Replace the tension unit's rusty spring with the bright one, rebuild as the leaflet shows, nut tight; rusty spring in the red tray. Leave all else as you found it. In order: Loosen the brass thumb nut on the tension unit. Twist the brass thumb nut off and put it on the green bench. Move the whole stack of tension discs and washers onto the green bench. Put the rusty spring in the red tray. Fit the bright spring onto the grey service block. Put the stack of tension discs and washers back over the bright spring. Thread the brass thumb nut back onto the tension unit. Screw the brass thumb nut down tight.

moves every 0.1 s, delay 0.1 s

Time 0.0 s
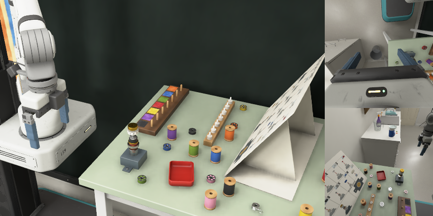C531 R432646459500600500540500592110e399567544

hold
B504500496
B514500488
B527499475
B536499463
R500501499 B539499457
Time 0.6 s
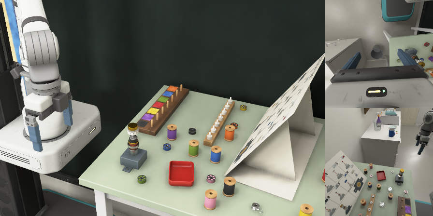C531 R436646454501600499542500591110e404567541

B536499455
B527498460
B514498472
hold
R500499501
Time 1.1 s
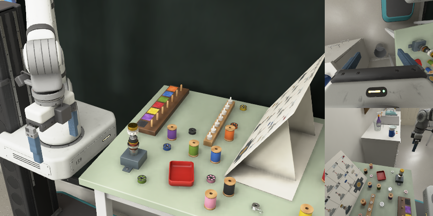C531 R439646445500600500550500586110e416567533

hold
hold
hold
hold
R506500507500505500460 B500500500
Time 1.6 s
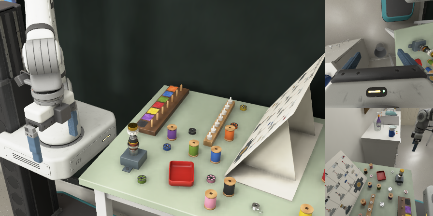C531 R438646445500600499551500586110e416567533

R513499515500512500460
R525498529500522500460
R534498540500531500460
R542498549500538500460
R545498552500541500465
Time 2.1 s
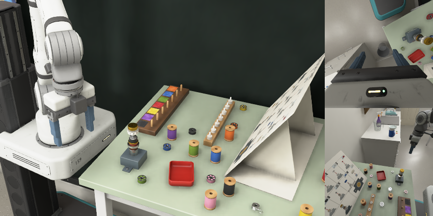C531 R450646458500600499577500564077e415566540

R546498553500542500500
R545498553501542500500
R544498551501540499500
R540498547501537499500
R531499536500528499500
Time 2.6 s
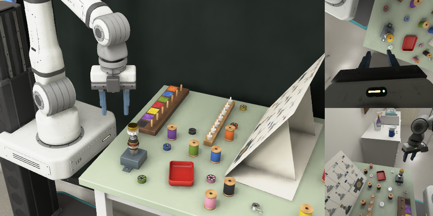C531 R472645484500600499600500499046e409566548

R520500524501519500500
R510500511501509499500
hold
hold
R500499500500500500500
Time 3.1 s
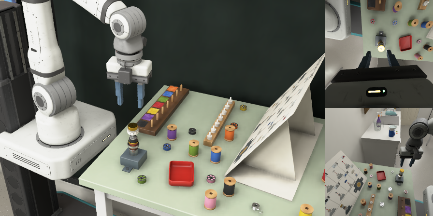C531 R480645492500600500597500476046e408566548

hold
hold
R500503499500514500500
R501506499500529500500
R501509498500544500500
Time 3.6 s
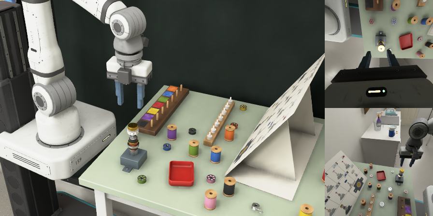C531 R480645492500600500593500464046e408566548

R502510498500552500500
R502510497500556500500
R502510497500557500500
R501510497499557500500
R501511497499556500500
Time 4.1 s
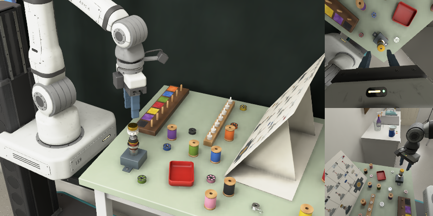C531 R481650491500600501529501404046e411566546

R501514497500551500500
R501517497500544500500
R501517498500528500500
R501515500499513500500
R500510501
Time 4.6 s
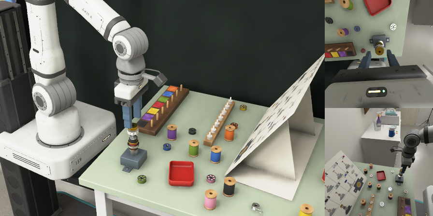C531 R481658489500600500459501409046e414566544

R500504500500500500500
hold
hold
hold
R499503499500500500490
R499506498500500500460
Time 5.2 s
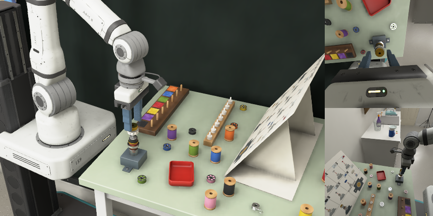C531 R481660489500600500458500409046e414566544

R499505498500500500460
R500502499500500500460
hold
hold
hold
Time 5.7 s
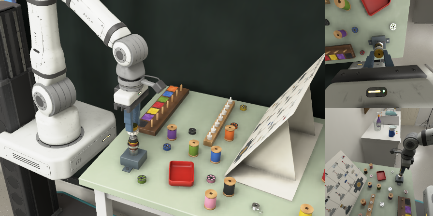C531 R481661489500600500458500409027e415566543

R500500500500496500500
R500500500500475500500
R500500500500452500500
R500500500500439500500
R500500500500436500500
R500500500500436500500
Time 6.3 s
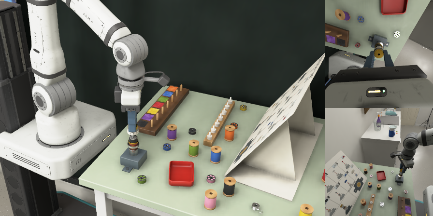C531 R481661489500600500510500401027e415566543

R500500500501436500500
R500500500501436500500
R500500500501435500500
R500500500501435500500
R500500500501436500500
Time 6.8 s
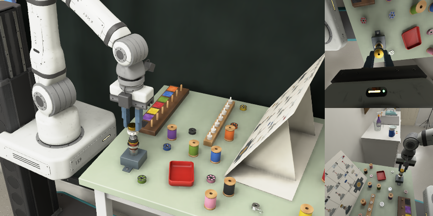C531 R481661489500600500594500466027e415566543

R500500500501436500500
R500500500500436500500
R500500500500436500500
R500500500500436500500
R500500500501435500500
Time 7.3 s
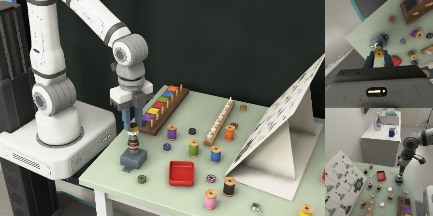C531 R481661489500600500572500569027e415566543

R500500500501435500500
R500500500501436500500
R500500500501436500500
R500500500501436500500
R500500500501436500500
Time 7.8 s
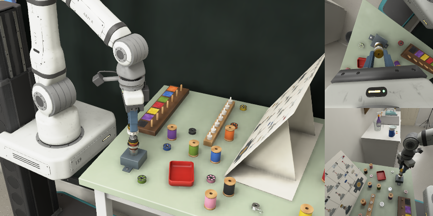C531 R481661489500600500469500595027e415566543

R500500500501436500500
R500500500501436500500
R500500500501436500500
R500500500500435500500
R500500500500435500500
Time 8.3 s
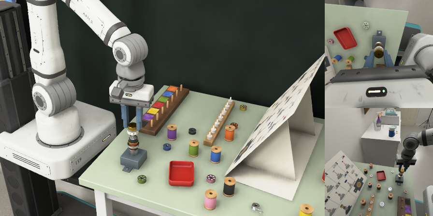C531 R481661489500600500401500515027e415566543

R500500500500440500500
R500500500500461500500
R500500500500483500500
hold
hold
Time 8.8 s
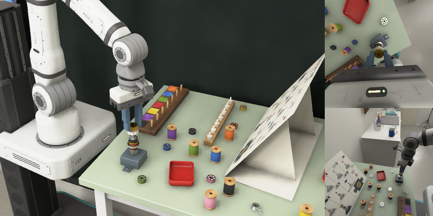C531 R481661489500600500421500439027e415566543

R500500500500500500510
R500500500500500500508
hold
hold
R500500500500505500500
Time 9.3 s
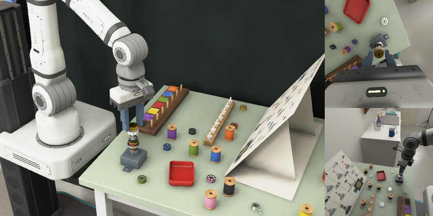C531 R481661489500600500421500439035e415566543

R500500500500525500500
R500500500500548500500
R500500500500561500500
R500500500500564501500
R500500500500564501500
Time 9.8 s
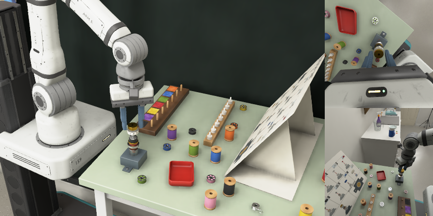C531 R481661489500600500401500489035e415566543

R500499500499564500500
R500499500499564500500
R500500500499564500500
R500500499500565500500
R500500500500565500500
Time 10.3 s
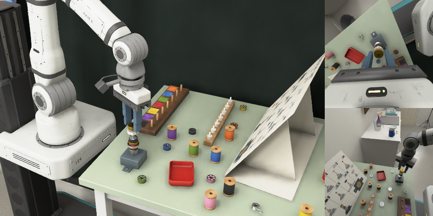C531 R481661489500600500446500584035e415566543

R500499500500564500500
R500500500500564500500
R500500500500564500500
R500500500499564500500
R500500500499564501500
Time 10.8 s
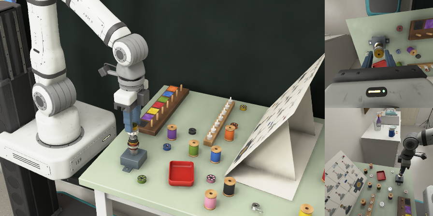C531 R481661489500600500552500585035e415566543

R500500500500564500500
R500500500500564500500
R500500500500564500500
R500500500499564500500
R500500500499565500500
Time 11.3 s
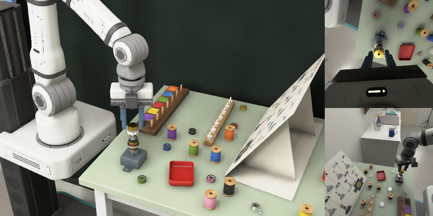C531 R481661489500600500600500491035e415566543

R499500500499565500500
R500500500500560500465
R500500500500539500500
R500499500500516500500
hold
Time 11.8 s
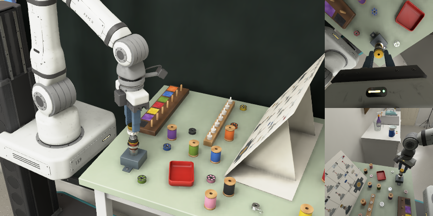C531 R481661489500600500546501411027e415566543

R500500500500496500500
R500499500500475499500
R500499500500452499500
R500499500500439500500
R500499500500436500500
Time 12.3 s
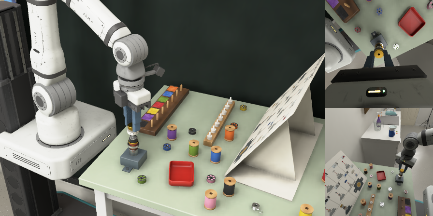C531 R481661489500600500570500429026e415566543

R500499500500436500500
R500499500501436500500
R500499500501436500500
R500499500501436500500
R500499500500436500500
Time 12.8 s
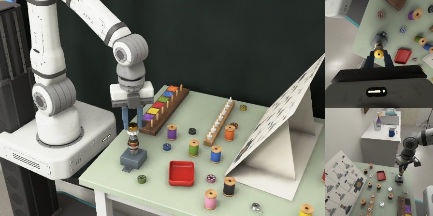C531 R481661489500600500595500531026e415566543

R500499500500436500500
R499499500501435500500
R499499500501435500500
R499499500501436500500
R499499500501436500500
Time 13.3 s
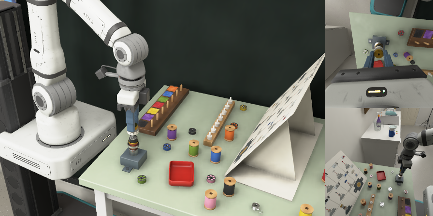C531 R481661489500600500513500599026e415566543

R499499500501436500500
R499499500500436500500
R499499500500436501500
R499499499500435501500
R500499499500435501500
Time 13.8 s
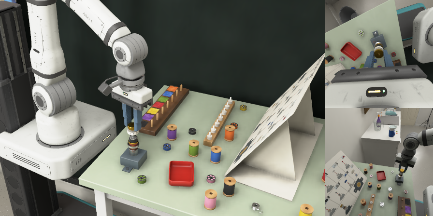C531 R481661489500600500417501556026e415566543

R500499499501436501500
R500499499501436500500
R500499499500440500500
R500500499500460500500
R500500499500483500500
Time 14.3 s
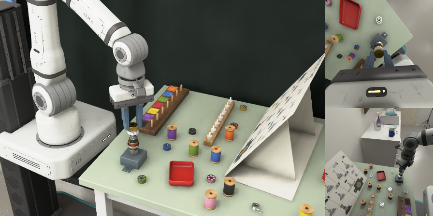C531 R481661489500600500413500451026e415566543

hold
hold
R500500499500501500510
R500500499500501500509
hold
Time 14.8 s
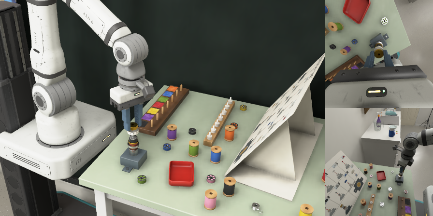C531 R481661489500600500421500439028e415566543

hold
R500499501500504500500
R500499500499525500500
R500500500499548500500
R500500500499561500500
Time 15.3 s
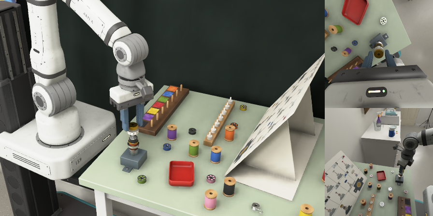C531 R481661489500600500414500449035e415566543

R500500500500564500500
R500500500500564500500
R500500500500564500500
R500500500499564500500
R500500500499564500500
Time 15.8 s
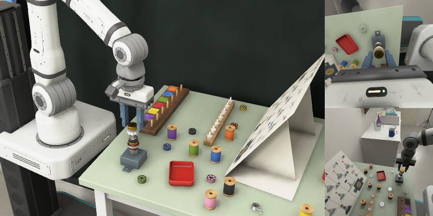C531 R481661489500600500415500553035e415566543

R500500500500564500500
R500500500500564500500
R500500500500565500500
R500500501499565500500
R500499500500564500500
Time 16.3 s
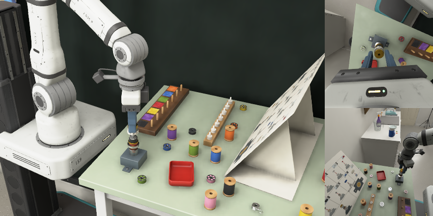C531 R481661489500600500510500599035e415566543

R500499500500564500500
R500500500500564500500
R500500500500564500500
R500500500500564500500
R500500500500564500500
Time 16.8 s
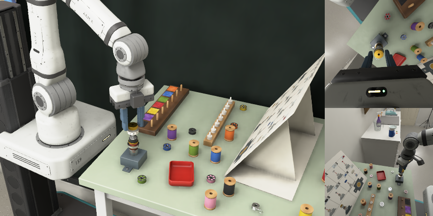C531 R481661489500600500594500535035e415566543

R500500500499564500500
R500500500499564500500
R500500500500564500500
R500500500500560500465
R500500500500540500500
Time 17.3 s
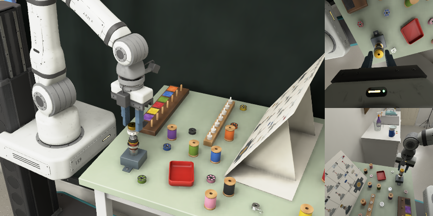C531 R481661489500600500573500431035e415566543

hold
R500499500500503500500
R500499500500496500500
R500499500500475500500
R500499500500452500500
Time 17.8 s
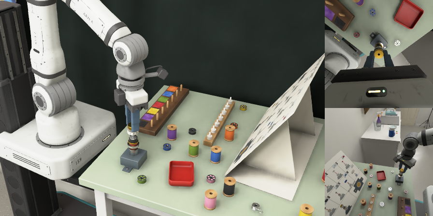C531 R481661489500600500545500411026e415566543

R500499500500439500500
R500499500500436500500
R500499500501436500500
R500499500501436500500
R500499500501436500500
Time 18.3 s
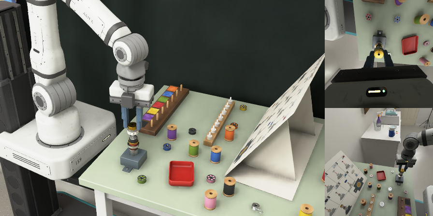C531 R481661489500600500599500487026e415566543

R500499500500436500500
R500499500500436500500
R500499500500435500500
R500499500501435500500
R500499500501436500500
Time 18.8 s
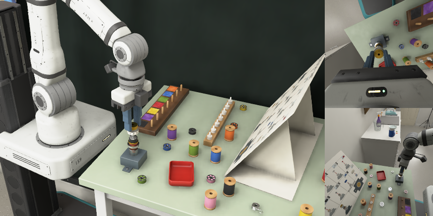C531 R481661489500600500555500584026e415566543

R500499500501436500500
R500499500500436500500
R500499500501436500500
R500499500501436500500
R500499500501435500500
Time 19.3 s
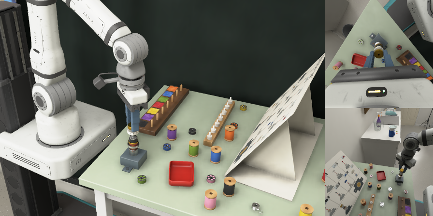C531 R481661489500600500449500586026e415566543

R500499500500435500500
R500499500501436500500
R500499500501436500500
R500499500500436500500
R500499500500440500500
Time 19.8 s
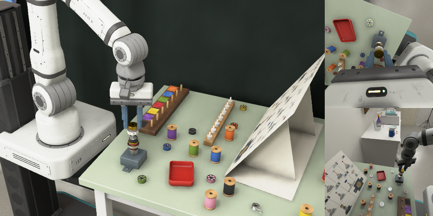C531 R481661489500600500400500492026e415566543

R500499500500460500500
R500499500500483500500
hold
hold
hold
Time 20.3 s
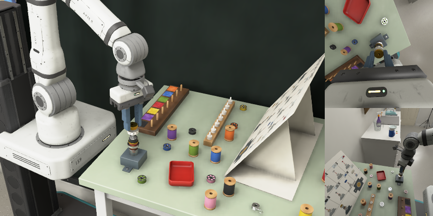C531 R481661489500600500421500439026e415566543

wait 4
R500498500500500500510
R500498500500500500509
hold
hold
R500501500500513500500
R500501500500537500500
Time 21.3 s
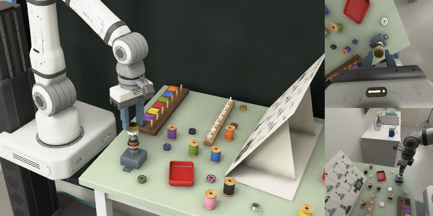C531 R481660489500600500421500439035e415566543

R500500500500556500500
R500500500500563500500
R500500500499564500500
R500500500499565500500
R500499500500565500500
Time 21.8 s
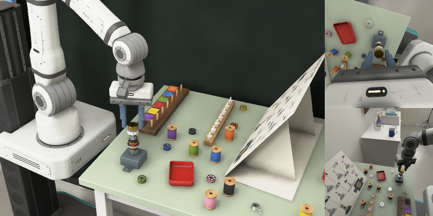C531 R481661489500600500402500521035e415566543

R500499500500564500500
R500500500500564500500
R500500500500564500500
R500500500500564500500
R500500500500564500500
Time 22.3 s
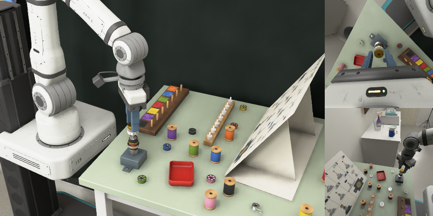C531 R481661489500600500477500597035e415566543

R500500500500564500500
R500500500500564500500
R500500500500564500500
R500500500500565500500
R500500500500565500500
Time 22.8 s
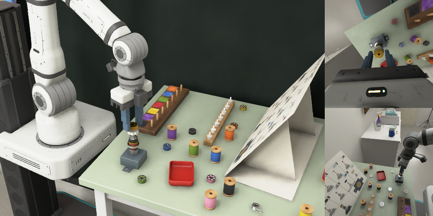C531 R481661489500600500577500564035e415566543

R500499500500564500500
R500500500500564501500
R500500500499564501500
R500500500499564500500
R500499500499564499500
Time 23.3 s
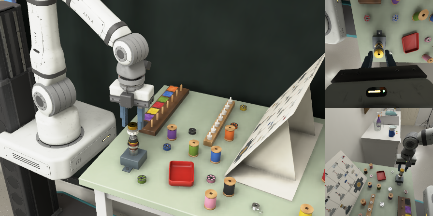C531 R481661489499600500591501458035e415566543

R499499500500551499465
R500500500500527500500
hold
R500500500500501500500
hold
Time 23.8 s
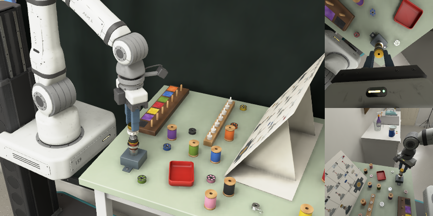C531 R481661489500600500544500410027e415566543

hold
R500500500500486500500
R500500500500463500500
R500500500500444500500
R500500500500437500500
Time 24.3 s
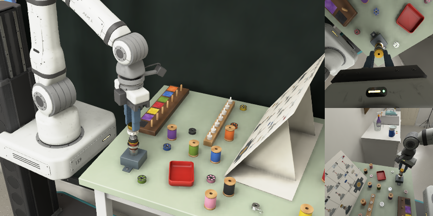C531 R481661489500600500562500422027e415566543

R500500500501436500500
R500500500501435500500
R500500500500435500500
R500500500500436500500
R500500500500436500500
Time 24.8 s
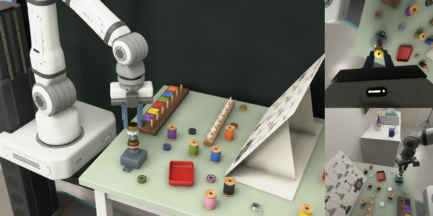C531 R481660489500600500598500521027e415566543

R500500500500436500500
R500500500500436500500
R500500500501436501500
R500500500501436501500
R500500500501435500500
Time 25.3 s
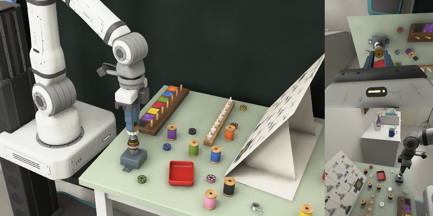C531 R481660489500600500525500597027e415566543

R500500500501435499500
R500500500501436500500
R500500500500436500500
R500500499500436500500
R500500499500436500500
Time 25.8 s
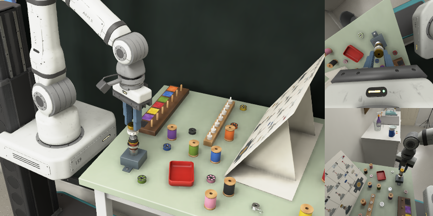C531 R481660489500600500424501564027e414566543

R500500499500436500500
R500500499500435501500
R500500499500435501500
R500500499500449500500
R500500499500473500500
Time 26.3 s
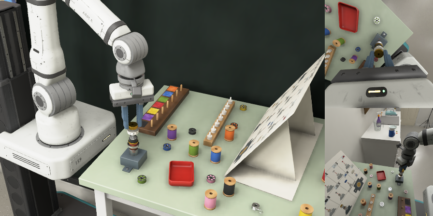C531 R481660489500600500409500459027e414566543

hold
hold
hold
R500500499500500500510
R500500499500500500508
hold
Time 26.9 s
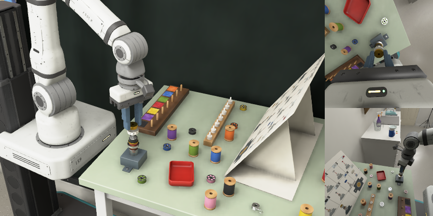C531 R481660489500600500421500439027e414566543

R500500500
R500500501500514500500
R500500500500537500500
R500500500500555500500
R500500500500562500500
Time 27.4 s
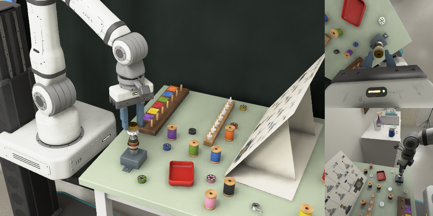C531 R481660489500600500410500457035e415566543

R500500500499563500500
R500500500499563501500
R500500500500563500500
R500500500500563500500
R500499500500563500500
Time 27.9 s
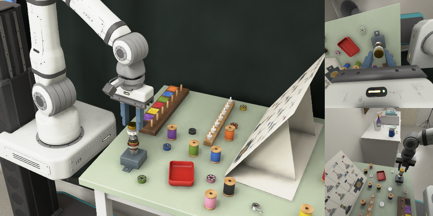C531 R481661489500600500420500560035e415566543

R500499500500563500500
R500500500500563500500
R500500500499563500500
R500500500499563500500
R500500500500563500500
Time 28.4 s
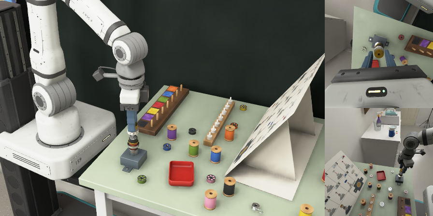C531 R481660489500600500517500599035e415566543

R500500500500563500500
R500500500500563500500
R500500500500563500500
R500500500500563500500
R500500500500563500500
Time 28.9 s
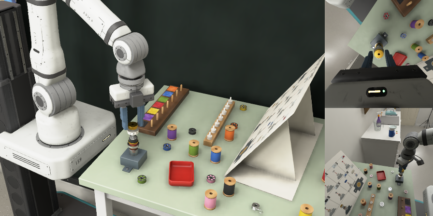C531 R481660489500600500595500530035e415566543

R500500500499563500500
R500499500499563500500
R500499500499563500500
R500500500500563500500
R500500500500563500500
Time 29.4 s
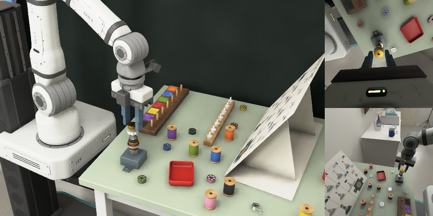C531 R481660489500600500570500429035e415566543

R500500500500550500465
R500500500499527500500
hold
hold
hold
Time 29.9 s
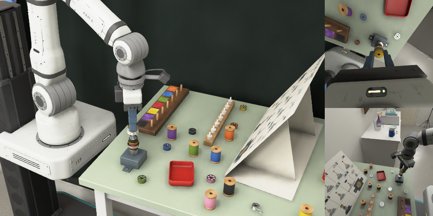C531 R481660489500600500510500401027e415566543

hold
R500500500500487500500
R500499500500464500500
R500499500501445500500
R500499500501438500500
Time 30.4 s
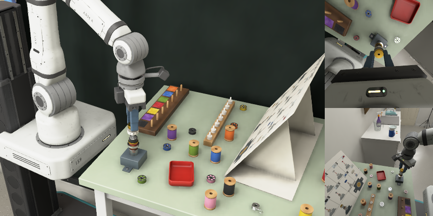C531 R481660489500600499541500409027e415566543

R500499500501437500500
R500499500501437500500
R500498500501437500500
R500498500501437500500
R500498500501436500500
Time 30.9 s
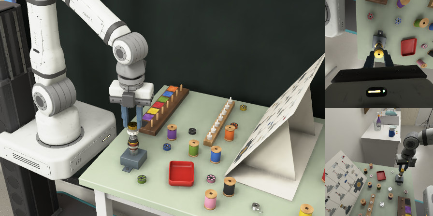C531 R481660489500600500600500494027e414566543

R500498500500437500500
R500498500500437500500
R500497500500437500500
R500497500500437500500
R500497500500437500500
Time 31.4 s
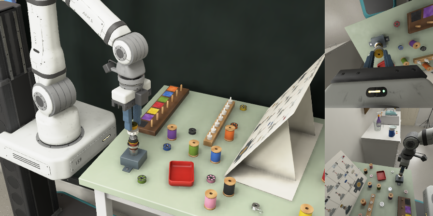C531 R481660489500600500551500586027e414566543

R500497500500437500500
R500497500501436500500
R500496500501437500500
R500496500500437500500
R500496500500437500500
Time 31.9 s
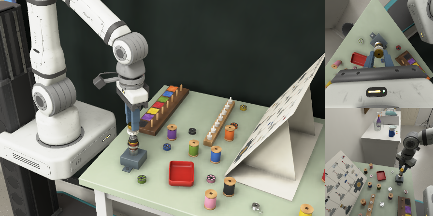C531 R481660489500600500447500585027e414566543

R500496500500437500500
R500496500500437500500
R500496500500437500500
R500495500501437500500
R500495500501437500500
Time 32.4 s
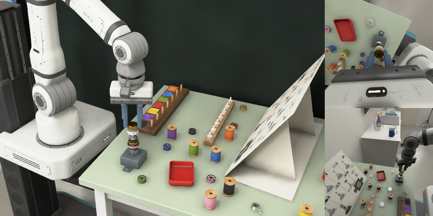C531 R481660489500600500400500491027e414566543

R500498500500450500500
R500501500500473500500
hold
hold
hold
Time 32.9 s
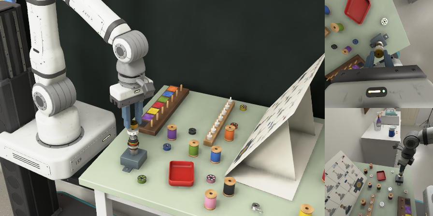C531 R481659489500600500421500439027e414566544

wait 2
R499497500
R500492501
R503484505500501500500
R508478513500503500500
R515482528500508500500
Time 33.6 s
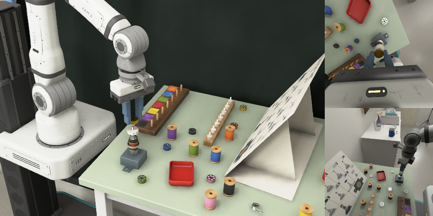C531 R482655490500600500420500440027e413566544

R522493541500511500500
R525510545500512500500
R522525540501510500500
R514543526501507500500
R507557513
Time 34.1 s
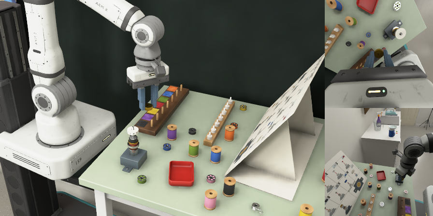C531 R492658509500600500411499454027e412566545

R502563504
R500560501500501499500
R499548500
R499535500
R499521500
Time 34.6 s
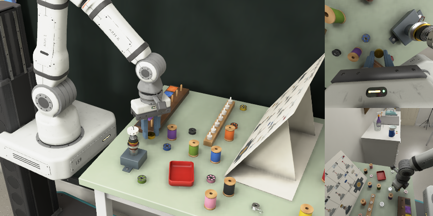C531 R493686510500600500410500457027e426567539

R500513500
R500506500
hold
hold
R500501500500500500515
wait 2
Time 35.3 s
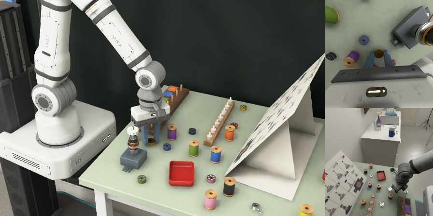C531 R493690510500600500410500457027e431568537

hold
hold
hold
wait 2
R500493500500500500508
R500484500
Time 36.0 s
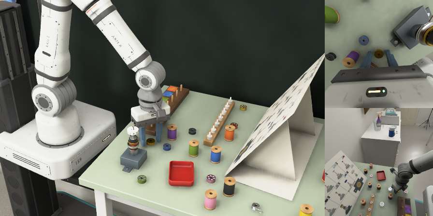C531 R493691510500600500410500457042e431568537

R500468500
R500455500
R500444500
R499440499
R498440496500504501500
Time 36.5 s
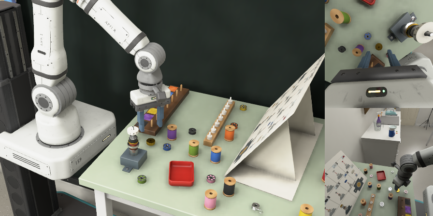C531 R493673510501600500410500457050e420566542

R495444490500510501500
R489456478500523500500
R482470467500535500500
R478487459500543500500
R477499458500544501500
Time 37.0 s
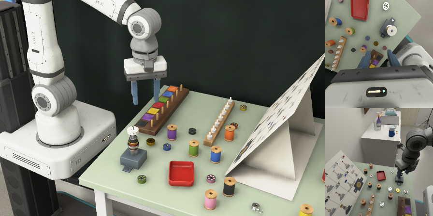C531 R488649503501600500401501484050e410566546

R482513467500534501500
R489523479500522501500
R495532491500510500500
R498535497
R499535500
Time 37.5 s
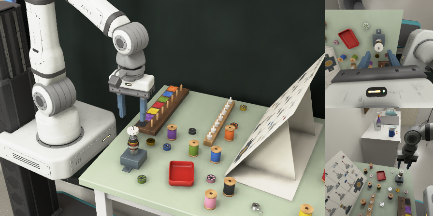C531 R481655489500600501406500533050e413566544

R500535500
R500533500
R500530500
R500522500
R500514500499500500460
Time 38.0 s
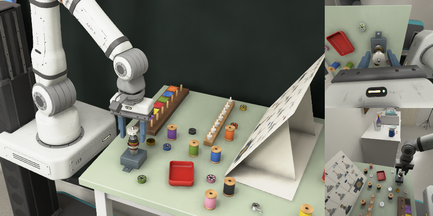C531 R481672489500600501406500533050e419566540

R500506500499500500460
R500502500500500500460
R500500500500500500460
hold
hold
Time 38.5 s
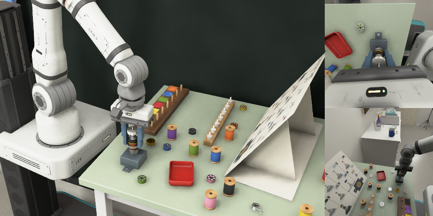C531 R481676489500600500406500533033e421567538

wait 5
R500501499
hold
hold
hold
R500496500
R500489500
R500477500
R500468500
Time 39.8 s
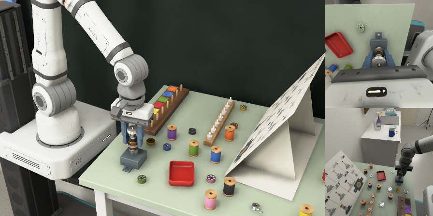C531 R481675489500600500406500533033e420567539

R500461500
R501459500
R505463501
R511470502
R523482503
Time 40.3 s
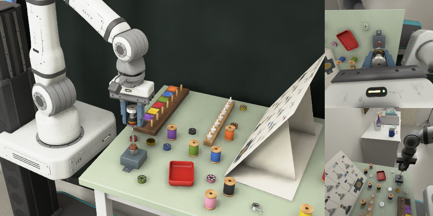C531 R481657489500600500406500533033e414566544

R534492504
R543500505
R546505506
R541514506
R533524505
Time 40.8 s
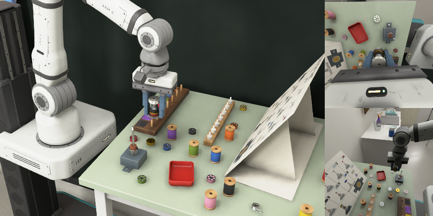C531 R498652491499600500406500533033e423567538

R521536503
R511544502
R503549501
R500549500
R500545500
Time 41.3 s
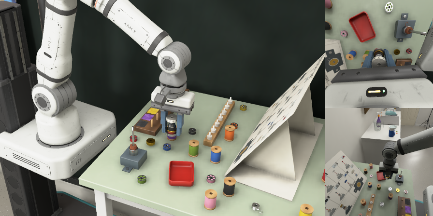C531 R509671492500600500406500533033e436570532

R500540500
R500531501
R499522500
R500514500
R499510500
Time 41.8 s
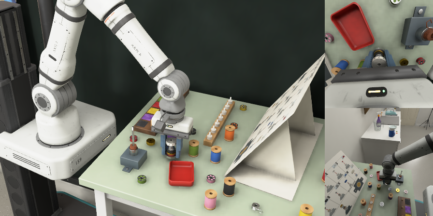C531 R509689492500600500406500533033e445573527

hold
hold
R499501500
R499500500500500500515
hold
hold
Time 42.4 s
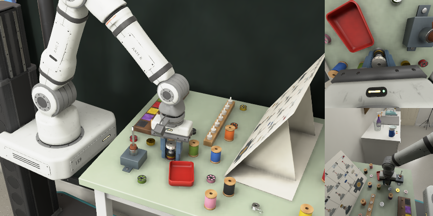C531 R509691492500600500406500533033e446573527

hold
R500499500
hold
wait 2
R500493500500500500490
R500483500
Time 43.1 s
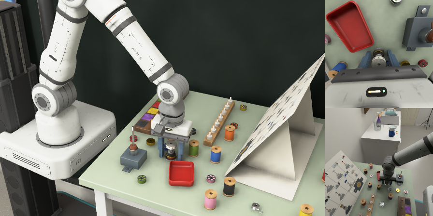C531 R508691492500600500406500533048e446573527

R500466500
R500453500
R501443500
R499439500
R494439499500495500500
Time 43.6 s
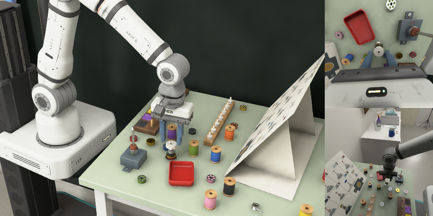C531 R508673492500600500406500533038e437570532

R486443498500488500500
R471457496501476501500
R457472494501465501500
R448488492501457501500
R448498493500457500500
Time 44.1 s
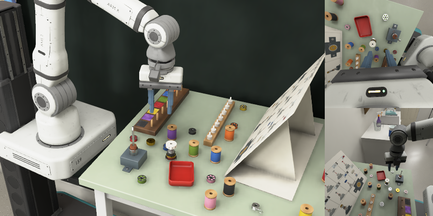C531 R498649491500600500400500504038e422567539

R461512495500467500500
R475524497500479500500
R490533498500490501500
R497536499
R500538500
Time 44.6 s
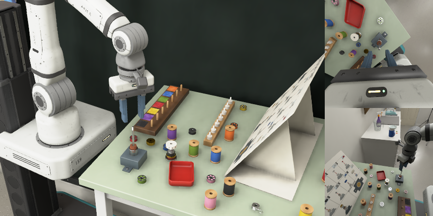C531 R481656489500600500410500456038e413566544

R500538500
R500536500
R500533500
R499525500
R499516500500500500462
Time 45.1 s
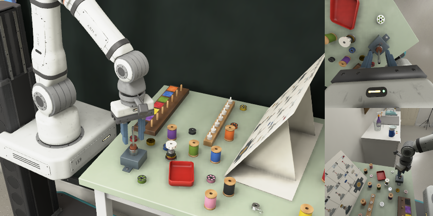C531 R481674489500600500410500455038e420567539

R500507500
hold
hold
hold
hold
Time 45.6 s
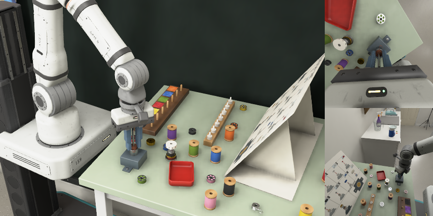C531 R481679489500600500410500455019e422567537

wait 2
R500492500
R500483500
R500471500
R500464500
R500459500
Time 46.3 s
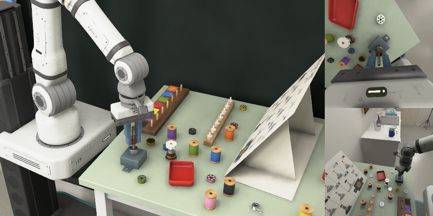C531 R481673489500600500410500455018e419567539

R501459500500500500500
R507463497
R516469492
R532482484500499500500
R546493478500498500500
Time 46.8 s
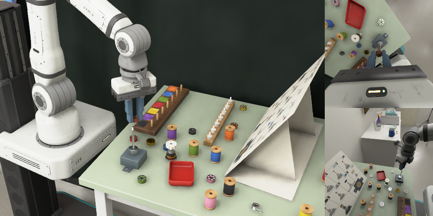C531 R484653488500600500411500455018e415566543

R555503474
R556510473500498500500
R549524476
R540538480
R526549488
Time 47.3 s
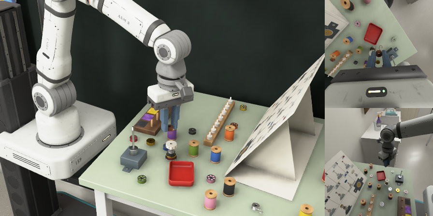C531 R508656475499600500412499453018e437571527

R513551494
R503541499
R500527500500499499500
R499513500
hold
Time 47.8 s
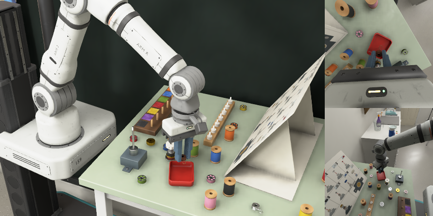C531 R516676472500600500412500452018e448576520

hold
hold
hold
R500507500
R500516500
R500525500
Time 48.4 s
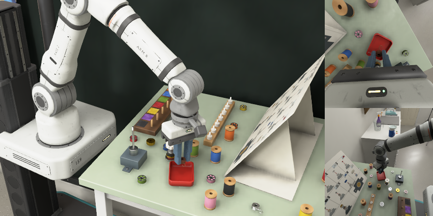C531 R515678472500600500412500452018e449576519

R500528500
R500523500
R500514500
R500506500
hold
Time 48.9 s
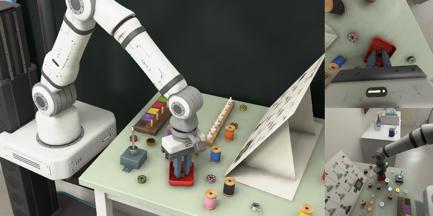C531 R516690472500600500412500452018e453579516

hold
hold
R500500500500500500510
hold
hold
hold
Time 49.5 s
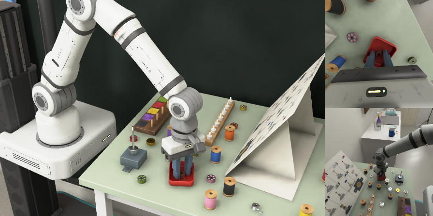C531 R515690472500600500412500452028e453579516

hold
hold
R499492500500500500504
R500482500
R503466497500501500500
R509456492500503500500
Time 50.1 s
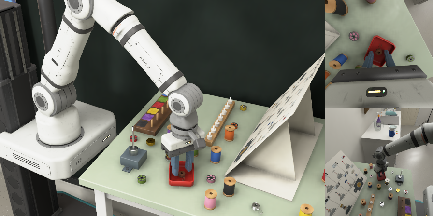C531 R515686472500600500412500452032e452578517

R520457481500506500500
R530466470500508500500
R540481461500510500500
R545493457500512500500
R550500458500513500500
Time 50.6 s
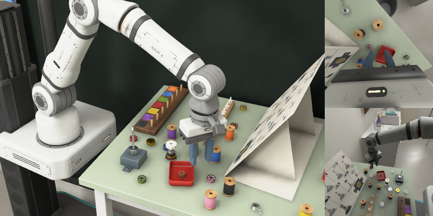C531 R529669459500600500407500463032e456581513

R552502462499513500500
R553503468499512500500
R552506474499511500500
R544517481500510500500
R533529487500507499500
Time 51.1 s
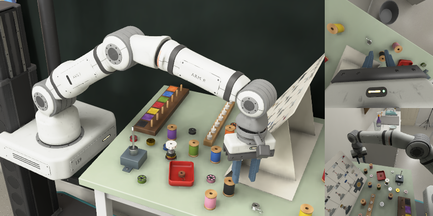C531 R554670442499600500401499484032e477605498

R519531493500504499500
R508525497
R502514500
R500506500
hold
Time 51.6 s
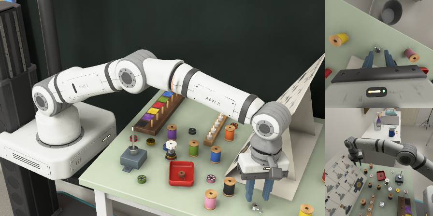C531 R561681439500600500401500489032e485620493

hold
hold
R501505502
R502511505500501500500
R502517506
R502518505499501500500
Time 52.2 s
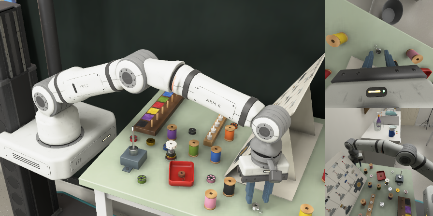C531 R561685440500600500401500490032e486620494

R501517503
R501514502
R500508501
hold
hold
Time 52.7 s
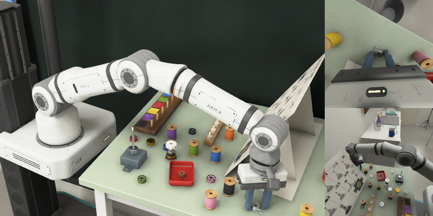C531 R562691441500600500400500490032e486620494

R499499500500500500468
hold
hold
R500500500
hold
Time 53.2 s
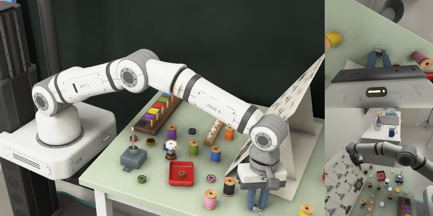C531 R562691441500600500400500490018e486620494

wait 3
R500492499
R498482498
R494466495
R488454494500501500500
R477450501500502500500
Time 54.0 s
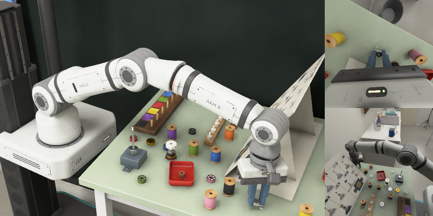C531 R561685441500600500400500490018e485618494

R466455511500504500500
R456462522500505500500
R451469527500506500500
R449473531501506501500
R448475532501506501500
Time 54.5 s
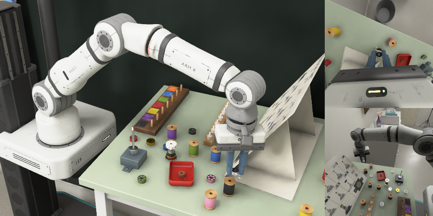C531 R544664447501600499400501497018e470595503

R448478532501506501500
R447481533500506501500
R446484534500507501500
R446488535500507500500
R446492536501506500500
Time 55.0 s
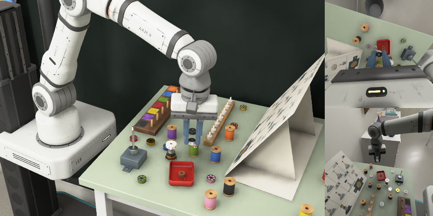C531 R518654464500600499400500508018e446575519

R446495536501506501500
R447497537500507501500
R448500536500506501500
R455505531500505501500
R465511523501504501500
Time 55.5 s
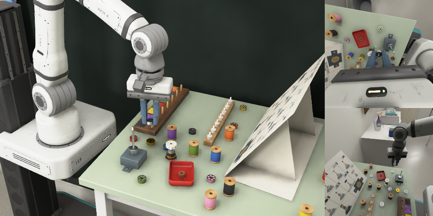C531 R491652482500600499402501519018e421567538

R480516513501503500500
R491516506
R498511501
hold
hold
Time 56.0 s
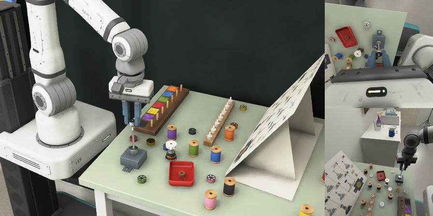C531 R481658489500600500403500523018e414566544

hold
R501502500
R501505500
R500506501
R500505500
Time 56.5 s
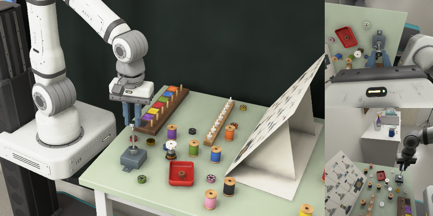C531 R481659489500600500403500523018e414566544

hold
R500501500
hold
hold
hold
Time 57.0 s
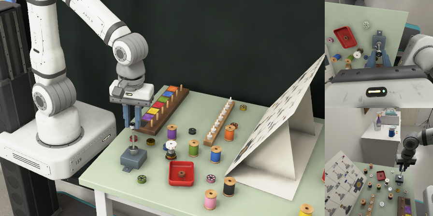C531 R481661489500600500403500523018e415566543

R500505500
R500511500
R500519500
R500524500
R499527500
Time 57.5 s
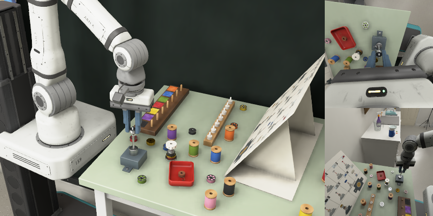C531 R481666489500600500403500523018e416566542

R500527500
R500522500
R500517500
R500511500
R500508500
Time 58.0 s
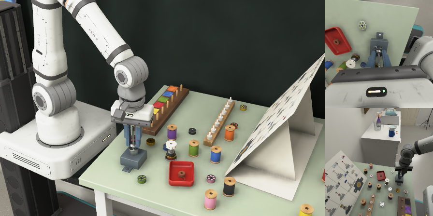C531 R481677489500600500403500523018e421567538

hold
hold
hold
R500500500500500500516
hold
hold
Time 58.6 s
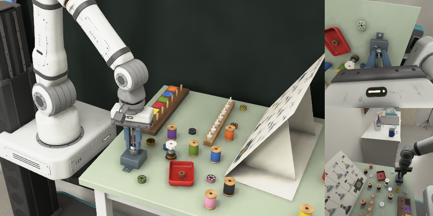C531 R481679489500600500403500523019e422567537

hold
hold
hold
R500492500
R500483500
R500471500
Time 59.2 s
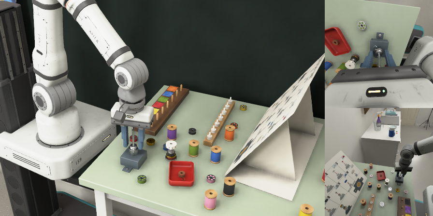C531 R481677489500600500403500523034e422567537

R500463500
R500458500
R501458501
R508463501500501501500
R519469502500502501514
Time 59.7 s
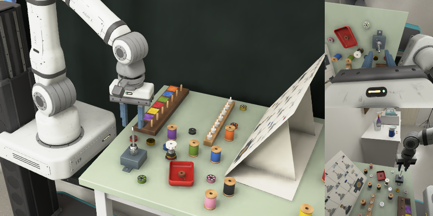C531 R481658489500600500403500523034e414566543

R537482504500504500500
R551495507500506500500
R555512507500506500500
R549526506500506500500
R532541504
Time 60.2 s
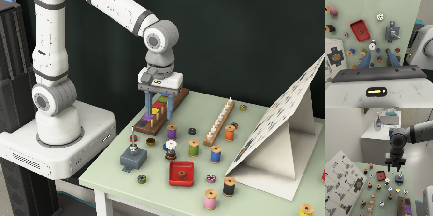C531 R502655491499600500405499531048e424567538

R516549503
R505543501
R501529500
R499514500
R499505500
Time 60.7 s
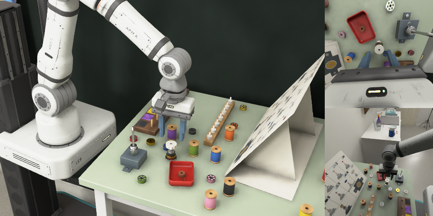C531 R509673492499600500406500533048e437570532

hold
hold
R499506500
R499514500
R500524500
R500529500
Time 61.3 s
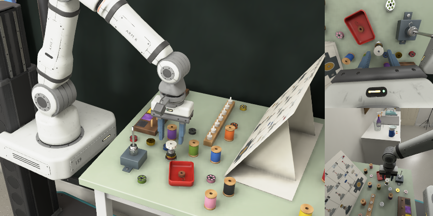C531 R508676492500600500406500533048e438570531

R500530500
R500527500
R500520500
R500513500
hold
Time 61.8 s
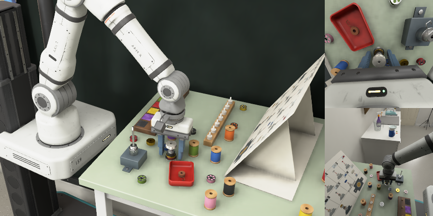C531 R508690492500600500406500533048e445573527

hold
hold
R499500500500500500460
R500500500500500500460
R500500500500500500460
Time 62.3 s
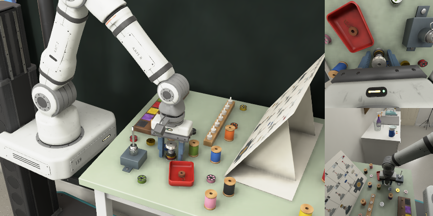C531 R508691492500600500406500533045e446573527

R500500500500500500460
hold
hold
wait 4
R500495500
R500489500
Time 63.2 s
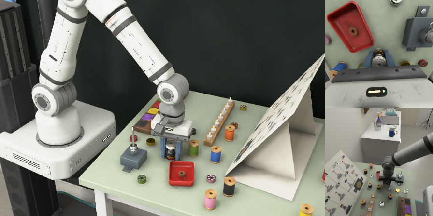C531 R508691492500600500406500533033e446573527

R500478500
R500468500
R500458500
R500452500
R500449500
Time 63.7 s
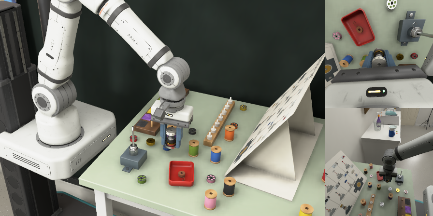C531 R508676492500600500406500533033e439571530

R497450499
R489455498
R480462497
R468473496
R458484495
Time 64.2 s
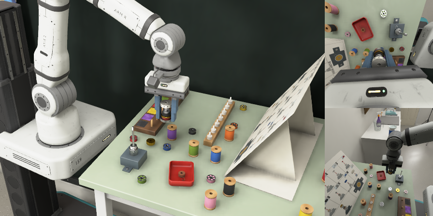C531 R503654491500600500406500533033e428568536

R454494494
R456500494
R466509495
R477515497
R488517499
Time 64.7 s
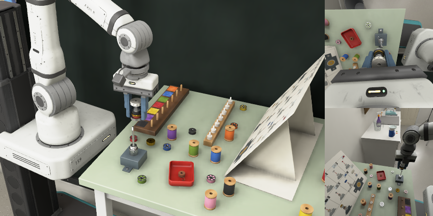C531 R483654489500600500406500533033e414566544

R495513500
R499507500
hold
hold
hold
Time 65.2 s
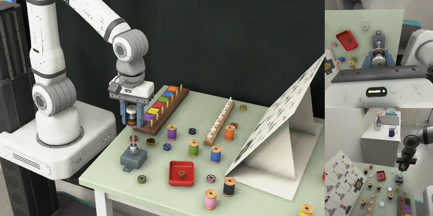C531 R481658489500600500406500533033e414566544

R500502500
R500505500
R500506500
R500505500
hold
hold
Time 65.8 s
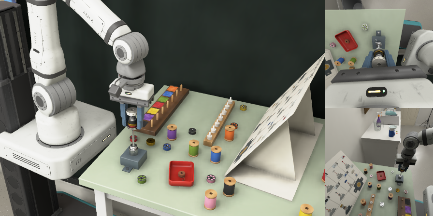C531 R481660489500600500406500533033e415566543

hold
R500504500
R500509500
R500513500
R500514500
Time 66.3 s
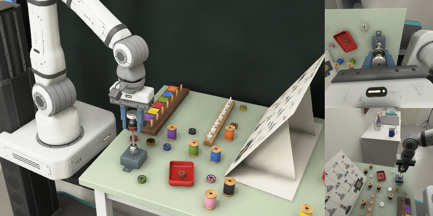C531 R481663489500600500406500533033e415566543

R500515500
R499515500
R500515500
R500515500
R500514501
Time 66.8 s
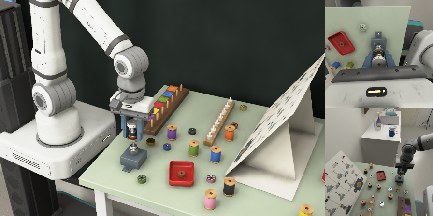C531 R481671489500600500406500533033e418566540

R500512500
R500510500
R500508500
hold
hold
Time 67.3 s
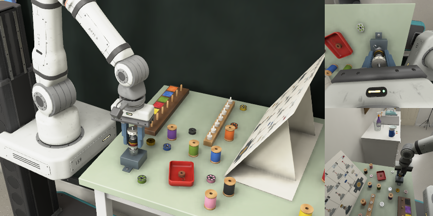C531 R481676489500600500406500533033e421567538

R500501500500501500513
hold
hold
R500500500
hold
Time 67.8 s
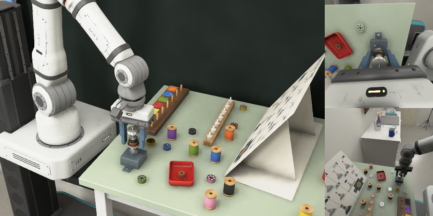C531 R481676489500600500406500534046e421567538

hold
R500493500
R500486500
R500475500
R500467500
R500462500
R500462501501499500500
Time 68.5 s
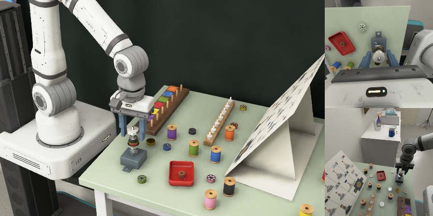C531 R481668489500600499406500534046e417566541

R503466506501494500500
R507471512500488500496
R514482526500476500500
R521493537500465500500
R524508542501461500500
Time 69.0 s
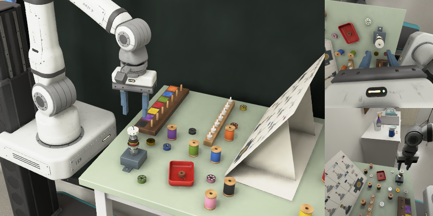C531 R484652494500600500402500518042e411566546

R522519539501463500500
R515536528501473500500
R508548516500484500500
R503554506
R501550502
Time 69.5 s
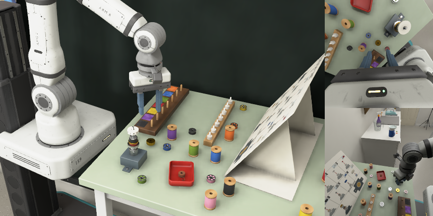C531 R493664510500600500406499466042e416566543

R500538501
R500524500
R500511500
hold
hold
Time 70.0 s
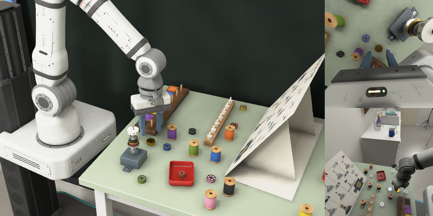C531 R493681510500600500407500465042e425567540

hold
R500505500
R500511500
R500516500
R499518500
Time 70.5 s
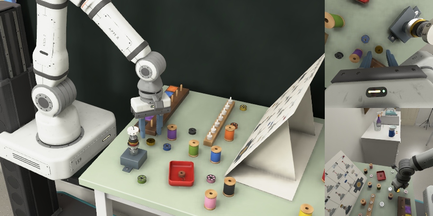C531 R493684510500600500406500465042e426567539

R499516500
R500513500
R500507500
R500503500
hold
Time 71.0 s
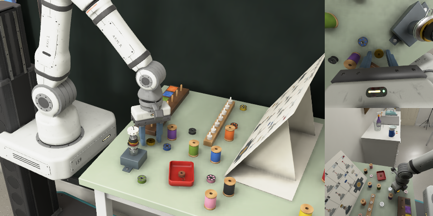C531 R493690510500600500406500465042e431568537

R500500500500500500460
R500500500500500500460
R500500500500500500460
R500499500500500500461
hold
hold
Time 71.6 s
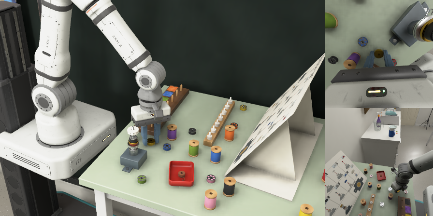C531 R493690510500600500406500465027e431568537

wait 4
R500493500
R500483500
R500467500
R500454500
R500443499
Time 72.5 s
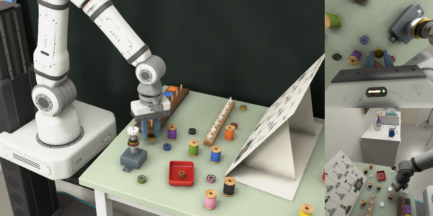C531 R493684510500600500406500465026e426567539

R499440498501499500500
R496443492501497500500
R490451483500493501500
R482467468500488501500
R476484457500484500500
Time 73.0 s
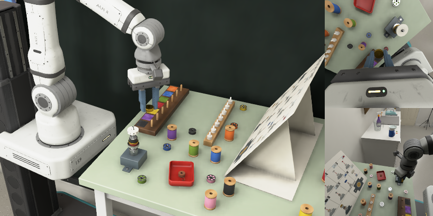C531 R491656507500600500408500460026e412566545

R476499456500484500500
R481507464500487501500
R489514478499492501500
R495516489499496500500
R498511498
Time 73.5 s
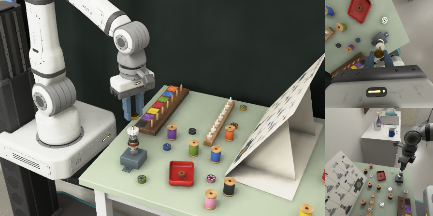C531 R481654489500600501419500441026e413566545

R499505500
R500501500
hold
hold
R500503500
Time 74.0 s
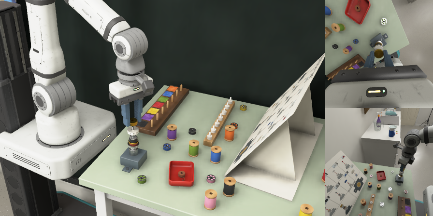C531 R481657489500600500420500440026e414566544

R500505500
R500506500
R500506500
hold
hold
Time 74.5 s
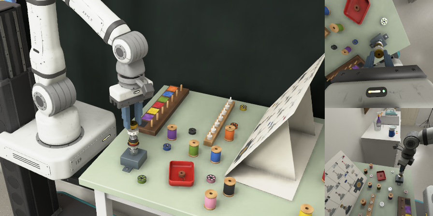C531 R481660489500600500420500440026e414566544

hold
R500501500500508500500
R500502500500518500500
R500502500500536500500
R500501500500552500500
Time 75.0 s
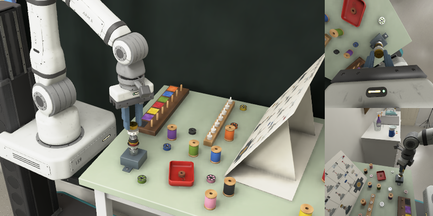C531 R481660489500600500411500454026e415566543

R500501500500562500500
R500501500500564500500
R500501500500564501500
R500501500500563501500
R500501500499563500500
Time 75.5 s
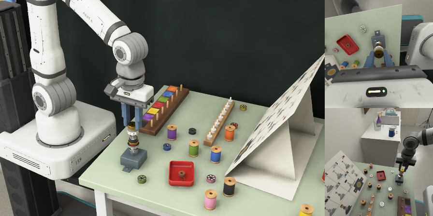C531 R481660489500600500416500555026e415566543

R500501500499564500500
R500501500500564500500
R500501500500564500500
R500501500500564500500
R500501500500564500500
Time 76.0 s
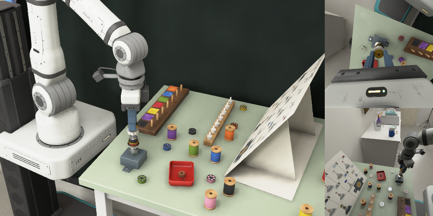C531 R481661489500600500512500599026e415566543

R500501500500564500500
R500501500500564500500
R500501500500564501500
R500501500499564501500
R500501500499563500500
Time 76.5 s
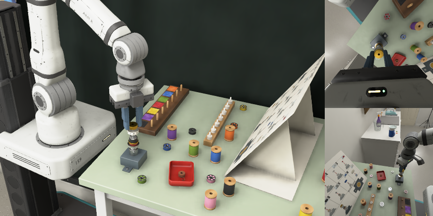C531 R481661489500600500594500534026e415566543

R500501500499563500500
R500501500500564500500
R500501500500564500500
R500501500500564500500
R500501500500564500500
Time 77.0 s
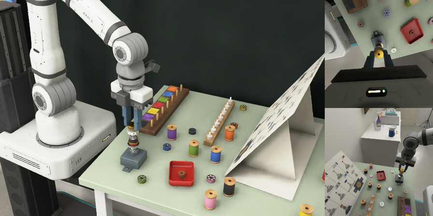C531 R481661489500600500572500431026e415566543

R500501500499564500500
R500500500499560501500
R500500500500539500500
R500500500500516500500
hold
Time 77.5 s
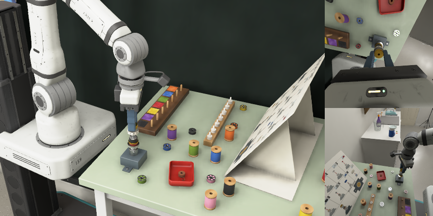C531 R481661489500600500491500400026e415566543

hold
R500501500500500500510
R500501500500500500509
hold
hold
R500499500500496500500
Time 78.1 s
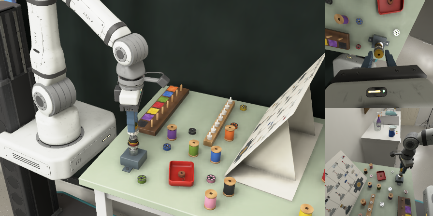C531 R481661489500600500490500400035e415566543

R500499500500476500500
R500499500500453500500
R500500500500440500500
R500500500501437500500
R500500500501437500500
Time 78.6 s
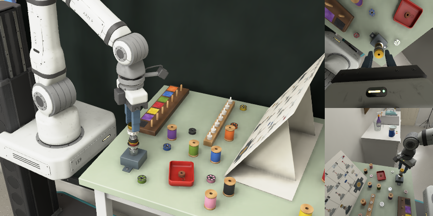C531 R481661489500600500552500414035e415566543

R500500499500437500500
R500500500500437500500
R500499500500437500500
R500499500501437500500
R500499500501437500500
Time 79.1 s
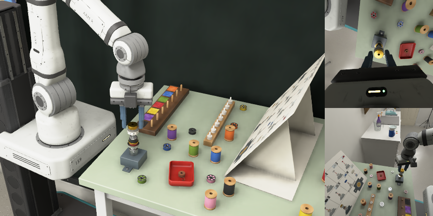C531 R481661489500600499600500507035e415566543

R500500500501438500500
R500500500500438500500
R500500500500437500500
R500500500500437500500
R500500500500437500500
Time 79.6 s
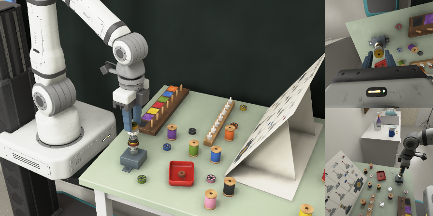C531 R481661489500600500540500592035e415566543

R500500500500437500500
R500499500501437500500
R500500500501437500500
R500500500500437500500
R500500500500437500500
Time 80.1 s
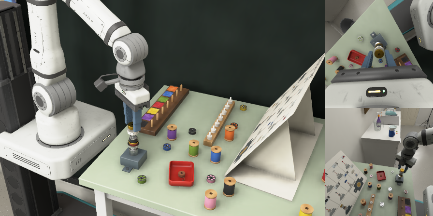C531 R481661489500600501437500578035e415566543

R500499500500437500500
R500500500500438500500
R499499500500438500500
R500500500500441500465
R500500500501461500500
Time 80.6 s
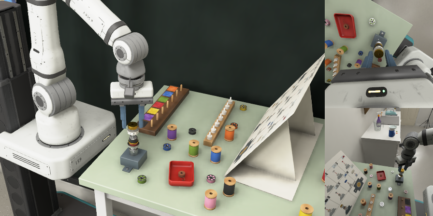C531 R481660489500600500402500480035e415566543

R500500500500484500500
hold
R500499500500504500500
R500500500500524500500
R500500500500547500500
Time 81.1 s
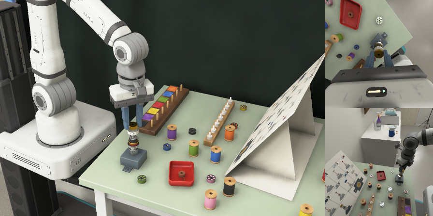C531 R481661489500600500408500461026e415566543

R500500500500560500500
R500500500500563500500
R500500500499563500500
R500500500499563500500
R500500500499563500500
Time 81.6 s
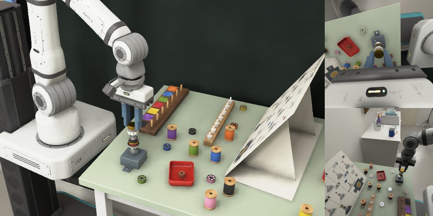C531 R481661489500600500420500560026e415566543

R500500500500563500500
R500500500500563500500
R500500500499562500500
R500500500499562500500
R500500500499563500500
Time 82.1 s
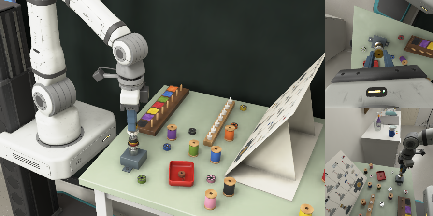C531 R481661489500600500515500599026e415566543

R500500500499563500500
R500500500499563500500
R500500499499563501500
R500500499499563501500
R500500499499563500500
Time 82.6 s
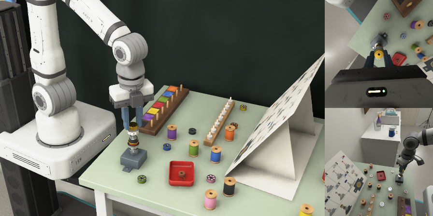C531 R481661489500600500595500531026e415566543

R500500499499563500500
R500500499499563500500
R500500499500563500500
R500500499500563501500
R500500500500563501500
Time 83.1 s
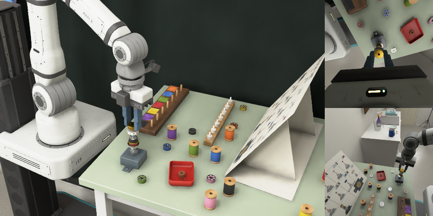C531 R481661489500600500571500430026e415566543

R500500500499563501500
R500499500499559500500
R500499500500539500500
R500499500500516500500
hold
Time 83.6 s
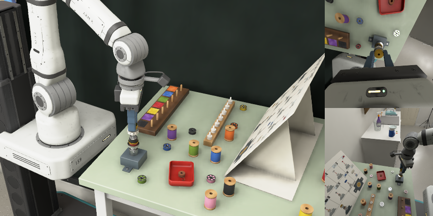C531 R481661489500600500491500400026e415566543

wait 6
R500499500500500500510
R500499500500500500509
hold
R499499500
R499500500500487500500
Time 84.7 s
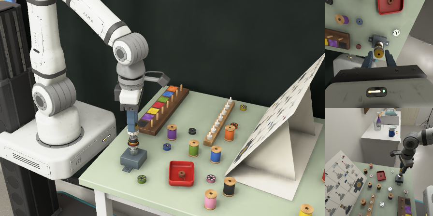C531 R481661489500600500490500400035e415566543

R500500500500464500500
R500500500500445500500
R500500500500438500500
R500500500500437500500
R500500500501437500500
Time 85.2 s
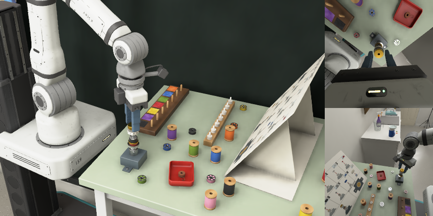C531 R481660489500600500552500414035e415566543

R500500500501437500500
R500500500501437500500
R500500500500437500500
R500499500500437500500
R500499500500438500500
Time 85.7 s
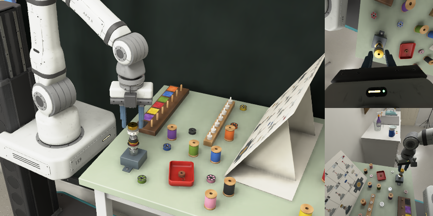C531 R481661489500600500600500507035e415566543

R500500500501438500500
R500500500501437500500
R500500500500437500500
R500500500500437500500
R500500500500437500500
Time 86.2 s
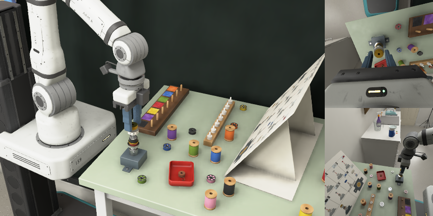C531 R481660489500600500540500592035e415566543

R500500500500437500500
R500499500500437500500
R500500501500437500500
R500500500501437500500
R500500500501437500500
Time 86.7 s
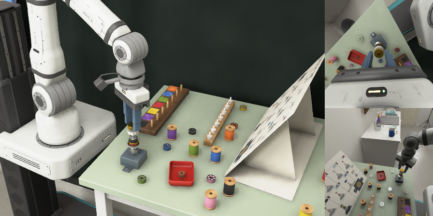C531 R481660489500600500437500577035e415566543

R500500500500438500500
R500500500500438500500
R499500500500437500500
R500500499500450500465
R500500500500473500500
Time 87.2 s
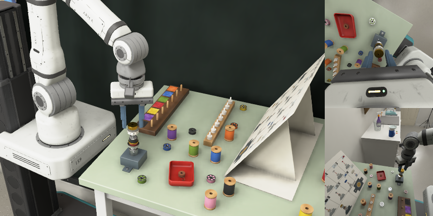C531 R481660489500600500402500480035e415566543

hold
hold
hold
hold
R500499500500513500500
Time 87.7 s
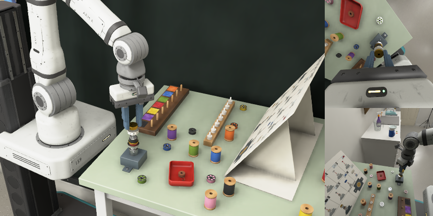C531 R481661489500600500410500457026e415566543

R500500500500536500500
R500500500500555500500
R500500500500562500500
R500500500500563500500
R500500500499563500500
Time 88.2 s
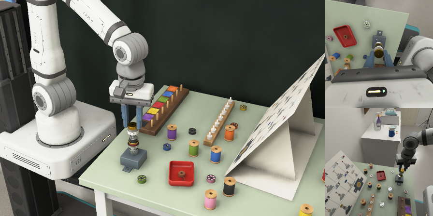C531 R481661489500600500405500530026e415566543

R500500500499563500500
R500500500499563500500
R500500500500563500500
R500500500499563500500
R500500500499563500500
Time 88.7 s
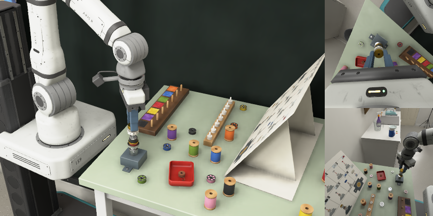C531 R481661489500600500483500599026e415566543

R500500500499563500500
R500500500499563500500
R500500500499563500500
R500500500499563500500
R500500500499563500500
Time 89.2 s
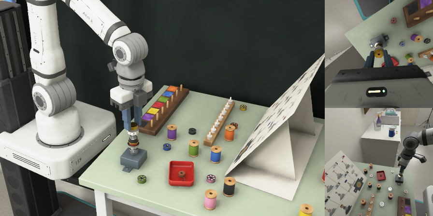C531 R481661489500600500580500560026e415566543

R500500500499563500500
R500500500500563501500
R500500500500563501500
R500500500500563500500
R500500500499562500500
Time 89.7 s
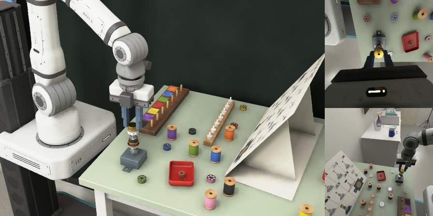C531 R481661489500600500590500457026e415566543

R500500500499562500500
R500500500500563500500
R500500500500563500500
R500500500500550500500
R500500500500527500500
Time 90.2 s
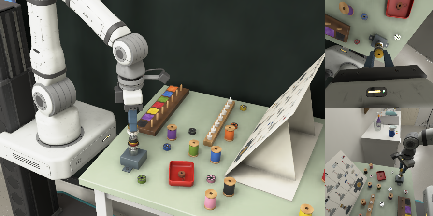C531 R481661489500600500504500400026e415566543

hold
hold
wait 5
R500500500500500500510
R500500500500500500509
hold
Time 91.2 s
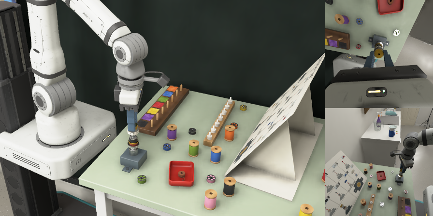C531 R481661489500600500491500400026e415566543

hold
hold
hold
R500500500500487500500
R500500500500464500500
R500500500500445500500
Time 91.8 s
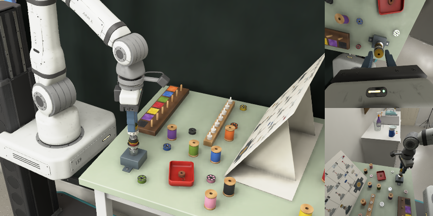C531 R481661489500600500496500400035e415566543

R500500500500438500500
R500500500500437500500
R500500500500437500500
R500500500500437500500
R500500500501437500500
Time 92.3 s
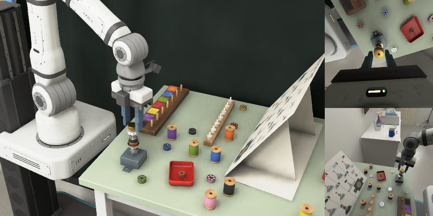C531 R481661489500600500583500445035e415566543

R500500500501437500500
R500500500500438500500
R500500500500438500500
R500499500500437500500
R500500500501437501500
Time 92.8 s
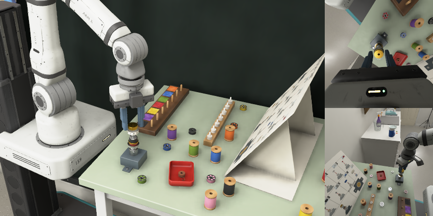C531 R481661489500600500588500548035e415566543

R500500500500437500500
R500500500500437500500
R499499500500437500500
R500500500500437500500
R500500500501437500500
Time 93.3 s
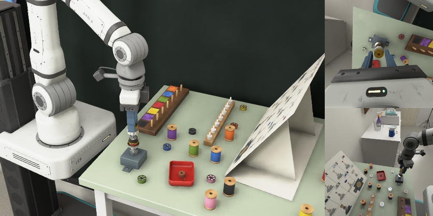C531 R481661489500600500497500600035e415566543

R500500500501437500500
R500500500500438500500
R500500500500438500500
R500500500500437500500
R500500500501437500500
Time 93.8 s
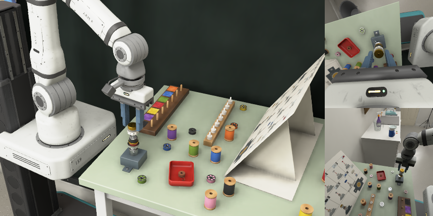C531 R481661489500600500410500544035e415566543

R500500500500437500500
R500499500500450500465
R500499500500473500500
hold
hold
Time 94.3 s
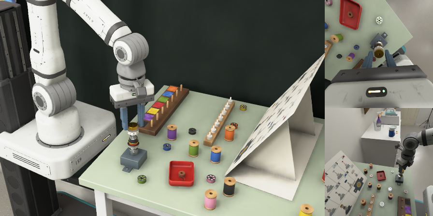C531 R481661489500600500409500458032e415566543

hold
hold
R500500500500513500500
R500500500500536499500
R500500500500555500500
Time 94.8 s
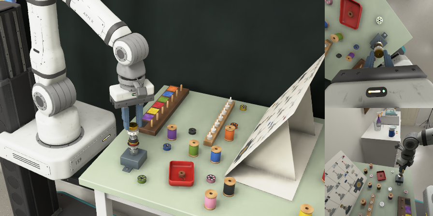C531 R481661489500600500407500462026e415566543

R500500500500562500500
R500500500500563500500
R500500500499563500500
R500500500499563500500
R500500500499563500500
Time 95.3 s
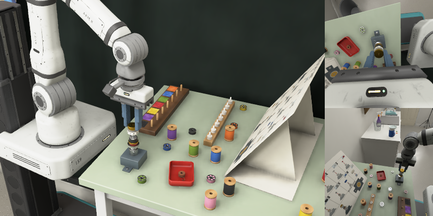C531 R481661489500600500420500560026e415566543

R500500500500563500500
R500500500499563500500
R500500500499563500500
R500500500499563500500
R500500500499563500500
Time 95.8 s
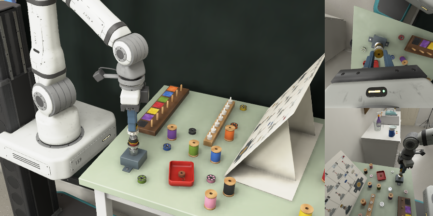C531 R481661489500600500516500599026e415566543

R500500500499563500500
R500500500499563500500
R500500500499563500500
R500500500499563500500
R500500500500562500500
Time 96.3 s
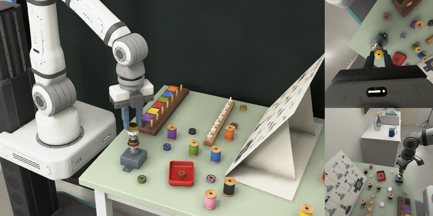C531 R481661489500600500595500531026e415566543

R500500500500562500500
R500500500500563500500
R500500500500563500500
R500500500500563501500
R500500500500563501500
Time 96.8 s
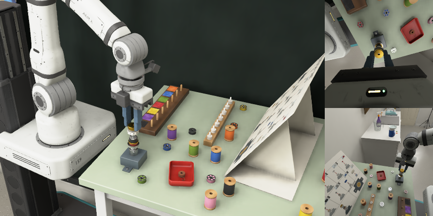C531 R481661489500600500572500430026e415566543

R500500500500563500500
R500500500500550500500
R500500500500527500500
hold
hold
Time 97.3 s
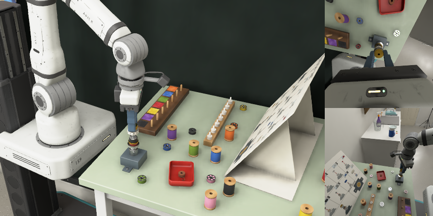C531 R481661489500600500491500400026e415566543

hold
R500500500500500500510
R500500500500500500509
hold
hold
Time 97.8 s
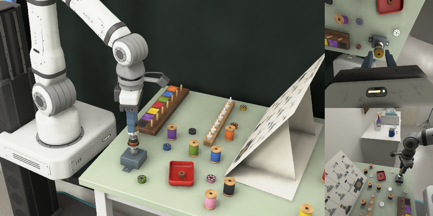C531 R481661489500600500490500400036e415566543

R500500500500487500500
R500500500500463500500
R500500500500445500500
R500500500500438500500
R500500500500437500500
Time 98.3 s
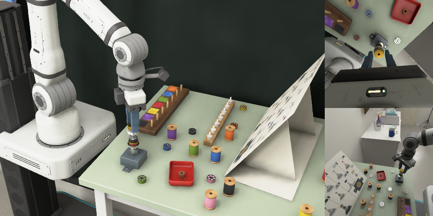C531 R481661489500600500542500409035e415566543

R500500500500437500500
R500500500501437500500
R500500500501437500500
R500500500500438500500
R500499500500438500500
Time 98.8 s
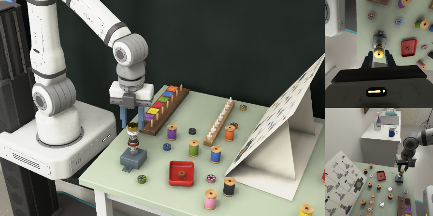C531 R481661489500600500600500496035e415566543

R500499500500437500500
R500500500501437500500
R500500500501437500500
R500500500500437500500
R500500500500437500500
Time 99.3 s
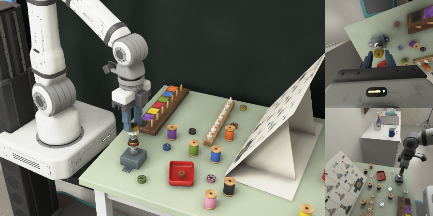C531 R481661489500600500550500587035e415566543

R500500500500437500500
R500500500500437500500
R500500500500437500500
R499500500500437500500
R500499500500438500500
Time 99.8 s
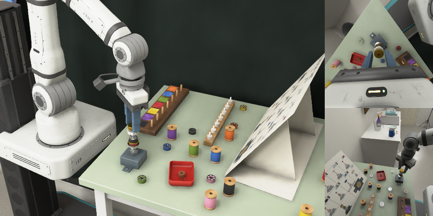C531 R481661489500600500446500584035e415566543

R500500500500438500500
R500500500501437500500
R500500500501437500500
R500500500500437500500
R500500500500450500465
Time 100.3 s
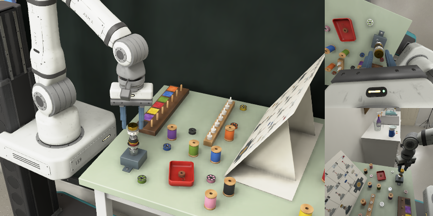C531 R481661489500600500400500491035e415566543

R500500500500473500500
hold
hold
hold
hold
R500500500500513500500
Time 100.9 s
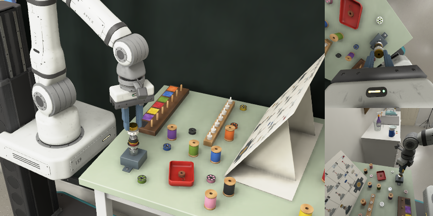C531 R481661489500600500410500457026e415566543

R500500500500536500500
R500500500500555500500
R500500500499562500500
R500500500499563500500
R500500500499563500500
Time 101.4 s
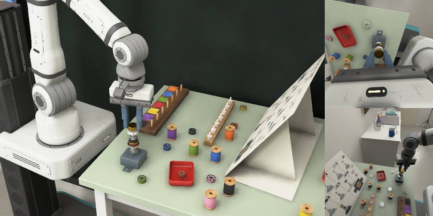C531 R481661489500600500405500530026e415566543

R500500500500563500500
R500500500499563500500
R500500500499563500500
R500500500499563500500
R500500500500563500500
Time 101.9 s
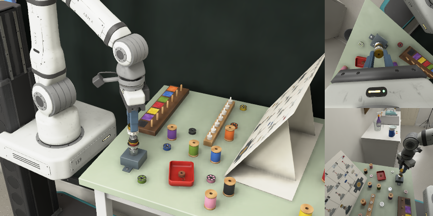C531 R481661489500600500483500599026e415566543

R500500500499563500500
R500500500499563500500
R500500500499563500500
R500500500499563500500
R500500500499563500500
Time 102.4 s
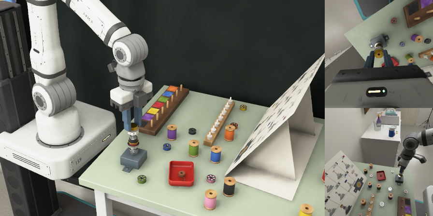C531 R481661489500600500580500560026e415566543

R500500500499563500500
R500500500500563500500
R500500500500563500500
R500500500500563501500
R500500500500563501500
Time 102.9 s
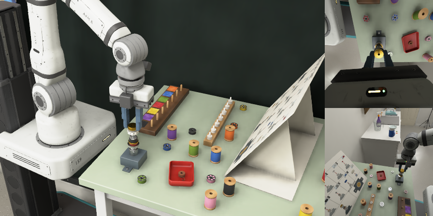C531 R481661489500600500590500457026e415566543

R500500500500562500500
R500500500500563500500
R500500500500563500500
R500500500500550500500
R500500500500527500500
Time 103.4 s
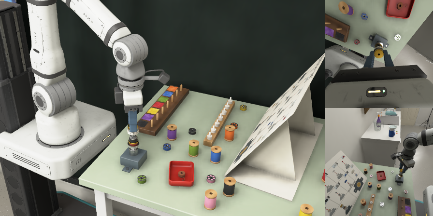C531 R481661489500600500505500400027e415566543

hold
R500500500500502500500
hold
R500500500500501500519
hold
hold
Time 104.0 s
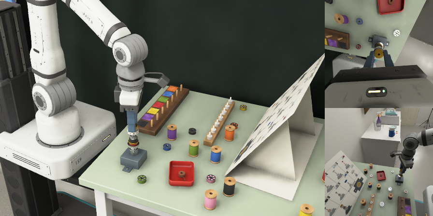C531 R481661489500600500491500400027e415566543

hold
hold
hold
R500499500
R500496500
R500492500
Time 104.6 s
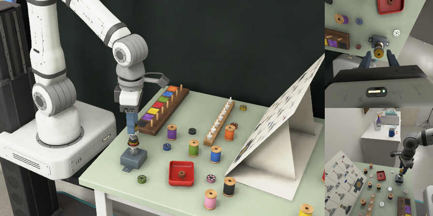C531 R481661489500600500491500400046e415566543

R500484500
R499476501
R493464506
R485457512500500501534
R474459520
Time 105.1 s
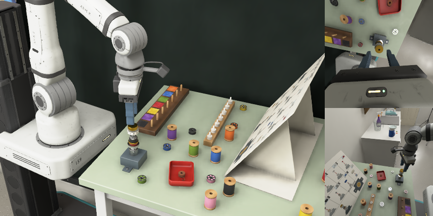C531 R480652490500600500491500400046e411566546

R469468524
R473479521500500500500
R482487514
R491495507
hold
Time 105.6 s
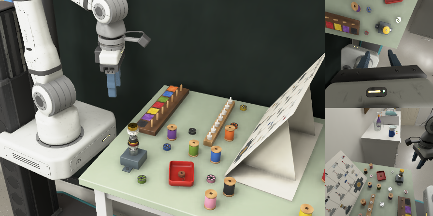C531 R468637499500600500491500400057e397568558

hold
hold
hold
hold
hold
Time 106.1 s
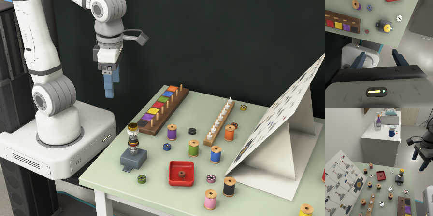C531 R467637500500600500491500400080e396569559

hold
hold
hold
hold
hold
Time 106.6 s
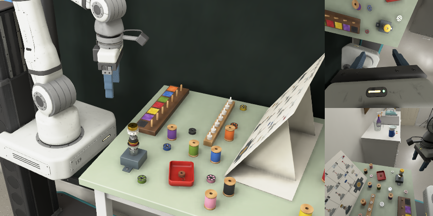C531 R467637500500600500491500400080e396569558

done
